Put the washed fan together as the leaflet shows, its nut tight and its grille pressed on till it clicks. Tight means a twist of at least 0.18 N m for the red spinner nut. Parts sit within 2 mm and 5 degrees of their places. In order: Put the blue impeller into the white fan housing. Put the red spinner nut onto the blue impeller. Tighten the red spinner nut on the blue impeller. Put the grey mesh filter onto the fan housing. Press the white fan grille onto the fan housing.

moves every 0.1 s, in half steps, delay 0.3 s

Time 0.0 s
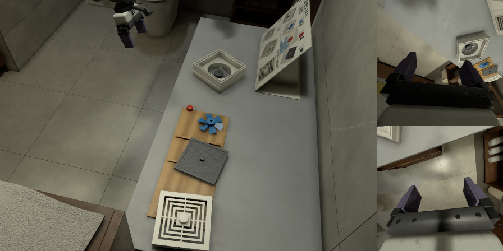C550 R466672489529594485467495406094e372615501 L553665580495599488537491408094e533631664

hold
B500497502
B500490509
B500479518
B500468527
B499458535
B498449542
B496442548
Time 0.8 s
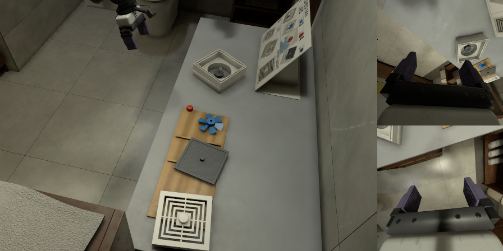C550 R470672484530595487471495404094e376614492 L553665579495599488541491409094e530631661

B494436552
B491432556
B488430558
B485431559
B483433557
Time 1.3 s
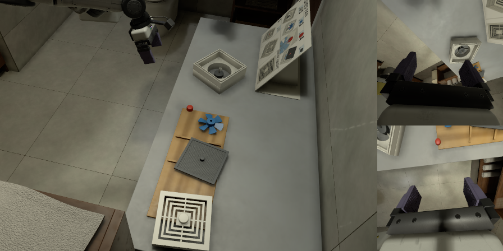C550 R486672465532595492488495401094e392614456 L551665573497599487556491418094e514631650

B481437554
B480443550
B480450545
B482459537
B484468530
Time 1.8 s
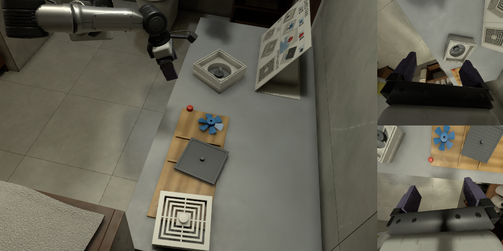C550 R502672447532595498508495400094e411614420 L544665566500599487571490431094e492631634

B488478522
B493487513
hold
hold
hold
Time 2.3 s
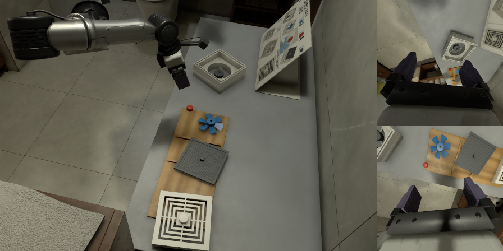C550 R508672441533595501518495402094e421615405 L538665563501599487578491438094e480631626

hold
hold
hold
hold
E496503
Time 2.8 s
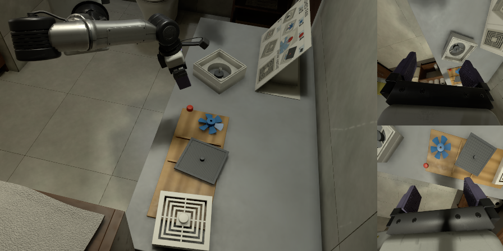C550 R508672441533594502518495402094e421615405 L538665563501599487578491438094e480631626

E481513
E465524
E459528
hold
hold
hold
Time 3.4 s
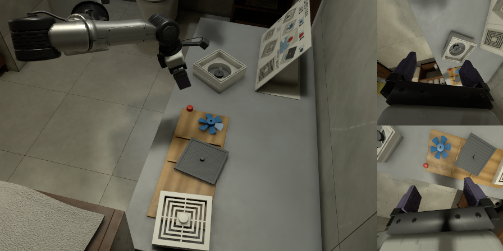C550 R508672441533594502518495402094e421615405 L538665563501599487578491438094e480631626

hold
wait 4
R501502497
R500506493502504499500e499512494
R502512487503506498500e496524486
R503518482506508499500e499536482
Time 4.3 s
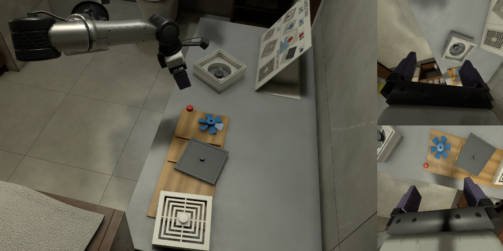C550 R508672441533595502518495402094e421615405 L538665563501599487578491438094e480631626

R507524477506512499500e498544478
R508532474508514498500e499556475
R510540475508514498500e502562473
R514546477509514499500e509568473
R519550481507514500500e517574473
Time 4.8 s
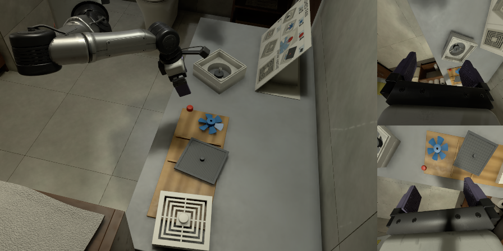C550 R509678436534594504509500400094e420624400 L538665563501599487578491438094e480631626

R525554487507514500500e525576476
R527556495506512499500e532578480
R532556502504510500500e536576483
R536554509503510501500e544570487
R540548516500508500500e551562492
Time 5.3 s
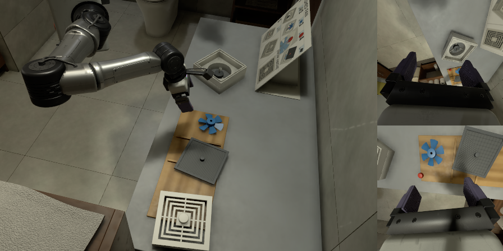C550 R515691432535593506498508400094e425643393 L538664563501599487578491438094e480631626

R542542519497506499500e553556496
R543534521496506498500e557544501
R541530522496506498500e555536502
R539522521493504497500e551526504
R536516520493502497500e548520506 Le500502500
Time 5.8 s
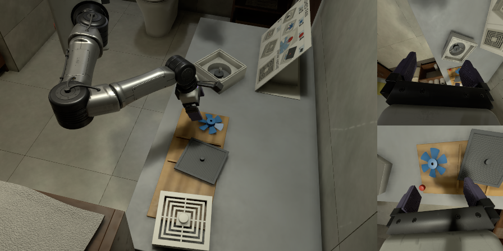C550 R525703436536593504491507401094e438659392 L538665563501599487578491438094e480631626

R532512518492502495500e540512508
R527506514492502495500e535508507
R522504510493502497500e529506506 Le500504500
R516502507e520502506
R509500504497500499500e509498504
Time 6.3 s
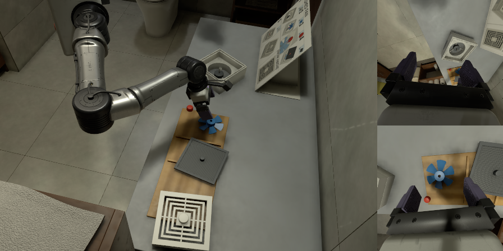C550 R534707441539592497488502401094e450663394 L538665563501599487578491438094e480632626

R504500502497500499500e504500502
hold
hold
hold
R504516500500500500460
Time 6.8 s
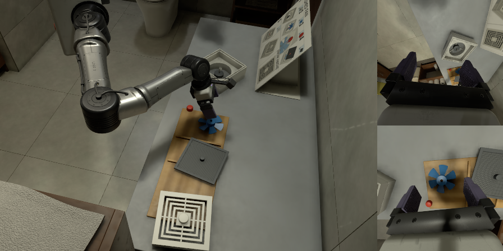C550 R536707442540591495488499401094e453664394 L538665563501599487578491438094e480632626

R509536499
R515556498
R517566497
R515564498
R509554499
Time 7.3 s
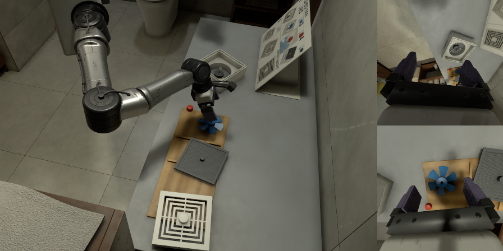C550 R538713442540592495488499401094e454664395 L538665563501599487578491438094e480632626

R504538500
R502526499
R500514500
hold
hold
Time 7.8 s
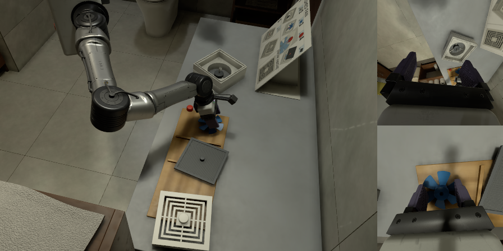C550 R540726441540591495488499401054e458664396 L538665563501599487578491438094e480632626

hold
R500498500500502500460
R500500500500502500460
R500500500500500500460
R500500500500500500460
R500500500500500500461
R500500500
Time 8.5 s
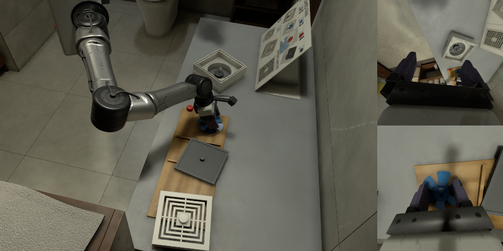C550 R540727441540591494487499401043e458664396 L538665563501599487578491438094e480632626

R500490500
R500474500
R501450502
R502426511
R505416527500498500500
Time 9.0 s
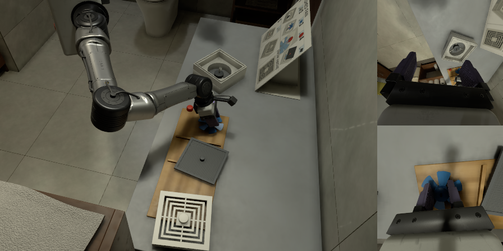C550 R540725441540591494487499401032e458664396 L538665563501599487578491438094e480632626

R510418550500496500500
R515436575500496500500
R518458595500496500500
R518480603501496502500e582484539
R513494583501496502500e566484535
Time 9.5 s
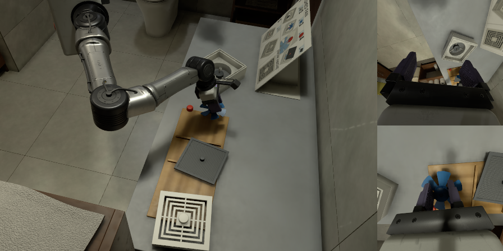C550 R541707448540591495489500401028e463662398 L538665563501599487578491438094e480632626

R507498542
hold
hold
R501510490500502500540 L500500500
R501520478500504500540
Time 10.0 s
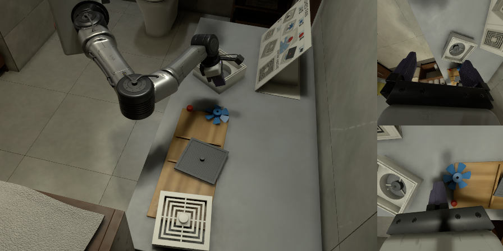C550 R544702467540592496492500400000e476659404 L538665563501599487578491438094e480631626

R499534463500508500540
R498540454499510498540
R499542456499510498540
R499536461500510500538
R498528471
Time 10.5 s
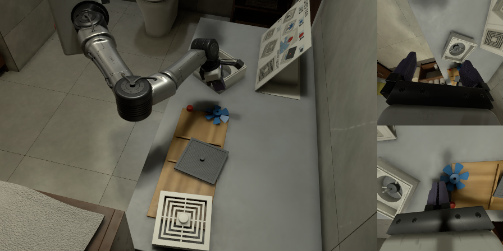C550 R544707462540592495488500401011e472661402 L538665563501599487578491438094e480631626

R499520479500504500500
R500510488
hold
hold
hold
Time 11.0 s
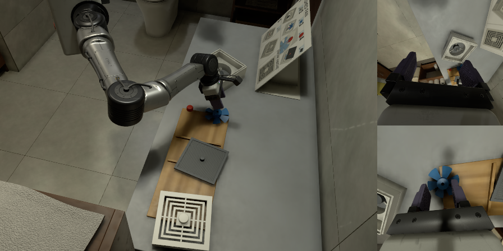C550 R544715454540591492482500402054e468662400 L538665563501599487578491438094e480632626

hold
R506516499
R512532497
R512544497499500498500
R511544498
R505538497
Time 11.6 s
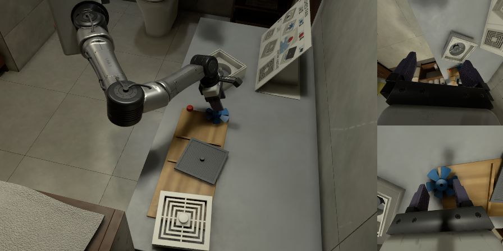C550 R545717453540592492481499402054e469663400 L538665563501599487578491438094e480632626

R502526499
R500512500
hold
hold
hold
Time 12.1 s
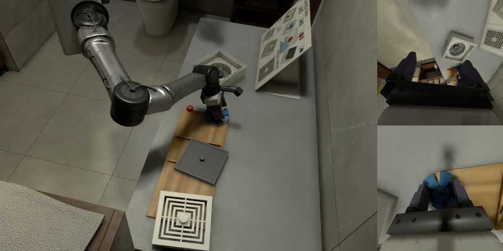C550 R547726453540591492482499402054e471664401 L538665563501599487578491438094e480631626

R500500500500500500460
R500500500500500500460
R500500500500500500460
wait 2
R500500500500500500460
R500500500500500500465
hold
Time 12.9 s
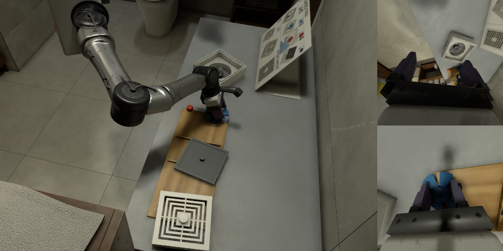C550 R547727453540591492482499402035e471664401 L538665563501599487578491438094e480632626

R500490500
R500474500
R500450504
R501428509500498500500
R502416527500494500500
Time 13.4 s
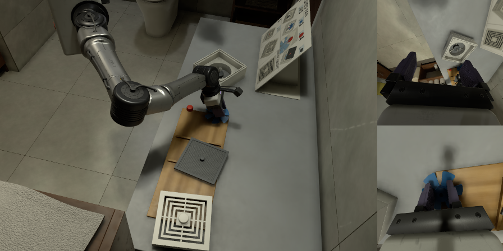C550 R547724453540591492482499402029e471664401 L538665563501599487578491438094e480632626

R506418548500488500500
R508434575500484500500
R510456594500484500500e561478535 Le500500500
R509478604500484500500
R512490608500482500500
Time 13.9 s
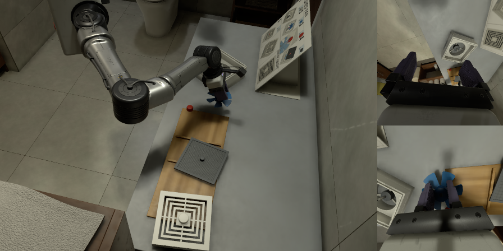C550 R548705462541591495489499401029e474661403 L538665563501599487578491438094e480632626

R510500609501482502500
R510502609501482502500
R511504606502484499500e567490564
R509506604502484499500e563492565
R508510594502486499500e555494563
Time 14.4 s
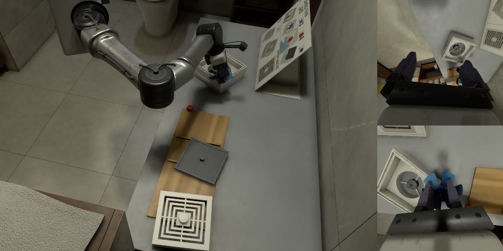C550 R550702490541591501504499400029e493657417 L538665563501599487578491438094e480631626

R507514577500490500500
R505518558
R502516538500498500500
R502514522
hold
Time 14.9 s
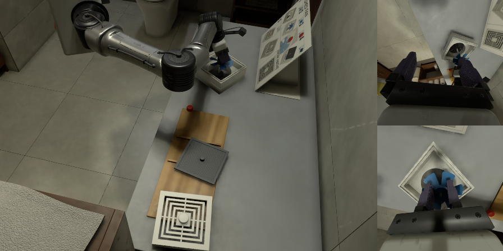C550 R552705512541591505514500401029e506656432 L538665563501599487578491438094e480631626

R501504502
hold
hold
hold
hold
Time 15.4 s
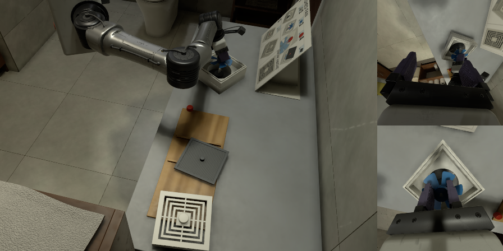C550 R552708515541591506515500401029e508657435 L538665563501599487578491438094e480631626

hold
R500512500500496500500
R500526500503490501500
R500534500503488501500
R500532500500490500500
R501532502500492500500
R501530502
R498530501
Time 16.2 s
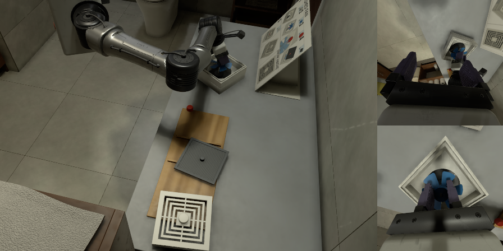C550 R552713515540591509521501402029e508660434 L538665563501599487578491438094e480631626

R498528501
R500528500
R500524500e502506503
R500514500e502500503
R500506500
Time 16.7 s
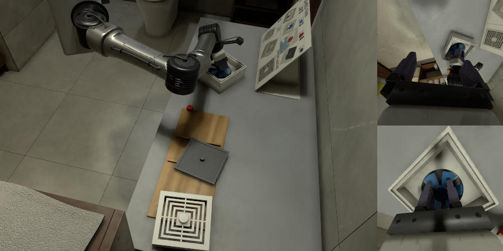C550 R552721515540591510523501403029e508664434 L538665563501599487578491438094e480631626

hold
hold
R499500498500500500517
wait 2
R500500500
hold
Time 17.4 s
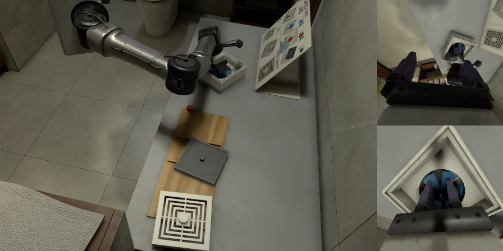C550 R552723515540591510523501403029e508664434 L538665563501599487578491438094e480632626

hold
R500490500
R499474498
R493452488500496500500
R481438472499492503500
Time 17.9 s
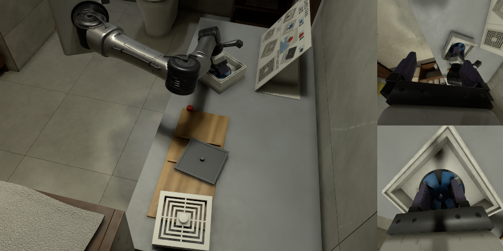C550 R552723515540591510523501403046e508664434 L538665563501599487578491438094e480632626

R471440457497484507500
R464458449496474509500
R463478447496466512500
R463490447494464513500
R463496447494464513500
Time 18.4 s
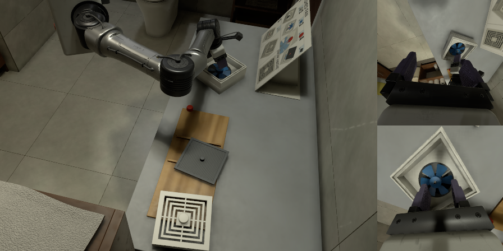C550 R547710507535593513534500406046e501659425 L538665563501599487578491438094e480632626

R463500447493464511500e456496459
R462502446493464511500e457496463
R464502445490464511500
R464502445490464511500
R463500447489464509500
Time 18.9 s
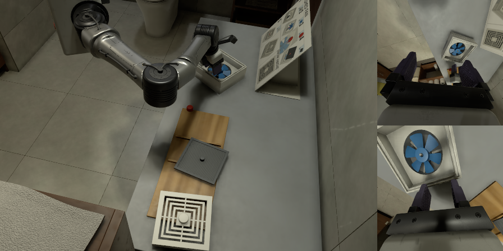C550 R537708493520597517562501422046e490658413 L538664563501599487578491438094e480631626

R465500446489464509500
R464502445489464509500
R466504444488464507500
R464506445487464506500
R465510446487466506500
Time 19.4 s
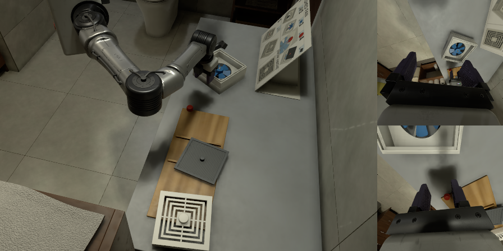C550 R528709479507599512584500446046e479659406 L538665563501599487578491438094e480632626

R468516447487466506500
R470524450489470505500
R473536456490476503500
R480540468494484501500
R490536483
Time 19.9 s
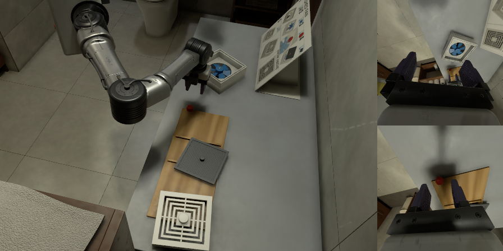C550 R520712465501600502596500474046e468661400 L538665563501599487578491438094e480632626

R497526495
hold
R500504500500500500500
hold
hold
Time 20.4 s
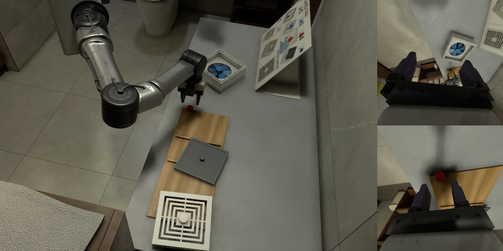C550 R517720461500600500598500481046e465663398 L538665563501599487578491438094e480632626

hold
R501516502
R501532502
R499542503
R499544503
R501536502
R500526500
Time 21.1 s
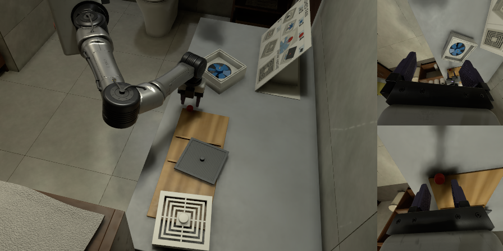C550 R517724461500600500598500481046e466663399 L538665563501599487578491438094e480632626

R500512500
hold
hold
R500500500500500500460
R500500500500500500460
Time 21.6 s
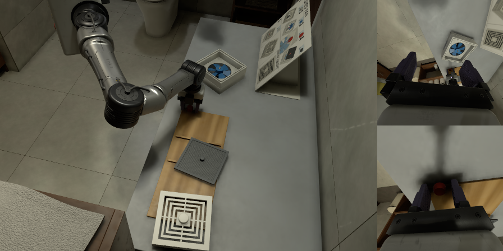C550 R517731461500600500598500481046e467664399 L538665563501599487578491438094e480632626

R500500500500500500460
hold
R500500500500500500460
R500500500500500500464
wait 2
R500498500
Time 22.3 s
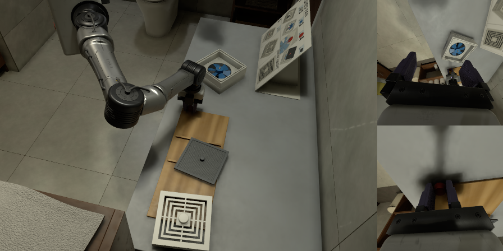C550 R517731461500600500598500481025e467664399 L538665563501599487578491438094e480632626

R500482500
R500462500500498500500
R503436505500494500500
R508420514500486500500
R513424522500476500500
R519440531500466500500
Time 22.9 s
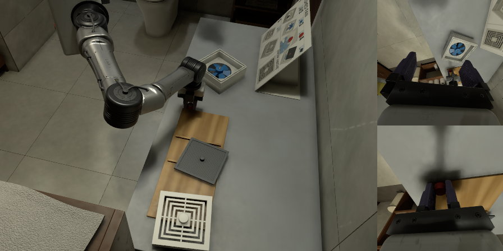C550 R517723461500600500598500483024e466663399 L538665563501599487578491438094e480632626

R523456538500462500500e543484521 Le500500500
R528468542500462500500e548482525
R530478545500462500500
R529488548500460500500
R530494550500460500500
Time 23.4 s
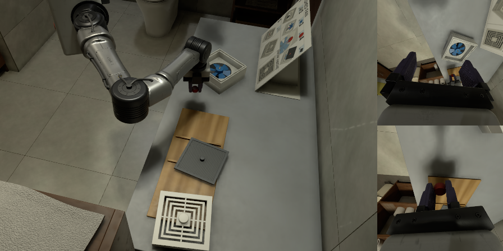C550 R522709469501600500599499511024e474660403 L538665563501599487578491438094e480632626

R530496550500462500500
R530498550500462500500
R531500551500462500500
R531502551500462500500
R530500550500462500500e544486541
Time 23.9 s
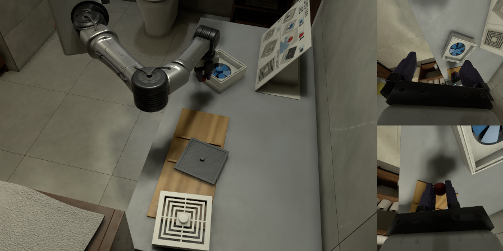C550 R530707482500600500590500545024e488657412 L538665563501599487578491438094e480632626

R530500550501462497500e541490541
R530500550501462497500e540494543
R530504550500462500500e540494546
R530504550500462500500e538498547
R530502550500462500500
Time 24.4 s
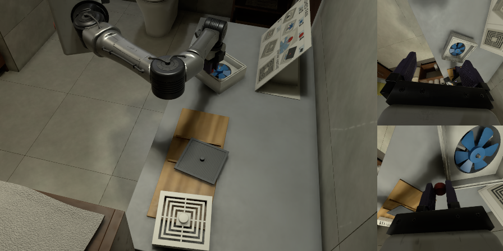C550 R538707495501600500569500572024e499655423 L538664563501599487578491438094e480631626

R530506550500464500500
R532510549502470499500
R530514550502476499500
R524518539500486500500
R517518527
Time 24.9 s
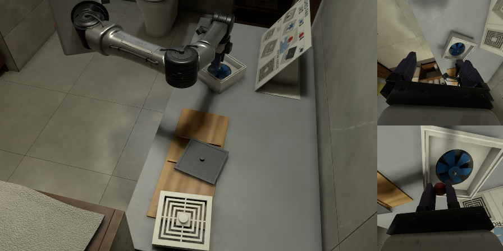C550 R545708508500600500543500590024e508655435 L538665563501599487578491438094e480631626

R507512512
R502504503
R500500500
hold
hold
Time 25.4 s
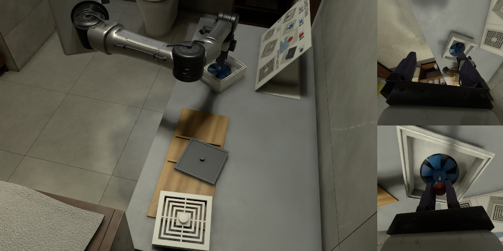C550 R549712514500600500537500593024e512657442 L538665563501599487578491438094e480631626

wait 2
R497514499502500499500
R496530500
R495534499502500499500
R497528499
R500524500
R502522499
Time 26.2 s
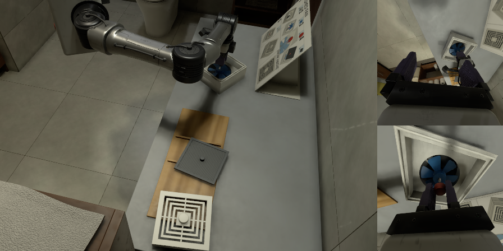C550 R549716514501600501537499593024e512659441 L538665563501599487578491438094e480632626

hold
hold
R500502500
hold
R500502500500506500500
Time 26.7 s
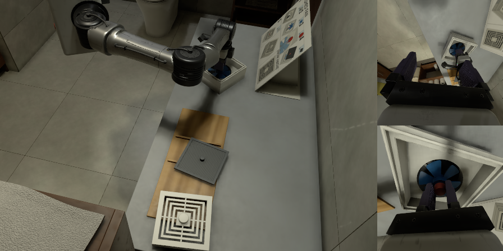C550 R549720514501600501537499593024e512661441 L538665563501599487578491438094e480631626

R500502500500544500500e499496498
R500502500503586501500
R500502500501610502500
R500502500501614502500e497498499
R500502500503614501500
R497504499501612502500
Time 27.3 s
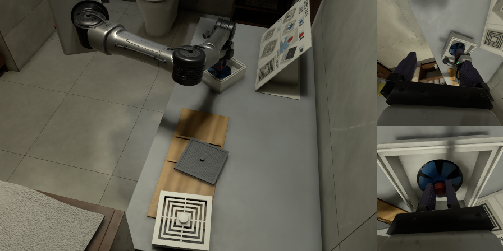C550 R549720514501600501577499564024e512661442 L538665563501599487578491438094e480631626

R497504499501614502500
R497504499501614502500
R497504499501614502500e500498500
R497504499502612503500
R497504499502614503500
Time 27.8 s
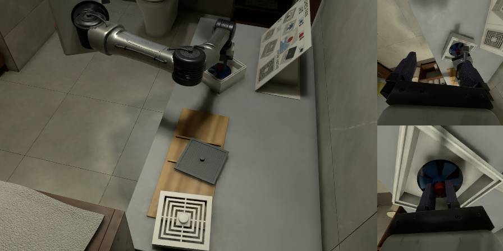C550 R549720514502600501595499468024e512661441 L538664563501599487578491438094e480631626

R497504499502614503500
R497504499501614502500e500498500 Le499500498
R497504499502612503500
R496504500502612503500
R497504502504614502500
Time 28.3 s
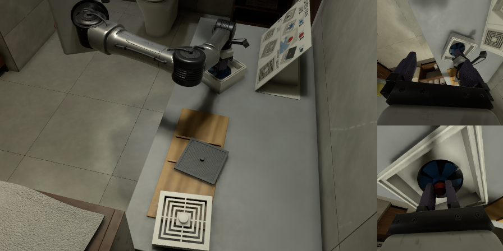C550 R549720514502600501523500403024e512661441 L538665563501599487578491438094e480631626

R497504502504614502500e501500497
R497504502504614502500
R497504502502612503500
R497504502501612502500
R497504502501614502500
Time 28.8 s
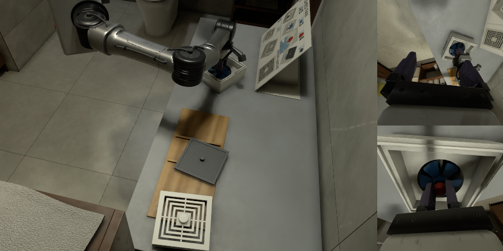C550 R549721514501600501430502429024e512661441 L538664563502599487578491438094e480631626

R498504501501608502500e502498499
R498502501503568501500
R498502501501526502500
hold
hold
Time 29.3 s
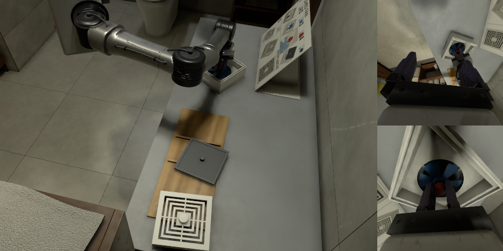C550 R549721514501600501401501510024e512661441 L538665563501599487578491438094e480631626

R499502503500500500510
hold
hold
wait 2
R500500500
R500500500500492500500
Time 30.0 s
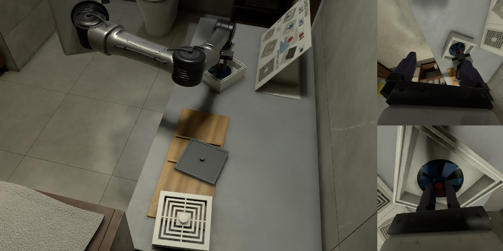C550 R549721514501600501401501513029e512661441 L538665563501599487578491438094e480631626

R500500500500456500500
R500500500500418500500
R500500500499396498500
R500500500499392498500e501496497
R500500500499392498500
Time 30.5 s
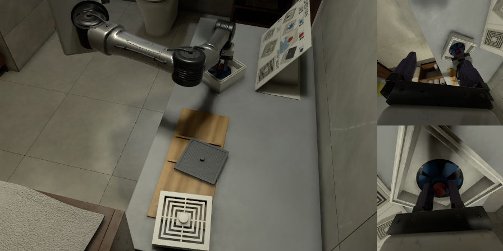C550 R548721514501600501400501492034e512662441 L538665563501599487578491438094e480631626

R500498500499392498500
R500500500499392498500
R500500500499392498500e500496500 Le500502500
R500500500499390498500
R500498500499390498500
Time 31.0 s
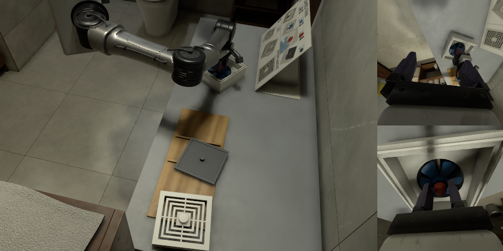C550 R548721514501600501449501414034e512662441 L538665563501599487578491438094e480631626

R500500500499392498500
R500500500499392498500e502498499
R500500500499392498500
R500500500499392498500
R500500500499392498500
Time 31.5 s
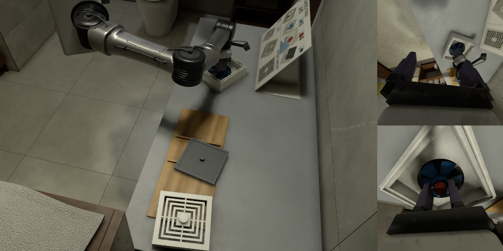C550 R548721514501600501542501409034e512661441 L538665563501599487578491438094e480631626

R500500500499392498500e500494500 Le499500498
R500500500499392498500
R500498500499392498500
R499500498499392498500
R500500500499392498500
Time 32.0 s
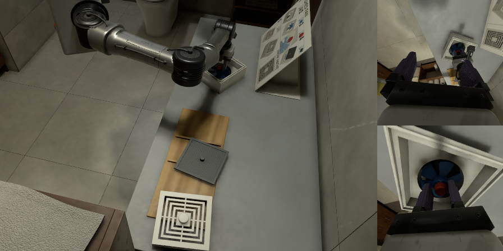C550 R548721514501600501599499484034e512661441 L538665563501599487578491438094e480631626

R500500500499392498500e500496500
R502500499499392498500
R502500499499392498500
R500500500497392499500
R498498501499392498500
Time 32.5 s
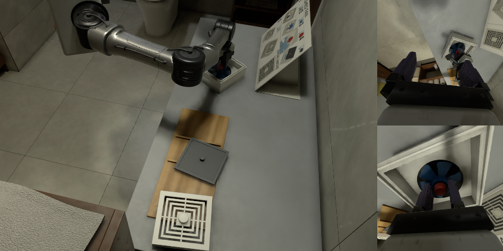C550 R548721514501600502570498572034e512661441 L538664563501599487578491438094e480630626

R501500502499392498500e501494502 Le499500498
R500500500499392498500
R500498500499392498500
R499500498499392498500
R500502500499398498500
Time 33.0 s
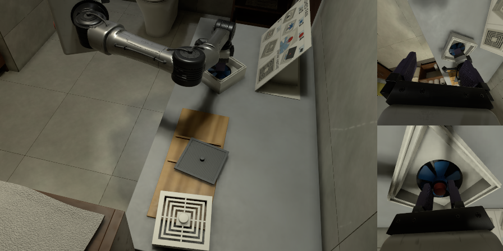C550 R549721514501600502480499598034e512660441 L538665563501599487578491438094e480631626

R500500500499434498500
R500500500499474498500
hold
R500500500
R500500500500500500466
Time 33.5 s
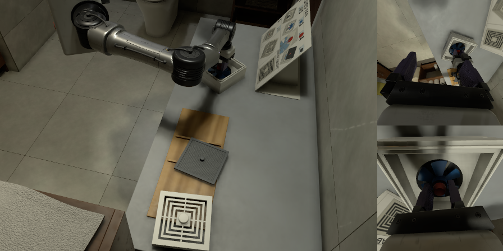C550 R548721514501600502417500556034e512661441 L538665563501599487578491438094e480631626

hold
hold
hold
hold
hold
R500500500501508502500
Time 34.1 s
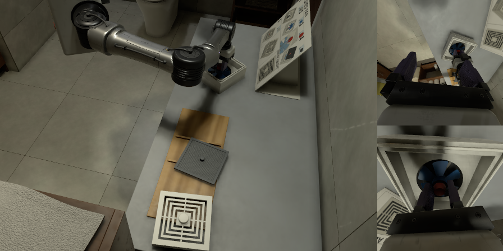C550 R548721514501600501417500556025e512661441 L538665563501599487578491438094e480631626

R500500500501544502500e501492502 Le498500501
R500500500501582502500
R500500500501604502500
R500502500501608502500
R500502500502608503500
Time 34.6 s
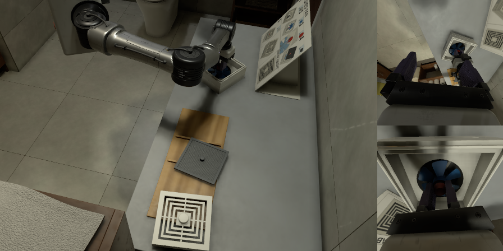C550 R548721514501600501430500571024e512660441 L538665563501599487578491438094e480631626

R500502500504608502500e499500498
R500502500504610502500 Le503508501
R500502500503610501500
R500502500503608501500
R500504500503608501500e499500498
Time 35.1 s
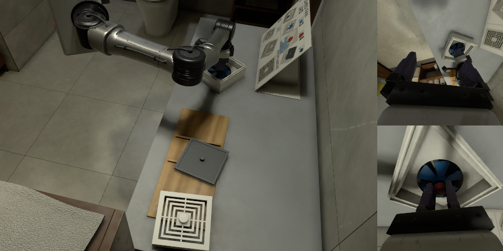C550 R548721514501600501518499598024e512661442 L538664563501599487578491438094e480631626

R500504500503608501500
R500504500503608501500
R500504500503608501500
R500504500503610501500e501500497
R499504498501610502500
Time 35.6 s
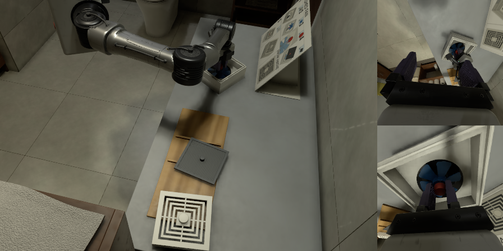C550 R548721514501600500591499540024e512661442 L538665563501599487578491438094e480631626

R499504498501608502500
R499504498501608502500
R499504498501608502500e500498500 Le499500498
R499504498502610503500
R500504500502610503500
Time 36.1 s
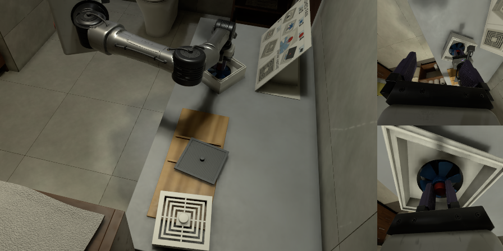C550 R549721514501600501585499447024e512662441 L538665563501599487578491438094e480631626

R500502500501608502500
R500502500501608502500
R500502500503608501500e501500497
R500502500503608501500
R498502501503610501500
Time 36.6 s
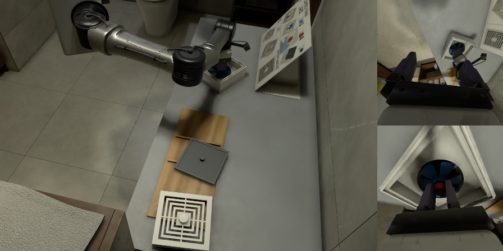C550 R549721514501600501505500400024e512662442 L538665563501599487578491438094e480631626

R498502501504610502500e501500497
R498502501504608502500
R500502500503608501500
R500502500501608502500
R500502500503602501500
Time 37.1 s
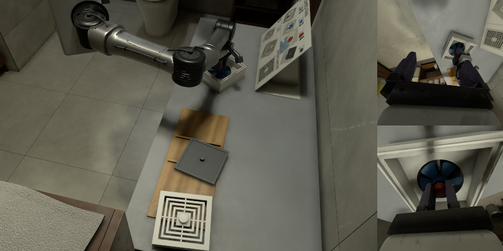C550 R549721514501600501420501440024e512662441 L538665563501599487578491438094e480631626

R500502500503566501500e501496497
R500502500500526500500
hold
hold
R500502500500500500510
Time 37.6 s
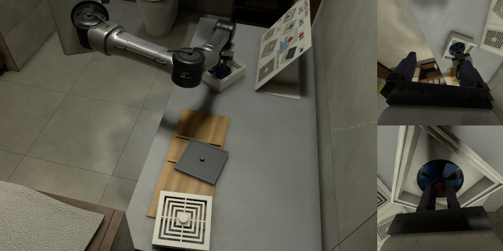C550 R549721514501600502401501513024e512661441 L538665563501599487578491438094e480631626

hold
hold
hold
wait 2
R501498502500492500500
R500498500500456500500
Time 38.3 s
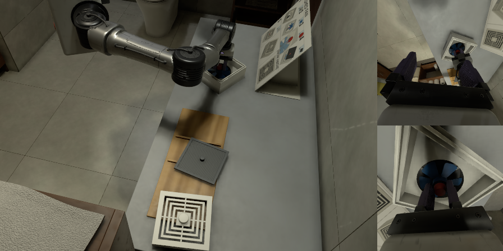C550 R548721514501600501401501514034e512662441 L538665563501599487578491438094e480631626

R500500500499416498500
R500500500499396498500
R500500500499392498500
R500500500499392498500e502498499
R500500500499392498500
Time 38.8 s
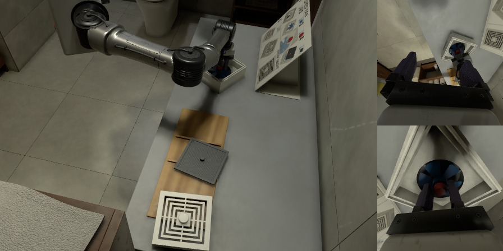C550 R549721514501600501403501475034e512662441 L538665563501599487578491438094e480631626

R500500500499390498500
R500500500499392498500e502498499
R500500500499392498500
R500500500499392498500
R500500500499390498500
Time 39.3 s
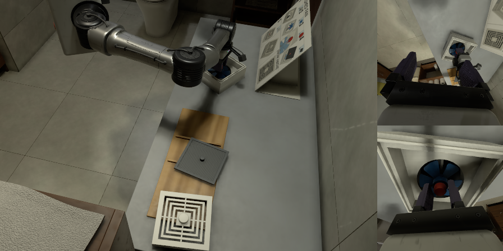C550 R549721514501600501466501406034e512662441 L538665563501599487578491438094e480631626

R500500500499390498500e500494500 Le500500500
R500500500499392498500
R500498500499392498500
R500500500499392498500
R500500500499392498500
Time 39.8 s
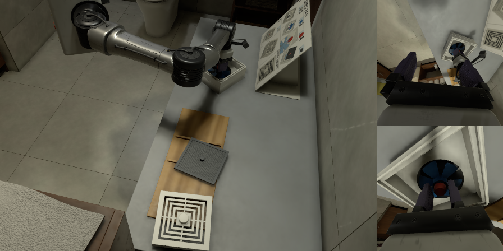C550 R548721514501600501559500419034e512661441 L538665563501599487578491438094e480631626

R500500500499392498500e500494500 Le500500500
R500500500499390498500
R500498500499392498500
R500500500499392498500
R500500500499392498500
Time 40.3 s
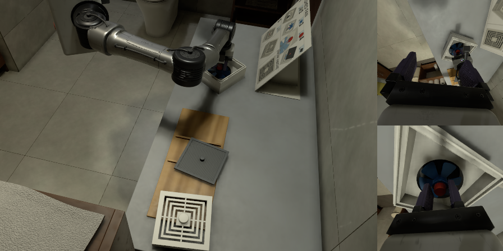C550 R548721514501600501600499502034e512661441 L538665563501599487578491438094e480631626

R500500500499392498500e498494501
R500500500499392498500
R500498500499390498500
R500500500497390499500
R500500500497392499500
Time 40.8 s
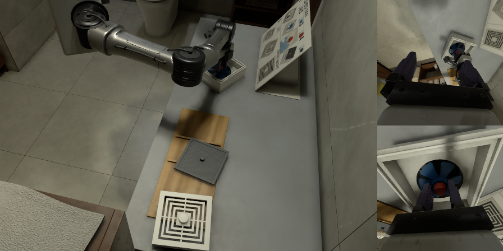C550 R548721514501600502555498583034e512661441 L538665563501599487578491438094e480631626

R500500500499392498500e500498500
R500500500499392498500
R500500500499392498500
R500502500499398498500
R500500500499434498500
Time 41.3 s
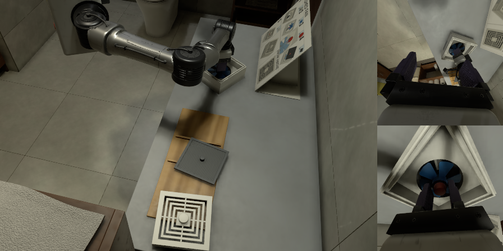C550 R548721514501600501462499592034e512661441 L538664563501599487578491438094e480631626

R500498500500474500500
hold
hold
R500500500500500500466
hold
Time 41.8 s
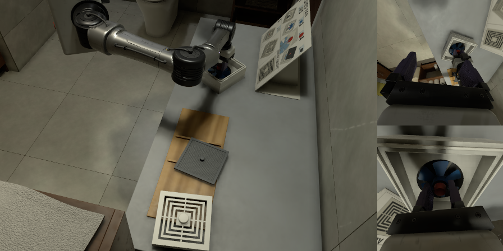C550 R548721514501600501417500556034e512661441 L538665563501599487578491438094e480631626

hold
hold
hold
hold
R500500500500508500500e501492502 Le499500498
R500502500500544500500
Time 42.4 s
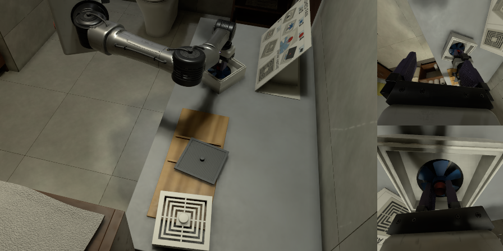C550 R548721514501600501417500556025e512661441 L538665563501599487578491438094e480631626

R500502500500582500500
R500502500501604502500
R500502500501608502500
R500502500501608502500e499500498
R500504500504608502500
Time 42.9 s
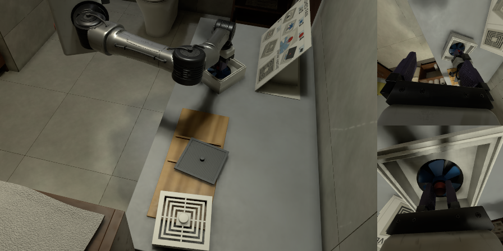C550 R548721514501600501444500583025e512661441 L538665563501599487578491438094e480631626

R500504500504610502500
R500504500503610501500e499500498
R500504500503608501500 Le502506499
R500504500503608501500e499502498
R500504500503610501500
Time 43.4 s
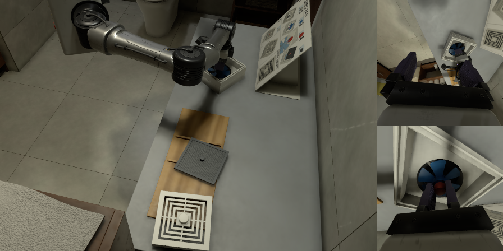C550 R548721514501600501537499593025e512661442 L538665563501599487578491438094e480631626

R500506500503610501500
R500506500503608501500e501500497
R500506500501608502500
R500504500501608502500
R500504500501610502500
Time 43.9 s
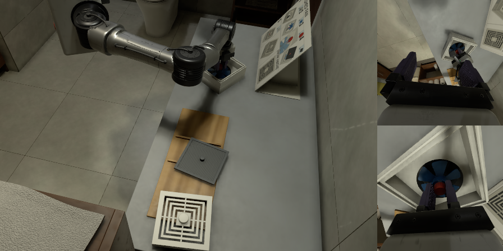C550 R548721514501600501598499522025e512661441 L538665563501599487578491438094e480631626

R500504500501610502500e501502497
R500504500502608503500
R500504500504608502500
R500504500503610501500e501500497
R500504500501610502500
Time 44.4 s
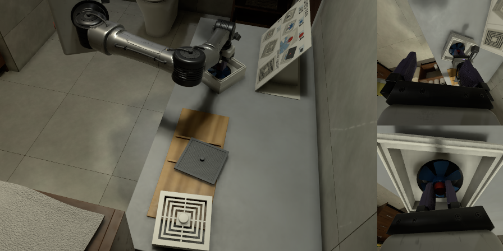C550 R548721514501600500573499432025e512661442 L538665563501599487578491438094e480632626

R500504500502608503500
R500504500502608503500
R500504500503608501500e502500499
R500504500503610501500
R500504500503608501500
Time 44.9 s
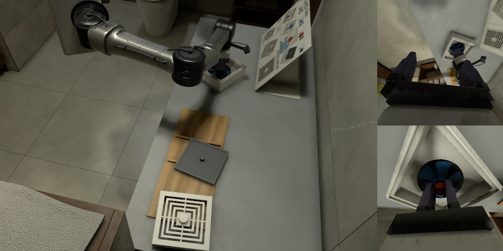C550 R548721514501600501485501401024e512662442 L538665563501599487578491438094e480631626

R500504500503608501500
R500504500501610502500e502498499
R500504500501610502500
R500504500503602501500
R500504500503566501500
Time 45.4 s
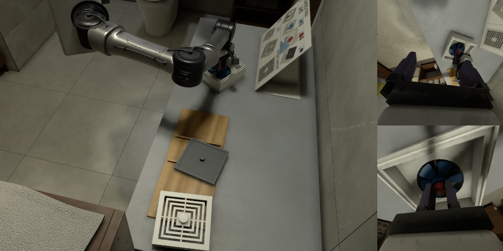C550 R548721514501600501410501456024e512662441 L538665563501599487578491438094e480632626

hold
hold
hold
R500504500500500500510
hold
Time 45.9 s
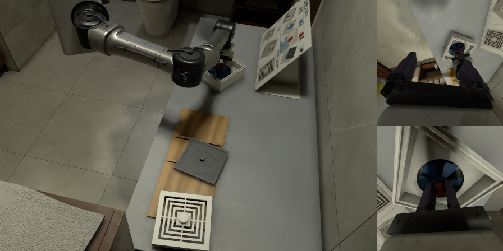C550 R548721514501600501401501514024e512662441 L538665563501599487578491438094e480632626

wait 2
R500500500
hold
R500498500500476500500
R500500500500434500500
R500500500499404498500
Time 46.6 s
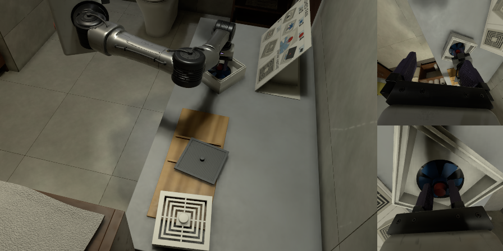C550 R549722514501600501401501514034e512662441 L538665563501599487578491438094e480632626

R500500500499394498500e501494502
R500500500499392498500
R500500500499392498500
R500500500499390498500
R500498500499392498500
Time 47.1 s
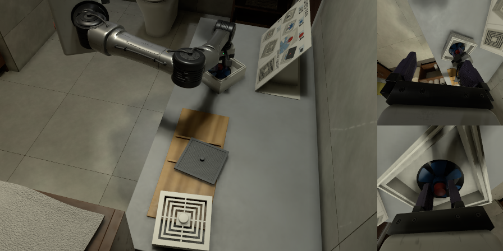C550 R548721514501600501414501449034e512662441 L538664563501599487578491438094e480631626

R500500500499392498500e501494502 Le499500498
R500500500499392498500
R500500500499390498500
R500498500499392498500
R500500500499392498500
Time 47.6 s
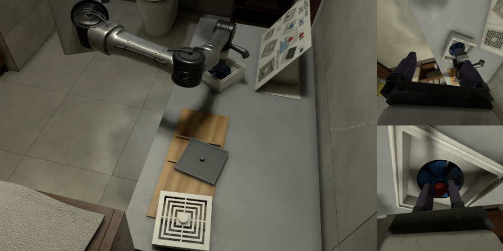C550 R549721514501600501494501400034e512662441 L538665563501599487578491438094e480631626

R500500500499392498500e500494500 Le498500501
R500500500499390498500
R500498500499390498500
R500500500499392498500
R500500500499392498500
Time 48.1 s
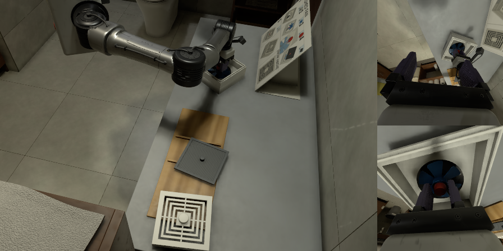C550 R548721514501600501579500439034e512661442 L538665563501599487578491438094e480631626

R500500500499392498500e502496499
R500500500499392498500
R500500500499392498500
R500500500499390498500
R500500500499390498500e500496500 Le499500498
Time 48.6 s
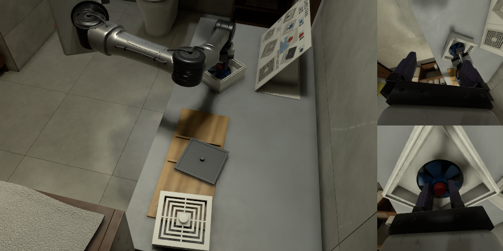C550 R548721514501600501595499531034e512661441 L538664563501599487578491438094e480631626

R500500500499392498500
R500498500499392498500
R500500500497392499500
R500500500497392499500
R500500500499392498500e501494502 Le500500500
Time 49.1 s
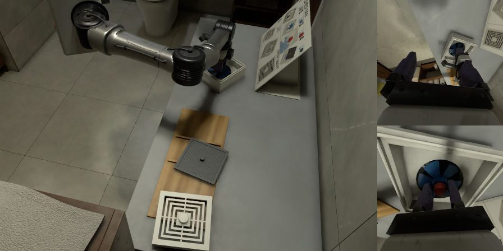C550 R548721514502600501528498596034e512661441 L538665563501599487578491438094e480631626

R500500500499392498500
R502500499499392498500
R500500500500414500500
R500500500500456500500
hold
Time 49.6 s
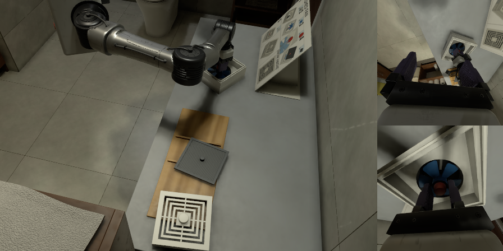C550 R548721514501600501437500578034e512661441 L538665563501599487578491438094e480631626

hold
R500500500500500500465
hold
hold
hold
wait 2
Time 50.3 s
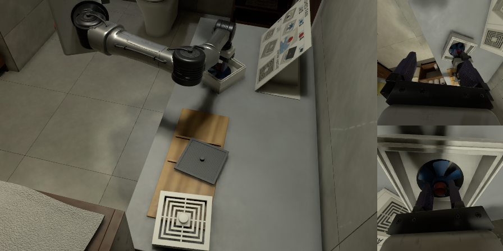C550 R549721514501600502417500556034e512661441 L538665563501599487578491438094e480631626

R500500500500508500500
R500500500500544500500
R500500500500582500500e500498500
R500502500501602502500
R500502500501608502500
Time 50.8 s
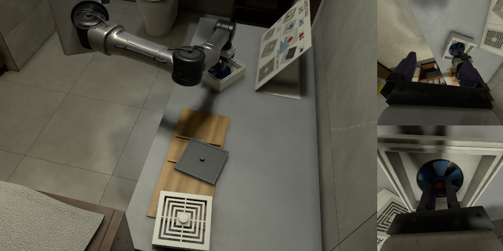C550 R549721514501600502420500560025e512661441 L538665563501599487578491438094e480631626

R500502500502610503500e500498500 Le499500498
R500502500502610503500 Le502508499
R500502500504608502500
R500504500503608501500
R500504500503608501500
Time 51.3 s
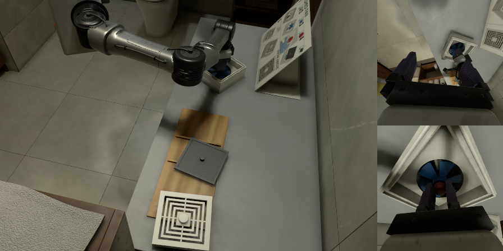C550 R549721514501600501500499600025e512660442 L538665563501599487578491438094e480631626

R500504500503608501500
R500504500503608501500e499502498
R500504500503610501500
R500504500503608501500
R500504500501608502500e501500497
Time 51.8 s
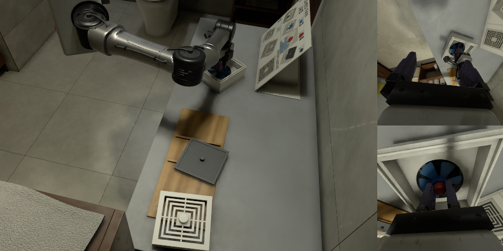C550 R549721514501600501582499557025e512661442 L538665563501599487578491438094e480631626

R500504500501608502500
R500504500501610502500
R500504500501610502500
R500504500504608502500e501500497
R500504500504608502500
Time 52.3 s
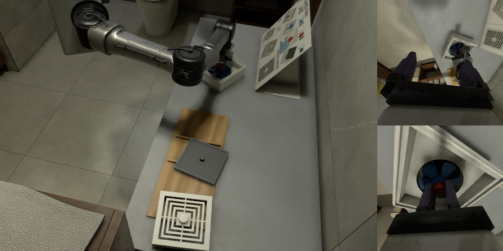C550 R549721514501600501594499465025e512662442 L538665563501599487578491438094e480631626

R500504500502608503500
R500504500501610502500
R500504500501610502500e502500499
R500504500503608501500
R500504500504608502500
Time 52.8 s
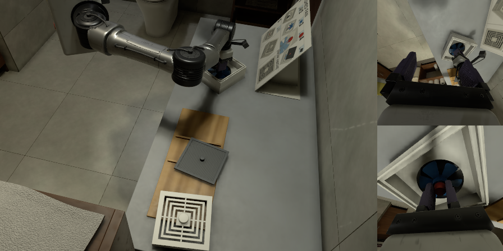C550 R548721514501600501524500403025e512662441 L538665563501599487578491438094e480631626

R500504500504608502500
R500502500501610502500e502498499
R500502500501610502500
R500502500501608502500
R500502500501608502500
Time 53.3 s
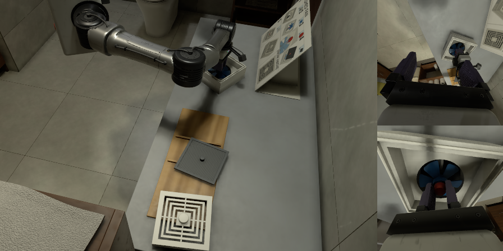C550 R548721514501600501433501425025e512662441 L538665563501599487578491438094e480631626

R500502500501602502500
R500502500501566502500
R500502500501526502500
hold
hold
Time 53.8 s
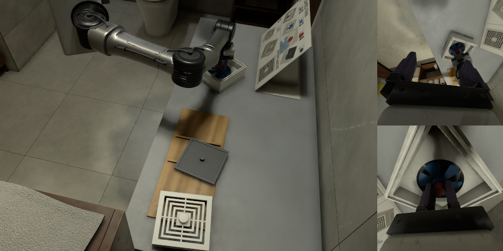C550 R549721514501600501400501508025e512663441 L538665563501599487578491438094e480631626

R500502500500500500510
hold
hold
hold
R500500500
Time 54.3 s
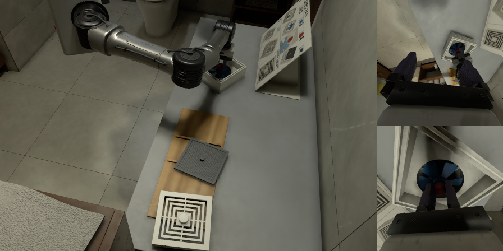C550 R549721514501600501401501514029e512663441 L538665563501599487578491438094e480631626

hold
R500500500500476500500e502490499
R500500500500436500500
R500500500500406500500
R500500500499396498500
R500498500499394498500
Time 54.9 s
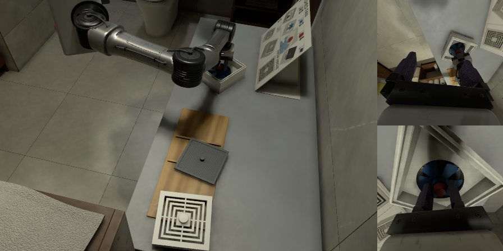C550 R549722514501600501400501493035e512662441 L538665563501599487578491438094e480632626

R500498500499394498500
R500500500499394498500e502494499
R500502500499394498500
R500500500499394498500
R500500500499394498500
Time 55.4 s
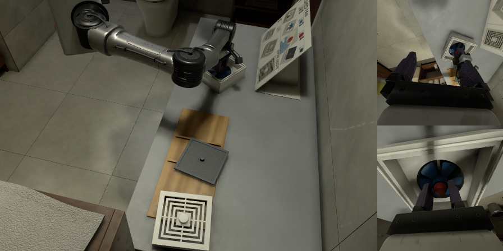C550 R549722514501600501446501416035e512662441 L538665563501599487578491438094e480631626

R500498500499394498500
R500500500499394498500e502496499
R500500500499394498500
R500500500499394498500
R500500500499394498500
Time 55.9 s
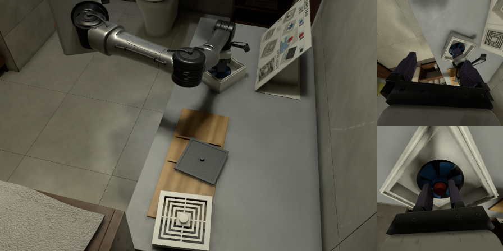C550 R549721514501600501537500407035e512662441 L538665563501599487578491438094e480631626

R500500500499394498500e501496502
R500500500499394498500
R500498500499392498500
R500500500499394498500
R500500500499394498500
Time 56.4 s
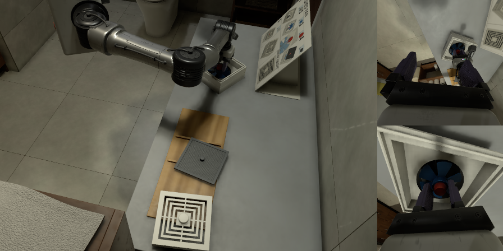C550 R549721514501600501597499476035e512661441 L538664563501599487578491438094e480631626

R500500500499394498500e501494502 Le499500498
R500500500497394499500
R500498500497394499500
R500500500499394498500
R500500500499394498500
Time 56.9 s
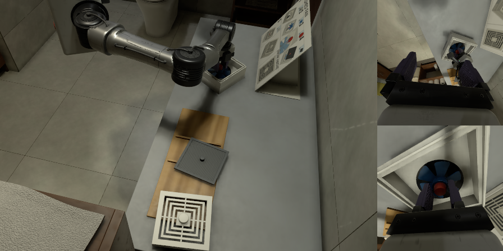C550 R548721514501600501576498566035e512661441 L538665563501599487578491438094e480631626

R500500500499394498500e498496501
R500500500500416500500
R500500500500456500500
hold
R500500500
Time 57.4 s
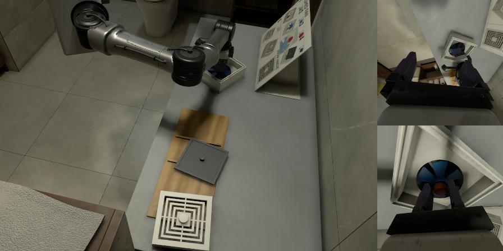C550 R548721514501600502496498600035e512661441 L538665563501599487578491438094e480631626

hold
R500500500500502500465
R500500500
R500500500500500500500
hold
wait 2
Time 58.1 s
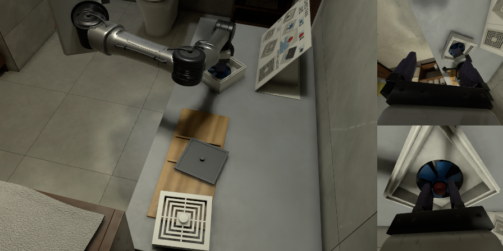C550 R548721514501600502491499600030e512661441 L538665563501599487578491438094e480631626

R500500500500524500500
R500500500500566500500
R500500500501596502500
R500502500501608502500e502500499
R500502500501610502500
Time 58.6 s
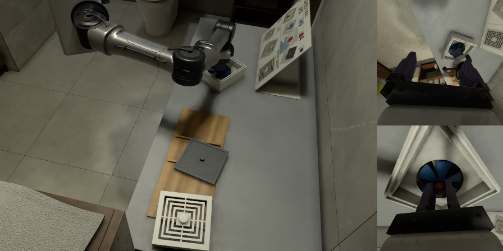C550 R548721514501600501502499600024e512661441 L538665563501599487578491438094e480631626

R500502500501610502500
R500502500503610501500e501500497
R500504500503612501500
R500504500501612502500
R500504500501610502500
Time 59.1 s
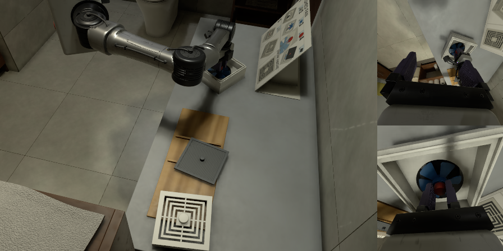C550 R549721514501600501583498556024e512661442 L538665563501599487578491438094e480631626

R500504500502610503500e501500497
R500504500504610502500
R500506500501610502500
R500506500501610502500
R500506500501610502500e502500499
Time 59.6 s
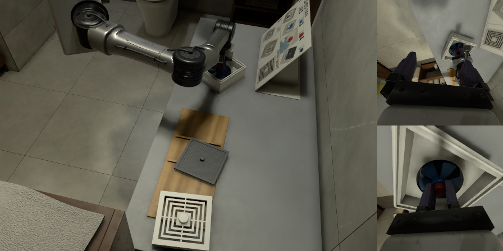C550 R549721514501600501592499461024e512662442 L538665563501599487578491438094e480631626

R500506500501610502500
R500506500501596502500
R500506500503570501500
R500508500503550501500
R500508500503542501500
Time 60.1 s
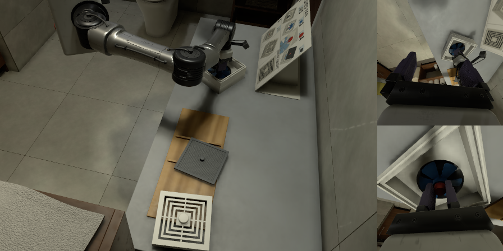C550 R549721514501600500519500402024e512662442 L538665563501599487578491438094e480631626

R500508500503542501500
R500508500501544502500
R497508499501534502500e501500502
R497508499500518500500e500498500
Re500500500
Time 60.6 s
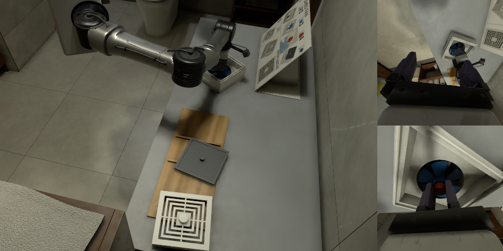C550 R549721514501600501476501403024e512663441 L538665563501599487578491438094e480631626

hold
hold
R497504499501502502514
R497500499
hold
hold
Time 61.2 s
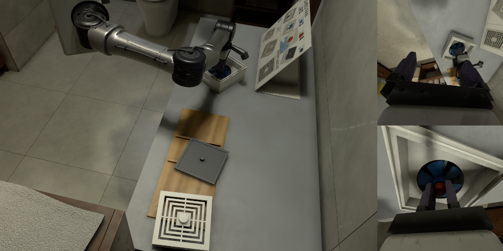C550 R549722514501600501465501406024e512662441 L538665563501599487578491438094e480631626

hold
R500498500
R501486497
R499474491
R495460468499500498500
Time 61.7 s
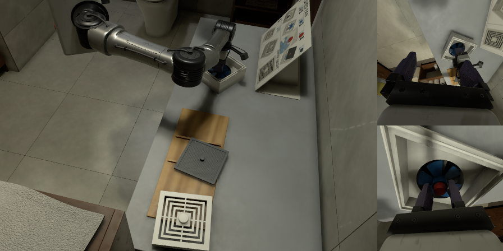C550 R548722514501600501465501406038e512662441 L538665563501599487578491438094e480631626

R488456442499502498500
R482464417498506497500
R480478402496508493500
R479492396497512490500
R480498393495514489500
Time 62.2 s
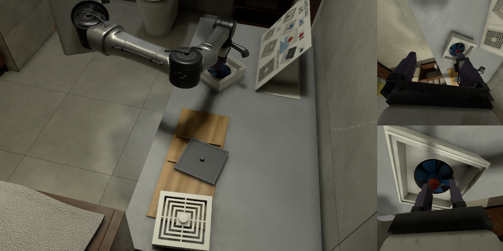C550 R547713506502600501464501407038e506659432 L538665563501599487578491438094e480631626

R480500393493514488500e426496428
R480500393491514489500
R480500393491514489500
R480502393492514491500
R480500393494514490500
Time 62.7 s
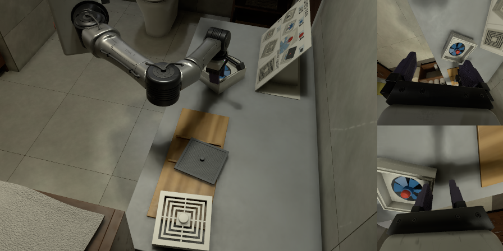C550 R542711479511599496454501411038e488658412 L538665563501599487578491438094e480631626

R480500393493514488500
R480500393491514489500
R480500393491516489500
R480498393491516489500
R479500391489514490500
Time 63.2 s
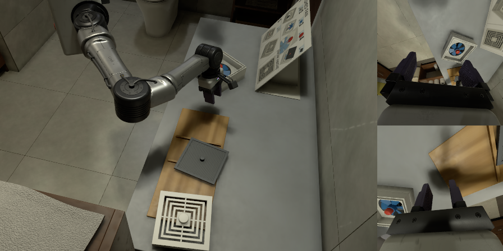C550 R537711451520597487443501418038e467662399 L538665563501599487578491438094e480631626

R479500391489514490500
R480500393489514490500e429514487
R480502398490514492500
R480506402493512492500
R485510413495508496500
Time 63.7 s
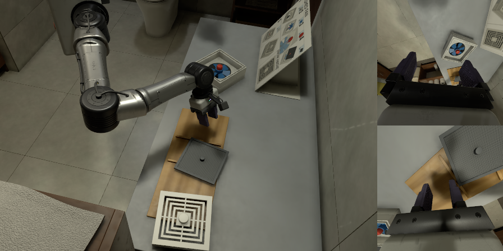C550 R532711423526594477433501426038e447664393 L538665563501599487578491438094e480631626

R489514432496504498500
R495518456
R499520475
R500514488
hold
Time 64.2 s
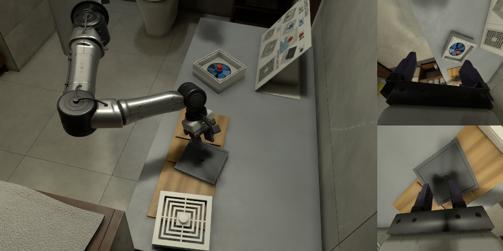C550 R528714401528591470427500431038e436665392 L538665563501599487578491438094e480631626

hold
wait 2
R504514495
R508530490e505508501
R508542490499500498500
R508542493
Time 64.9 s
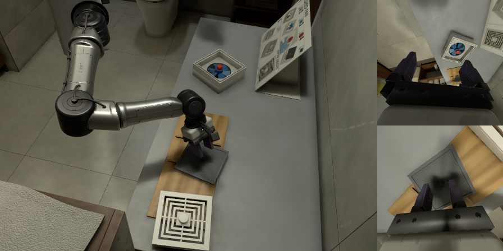C550 R528716399529591470427500431038e436665392 L538665563501599487578491438094e480631626

R502536496
R502524499500498500500
R500512500
hold
hold
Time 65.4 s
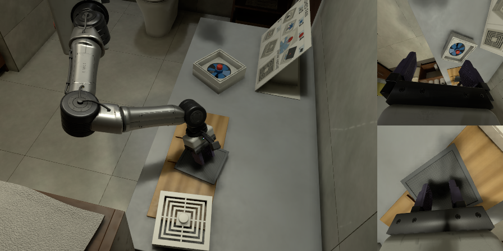C550 R529726397529591469427500431038e439666392 L538665563501599487578491438094e480631626

hold
R500500500500500500461
hold
hold
hold
hold
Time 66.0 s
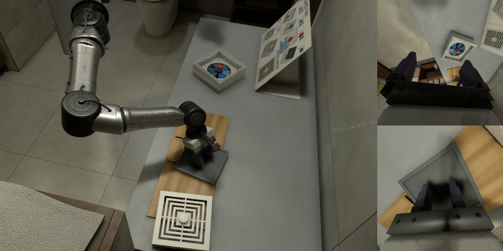C550 R529727397529591470428500431032e439666392 L538665563501599487578491438094e480631626

hold
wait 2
R500490500
R500472500
R502446503
R505420511500496500500
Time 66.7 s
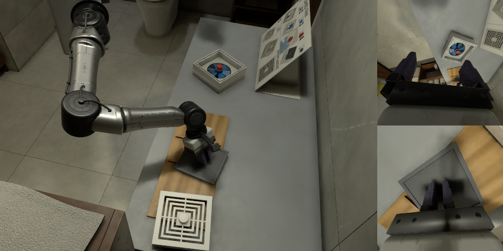C550 R529727397529591470428500431014e438666392 L538665563501599487578491438094e480631626

R507410531500488500500
R511416557500478500500e510502501
R518436583500468500500e524500502
R523462603500462500500e538500505
R524484612498460501500
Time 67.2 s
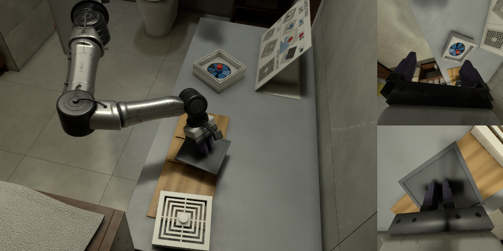C550 R530709401531591471432500427014e438665392 L538665563501599487578491438094e480631626

R523494615500460500500
R523500615500460500500
R523500615500460500500
R523500615500460500500
R523500615503460501500
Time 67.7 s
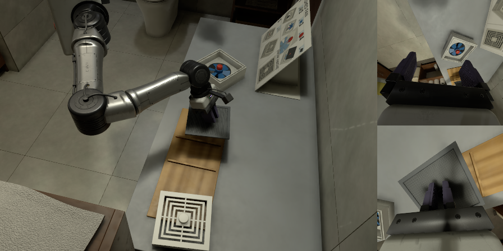C550 R535702428539591483460500408014e450663394 L538665563501599487578491438094e480631626

R522500613503462501500
R522500613500460500500
R521500616500460500500
R521502616500460500500e578486544
R520504614500462500500e579486546
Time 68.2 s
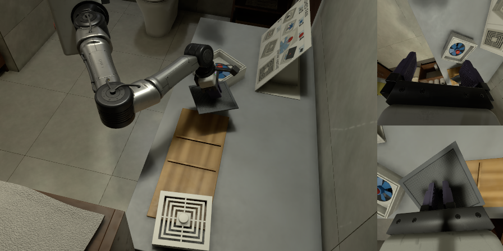C550 R541702458542591497494500400014e468661400 L538665563501599487578491438094e480631626

R520506610500464500500e574484549
R519512601502472499500e569492552
R517514586502482499500
R512516565500490500500
R509516546
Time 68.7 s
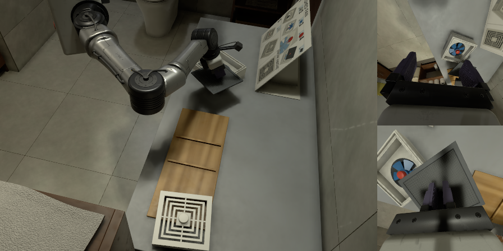C550 R546704487540591511528499404014e488658412 L538665563501599487578491438094e480632626

R505512527
R502506511
hold
R499500498
hold
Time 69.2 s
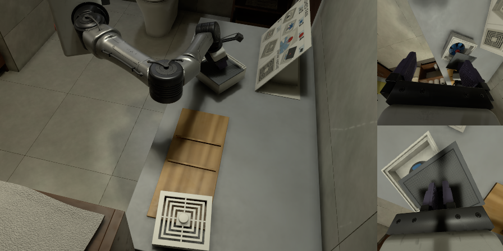C550 R549707501540591514534499406014e496658420 L538665563501599487578491438094e480632626

hold
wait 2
R505502516
R508504533
R512506554500498500500
R512506563
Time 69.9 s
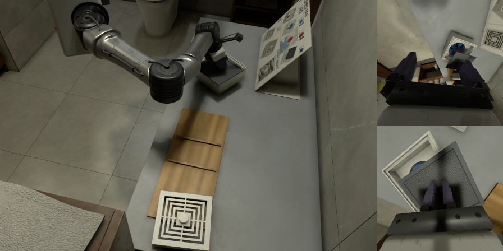C550 R549707501540591514534499406014e497658420 L538665563501599487578491438094e480632626

R513514556
R509524539503500501500
R504526519
R500522507
R499518503
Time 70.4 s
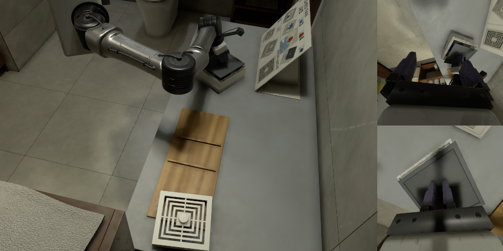C550 R552711514540591515535500406014e506659431 L538665563501599487578491438094e480632626

R500516500
R500510500
hold
hold
R500504500498500501535
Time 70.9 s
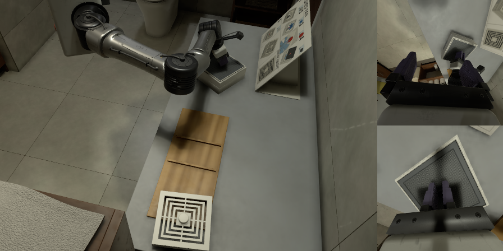C550 R552715515540591515535501406014e506661432 L538665563501599487578491438094e480632626

hold
hold
hold
R500500500
hold
hold
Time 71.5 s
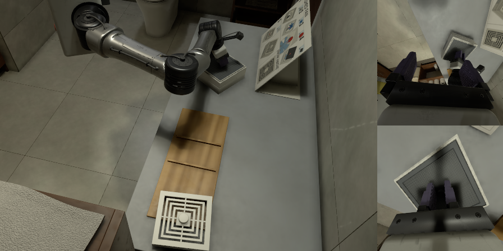C550 R552715515539591515535500406030e507662432 L538665563501599487578491438094e480632626

hold
R501490497
R499474494e495480496
R494460478
R488456449
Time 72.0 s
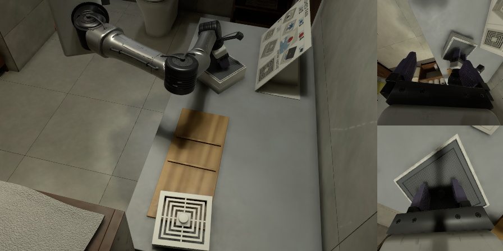C550 R552715515539591514535500406049e506661432 L538665563501599487578491438094e480632626

R480462421500504500500
R476478402500508500500
R474490396500514500500
R474498392501518502500e419504428
R474500392501522502500
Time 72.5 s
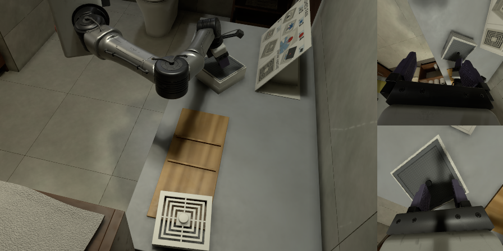C550 R548706501540591514532500405049e496658420 L538665563501599487578490438094e480633625

R474500392502524499500
R474502392500524500500
R474502392500524500500
R474500392501524502500
R474500392500524500500
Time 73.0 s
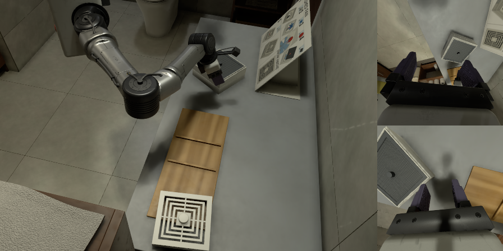C550 R541705472542591507514501401049e474661403 L538665563501599487578491438094e480632626

R474500392500524500500
R474500392500524500500
R474500392500524500500
R473500390502524499500
R472500393502524499500
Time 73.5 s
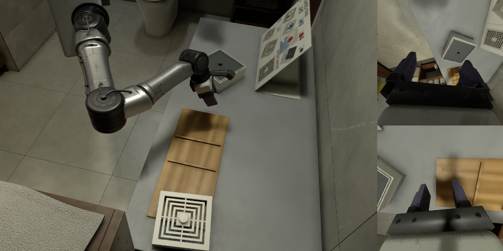C550 R535705445542591499492502400049e452665394 L538665563501599487578491438094e480632626

R472500393500526500500
R474500392500526500500e440512497
R474500392500524500500e446518500
R472500393500524500500
R472500393500524500500
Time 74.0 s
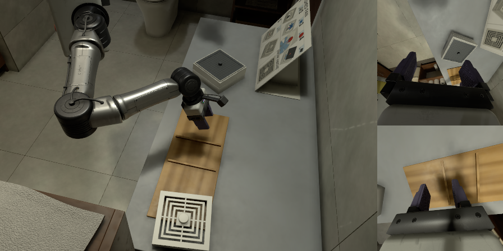C550 R528705416541591490471503404049e433668391 L538665563501599487578491438094e480632626

R472502393500524500500
R474500392502524499500e469510503
R474500392502524499500
R472500393500524500500
R472500393500524500500
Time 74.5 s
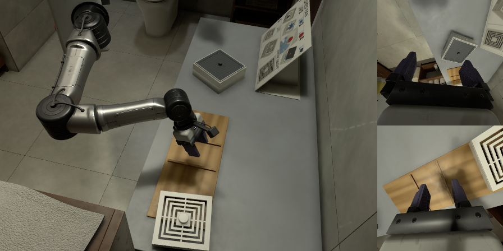C550 R521705388538591483451504413049e422670392 L538665563501599487578491438094e480632626

R472500393500524500500e494506501
R475504393499522498500
R477510397499516498500
R480518409500512500500
R488526426
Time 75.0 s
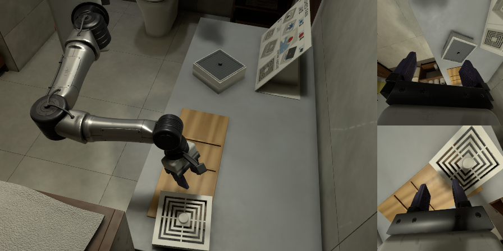C550 R515706360535591476434505425049e420671392 L538665563501599487578491438094e480632626

R496532451e516508500
R501532474497502499500
R504524491
hold
R502502499
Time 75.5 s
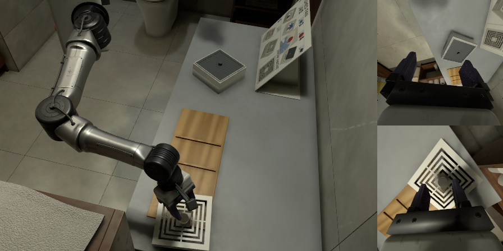C550 R512712343533591474430506429049e423672392 L538665563501599487578491438094e480632626

hold
hold
hold
R505514497
R508530493
R509540492503498501500
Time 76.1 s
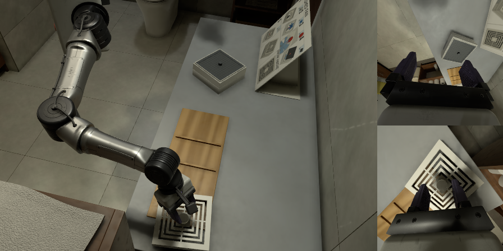C550 R512714343533590474430505429049e423672392 L538665563501599487578491438094e480632626

R507542496
R503534498
R502524499
R500514500e503512501
Re497508502
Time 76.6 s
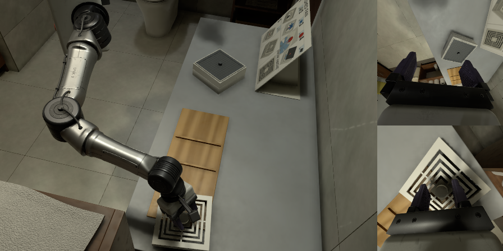C550 R514723342533591475430506429049e427672392 L538665563501599487578491438094e480632626

hold
hold
R500498500500500500460
R500500500500500500460
R500500500500500500460
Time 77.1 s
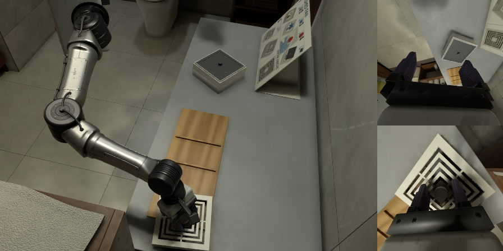C550 R514724342533591475430506429049e427673392 L538665563501599487578491438094e480632626

R500500500500500500460
R500500500500500500462
hold
R500498500
R500482500
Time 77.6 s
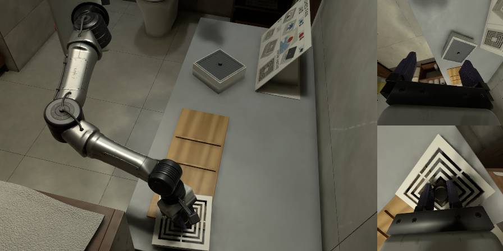C550 R514724342533591475430506429028e427673392 L538665563501599487578491438094e480632626

R500458500
R501430502
R502410508500498500500e493488500
R508404528500494500500e493490500
R513408553498492501500e491490501
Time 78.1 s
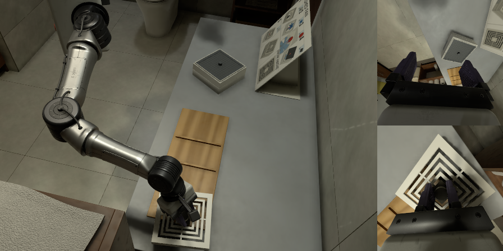C550 R514717342533591475430506429028e426671392 L538665563501599487578491438094e480632626

R519432582498488501500e491494501
R524458600498484501500e491500501
R524482609500482500500
R526494613499480498500
R527500614499480498500
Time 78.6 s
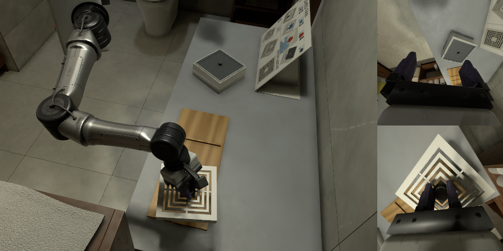C550 R517697358535591476437505423028e424670392 L538665563501599487578491438094e480632626

R528502616500480500500e509500499
R528502616500480500500e521502499
R528500616498480501500e525502499
R526500615498480501500
R527500617499480498500
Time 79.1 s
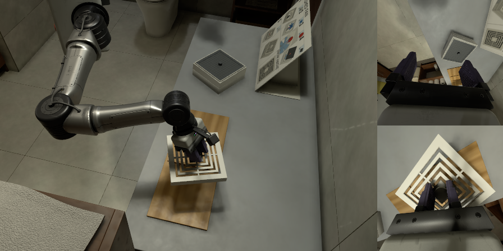C550 R524696387540590482451504413028e425669392 L538665563501599487578491438094e480632626

R527502614499482498500
R527500614500482500500
R526500615500480500500e564492505
R525500614500480500500e568494508
R525500614499480498500
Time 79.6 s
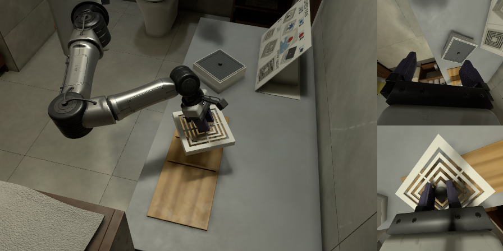C550 R530696416542590487466502406028e436666392 L538665563501599487578491438094e480631626

R526498613499482498500
R526500613497482499500
R527500614497480499500
R525500614500480500500
R526498615500482500500
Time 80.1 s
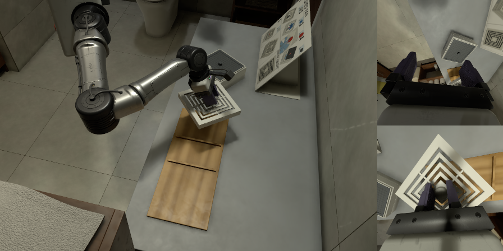C550 R537696446545589493482501402028e455663395 L538665563501599487578491438094e480632626

R525500614499482498500
R526502613499482498500e590480553
R525504611499484498500e588478556
R524506605499488498500e586484565
R521514592500492500500
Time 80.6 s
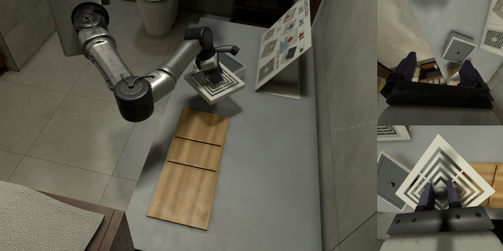C550 R543697475546589499498500400028e479660406 L538665563501599487578491438094e480632626

R516516577
R512516554
R507516535
R503510517500498500500
hold
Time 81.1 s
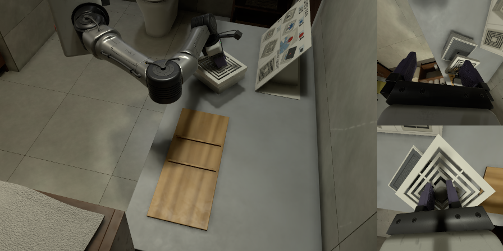C550 R548700497547589501504499400028e497658420 L538665563501599487578491438094e480632625

hold
hold
hold
hold
hold
R505502516
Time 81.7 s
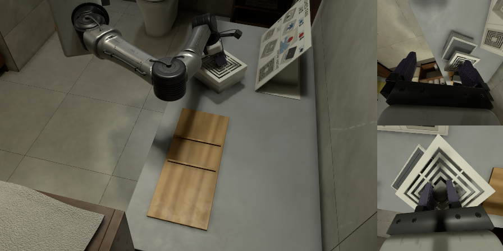C550 R548701500546589502505499400028e498658422 L538665563501599487578491438094e480632626

R507504535
R513506555
R515508563502500499500
R513518555
R508526537
R503526517
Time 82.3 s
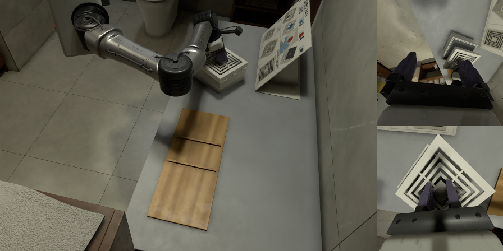C550 R550703509547588502505500400028e505658430 L538665563501599487578491438094e480632626

R501520506
R500518500
R500516500
R500510500
hold
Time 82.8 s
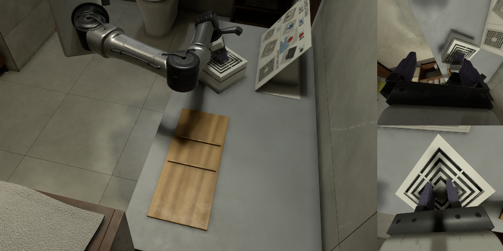C550 R551708514547588502505500400028e508661435 L538665563501599487578491438094e480632626

hold
R500506500
R500512500
R500516500e501500502
R500520500
R500524500
R498526501
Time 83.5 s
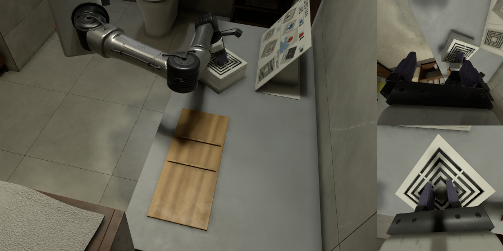C550 R552710514547588502505500400028e508661435 L538665563501599487578491438094e480632626

R500526500
R500524500
R500516500
R500508500
R500502500
R500496500
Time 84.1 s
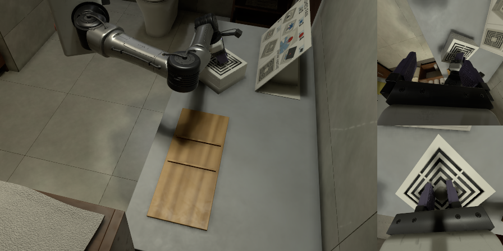C550 R552710514547588503505500400028e508661435 L538665563501599487578491438094e480632626

R498494501
hold
R500494500
hold
hold
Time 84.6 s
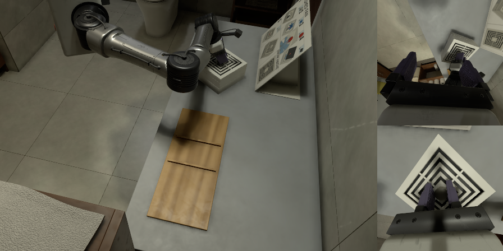C550 R551710514547588503505500400028e508661435 L538665563501599487578491438094e480632626

hold
R500498500500500500526
R500500500
hold
R500500500
hold
R500500500
R500488500
R500470500
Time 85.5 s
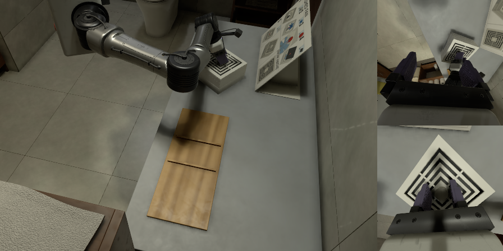C550 R551710514547588503505500400050e508661435 L538665563501599487578491438094e480632626

R495448499
R486432497
R464428491e487462487
R442434486
R429450483
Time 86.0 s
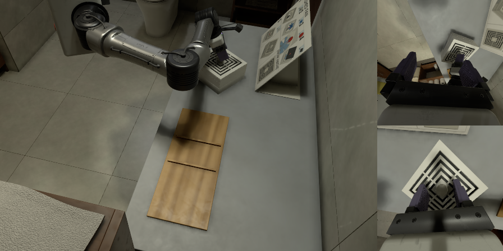C550 R550700514547588503505500400054e508658434 L538665563501599487578491438094e480632626

R426464482
R434474484
R445478487
R459484490
R471490494
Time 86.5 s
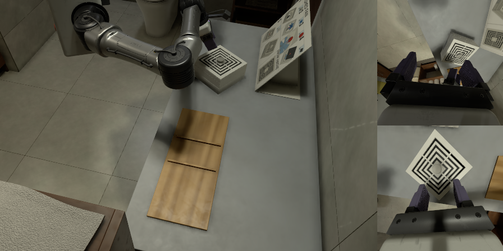C550 R534688510547588503505500400054e502652428 L538665563501599487578491438094e480632626

R485496498
hold
hold
hold
hold
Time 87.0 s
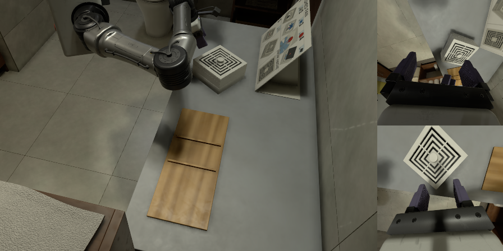C550 R527685509547588503505500400054e501651426 L538665563501599487578491438094e480632626

hold
hold
hold
hold
hold
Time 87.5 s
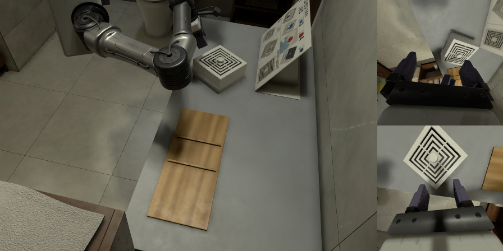C550 R527685509547588502505500400054e501651426 L538665563501599487578491438094e480632626

hold
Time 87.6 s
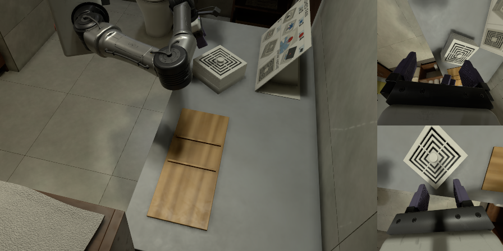C550 R527685509547588502505500400054e501651426 L538665563501599487578491438094e480632626

hold
hold
hold
hold
hold
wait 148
done
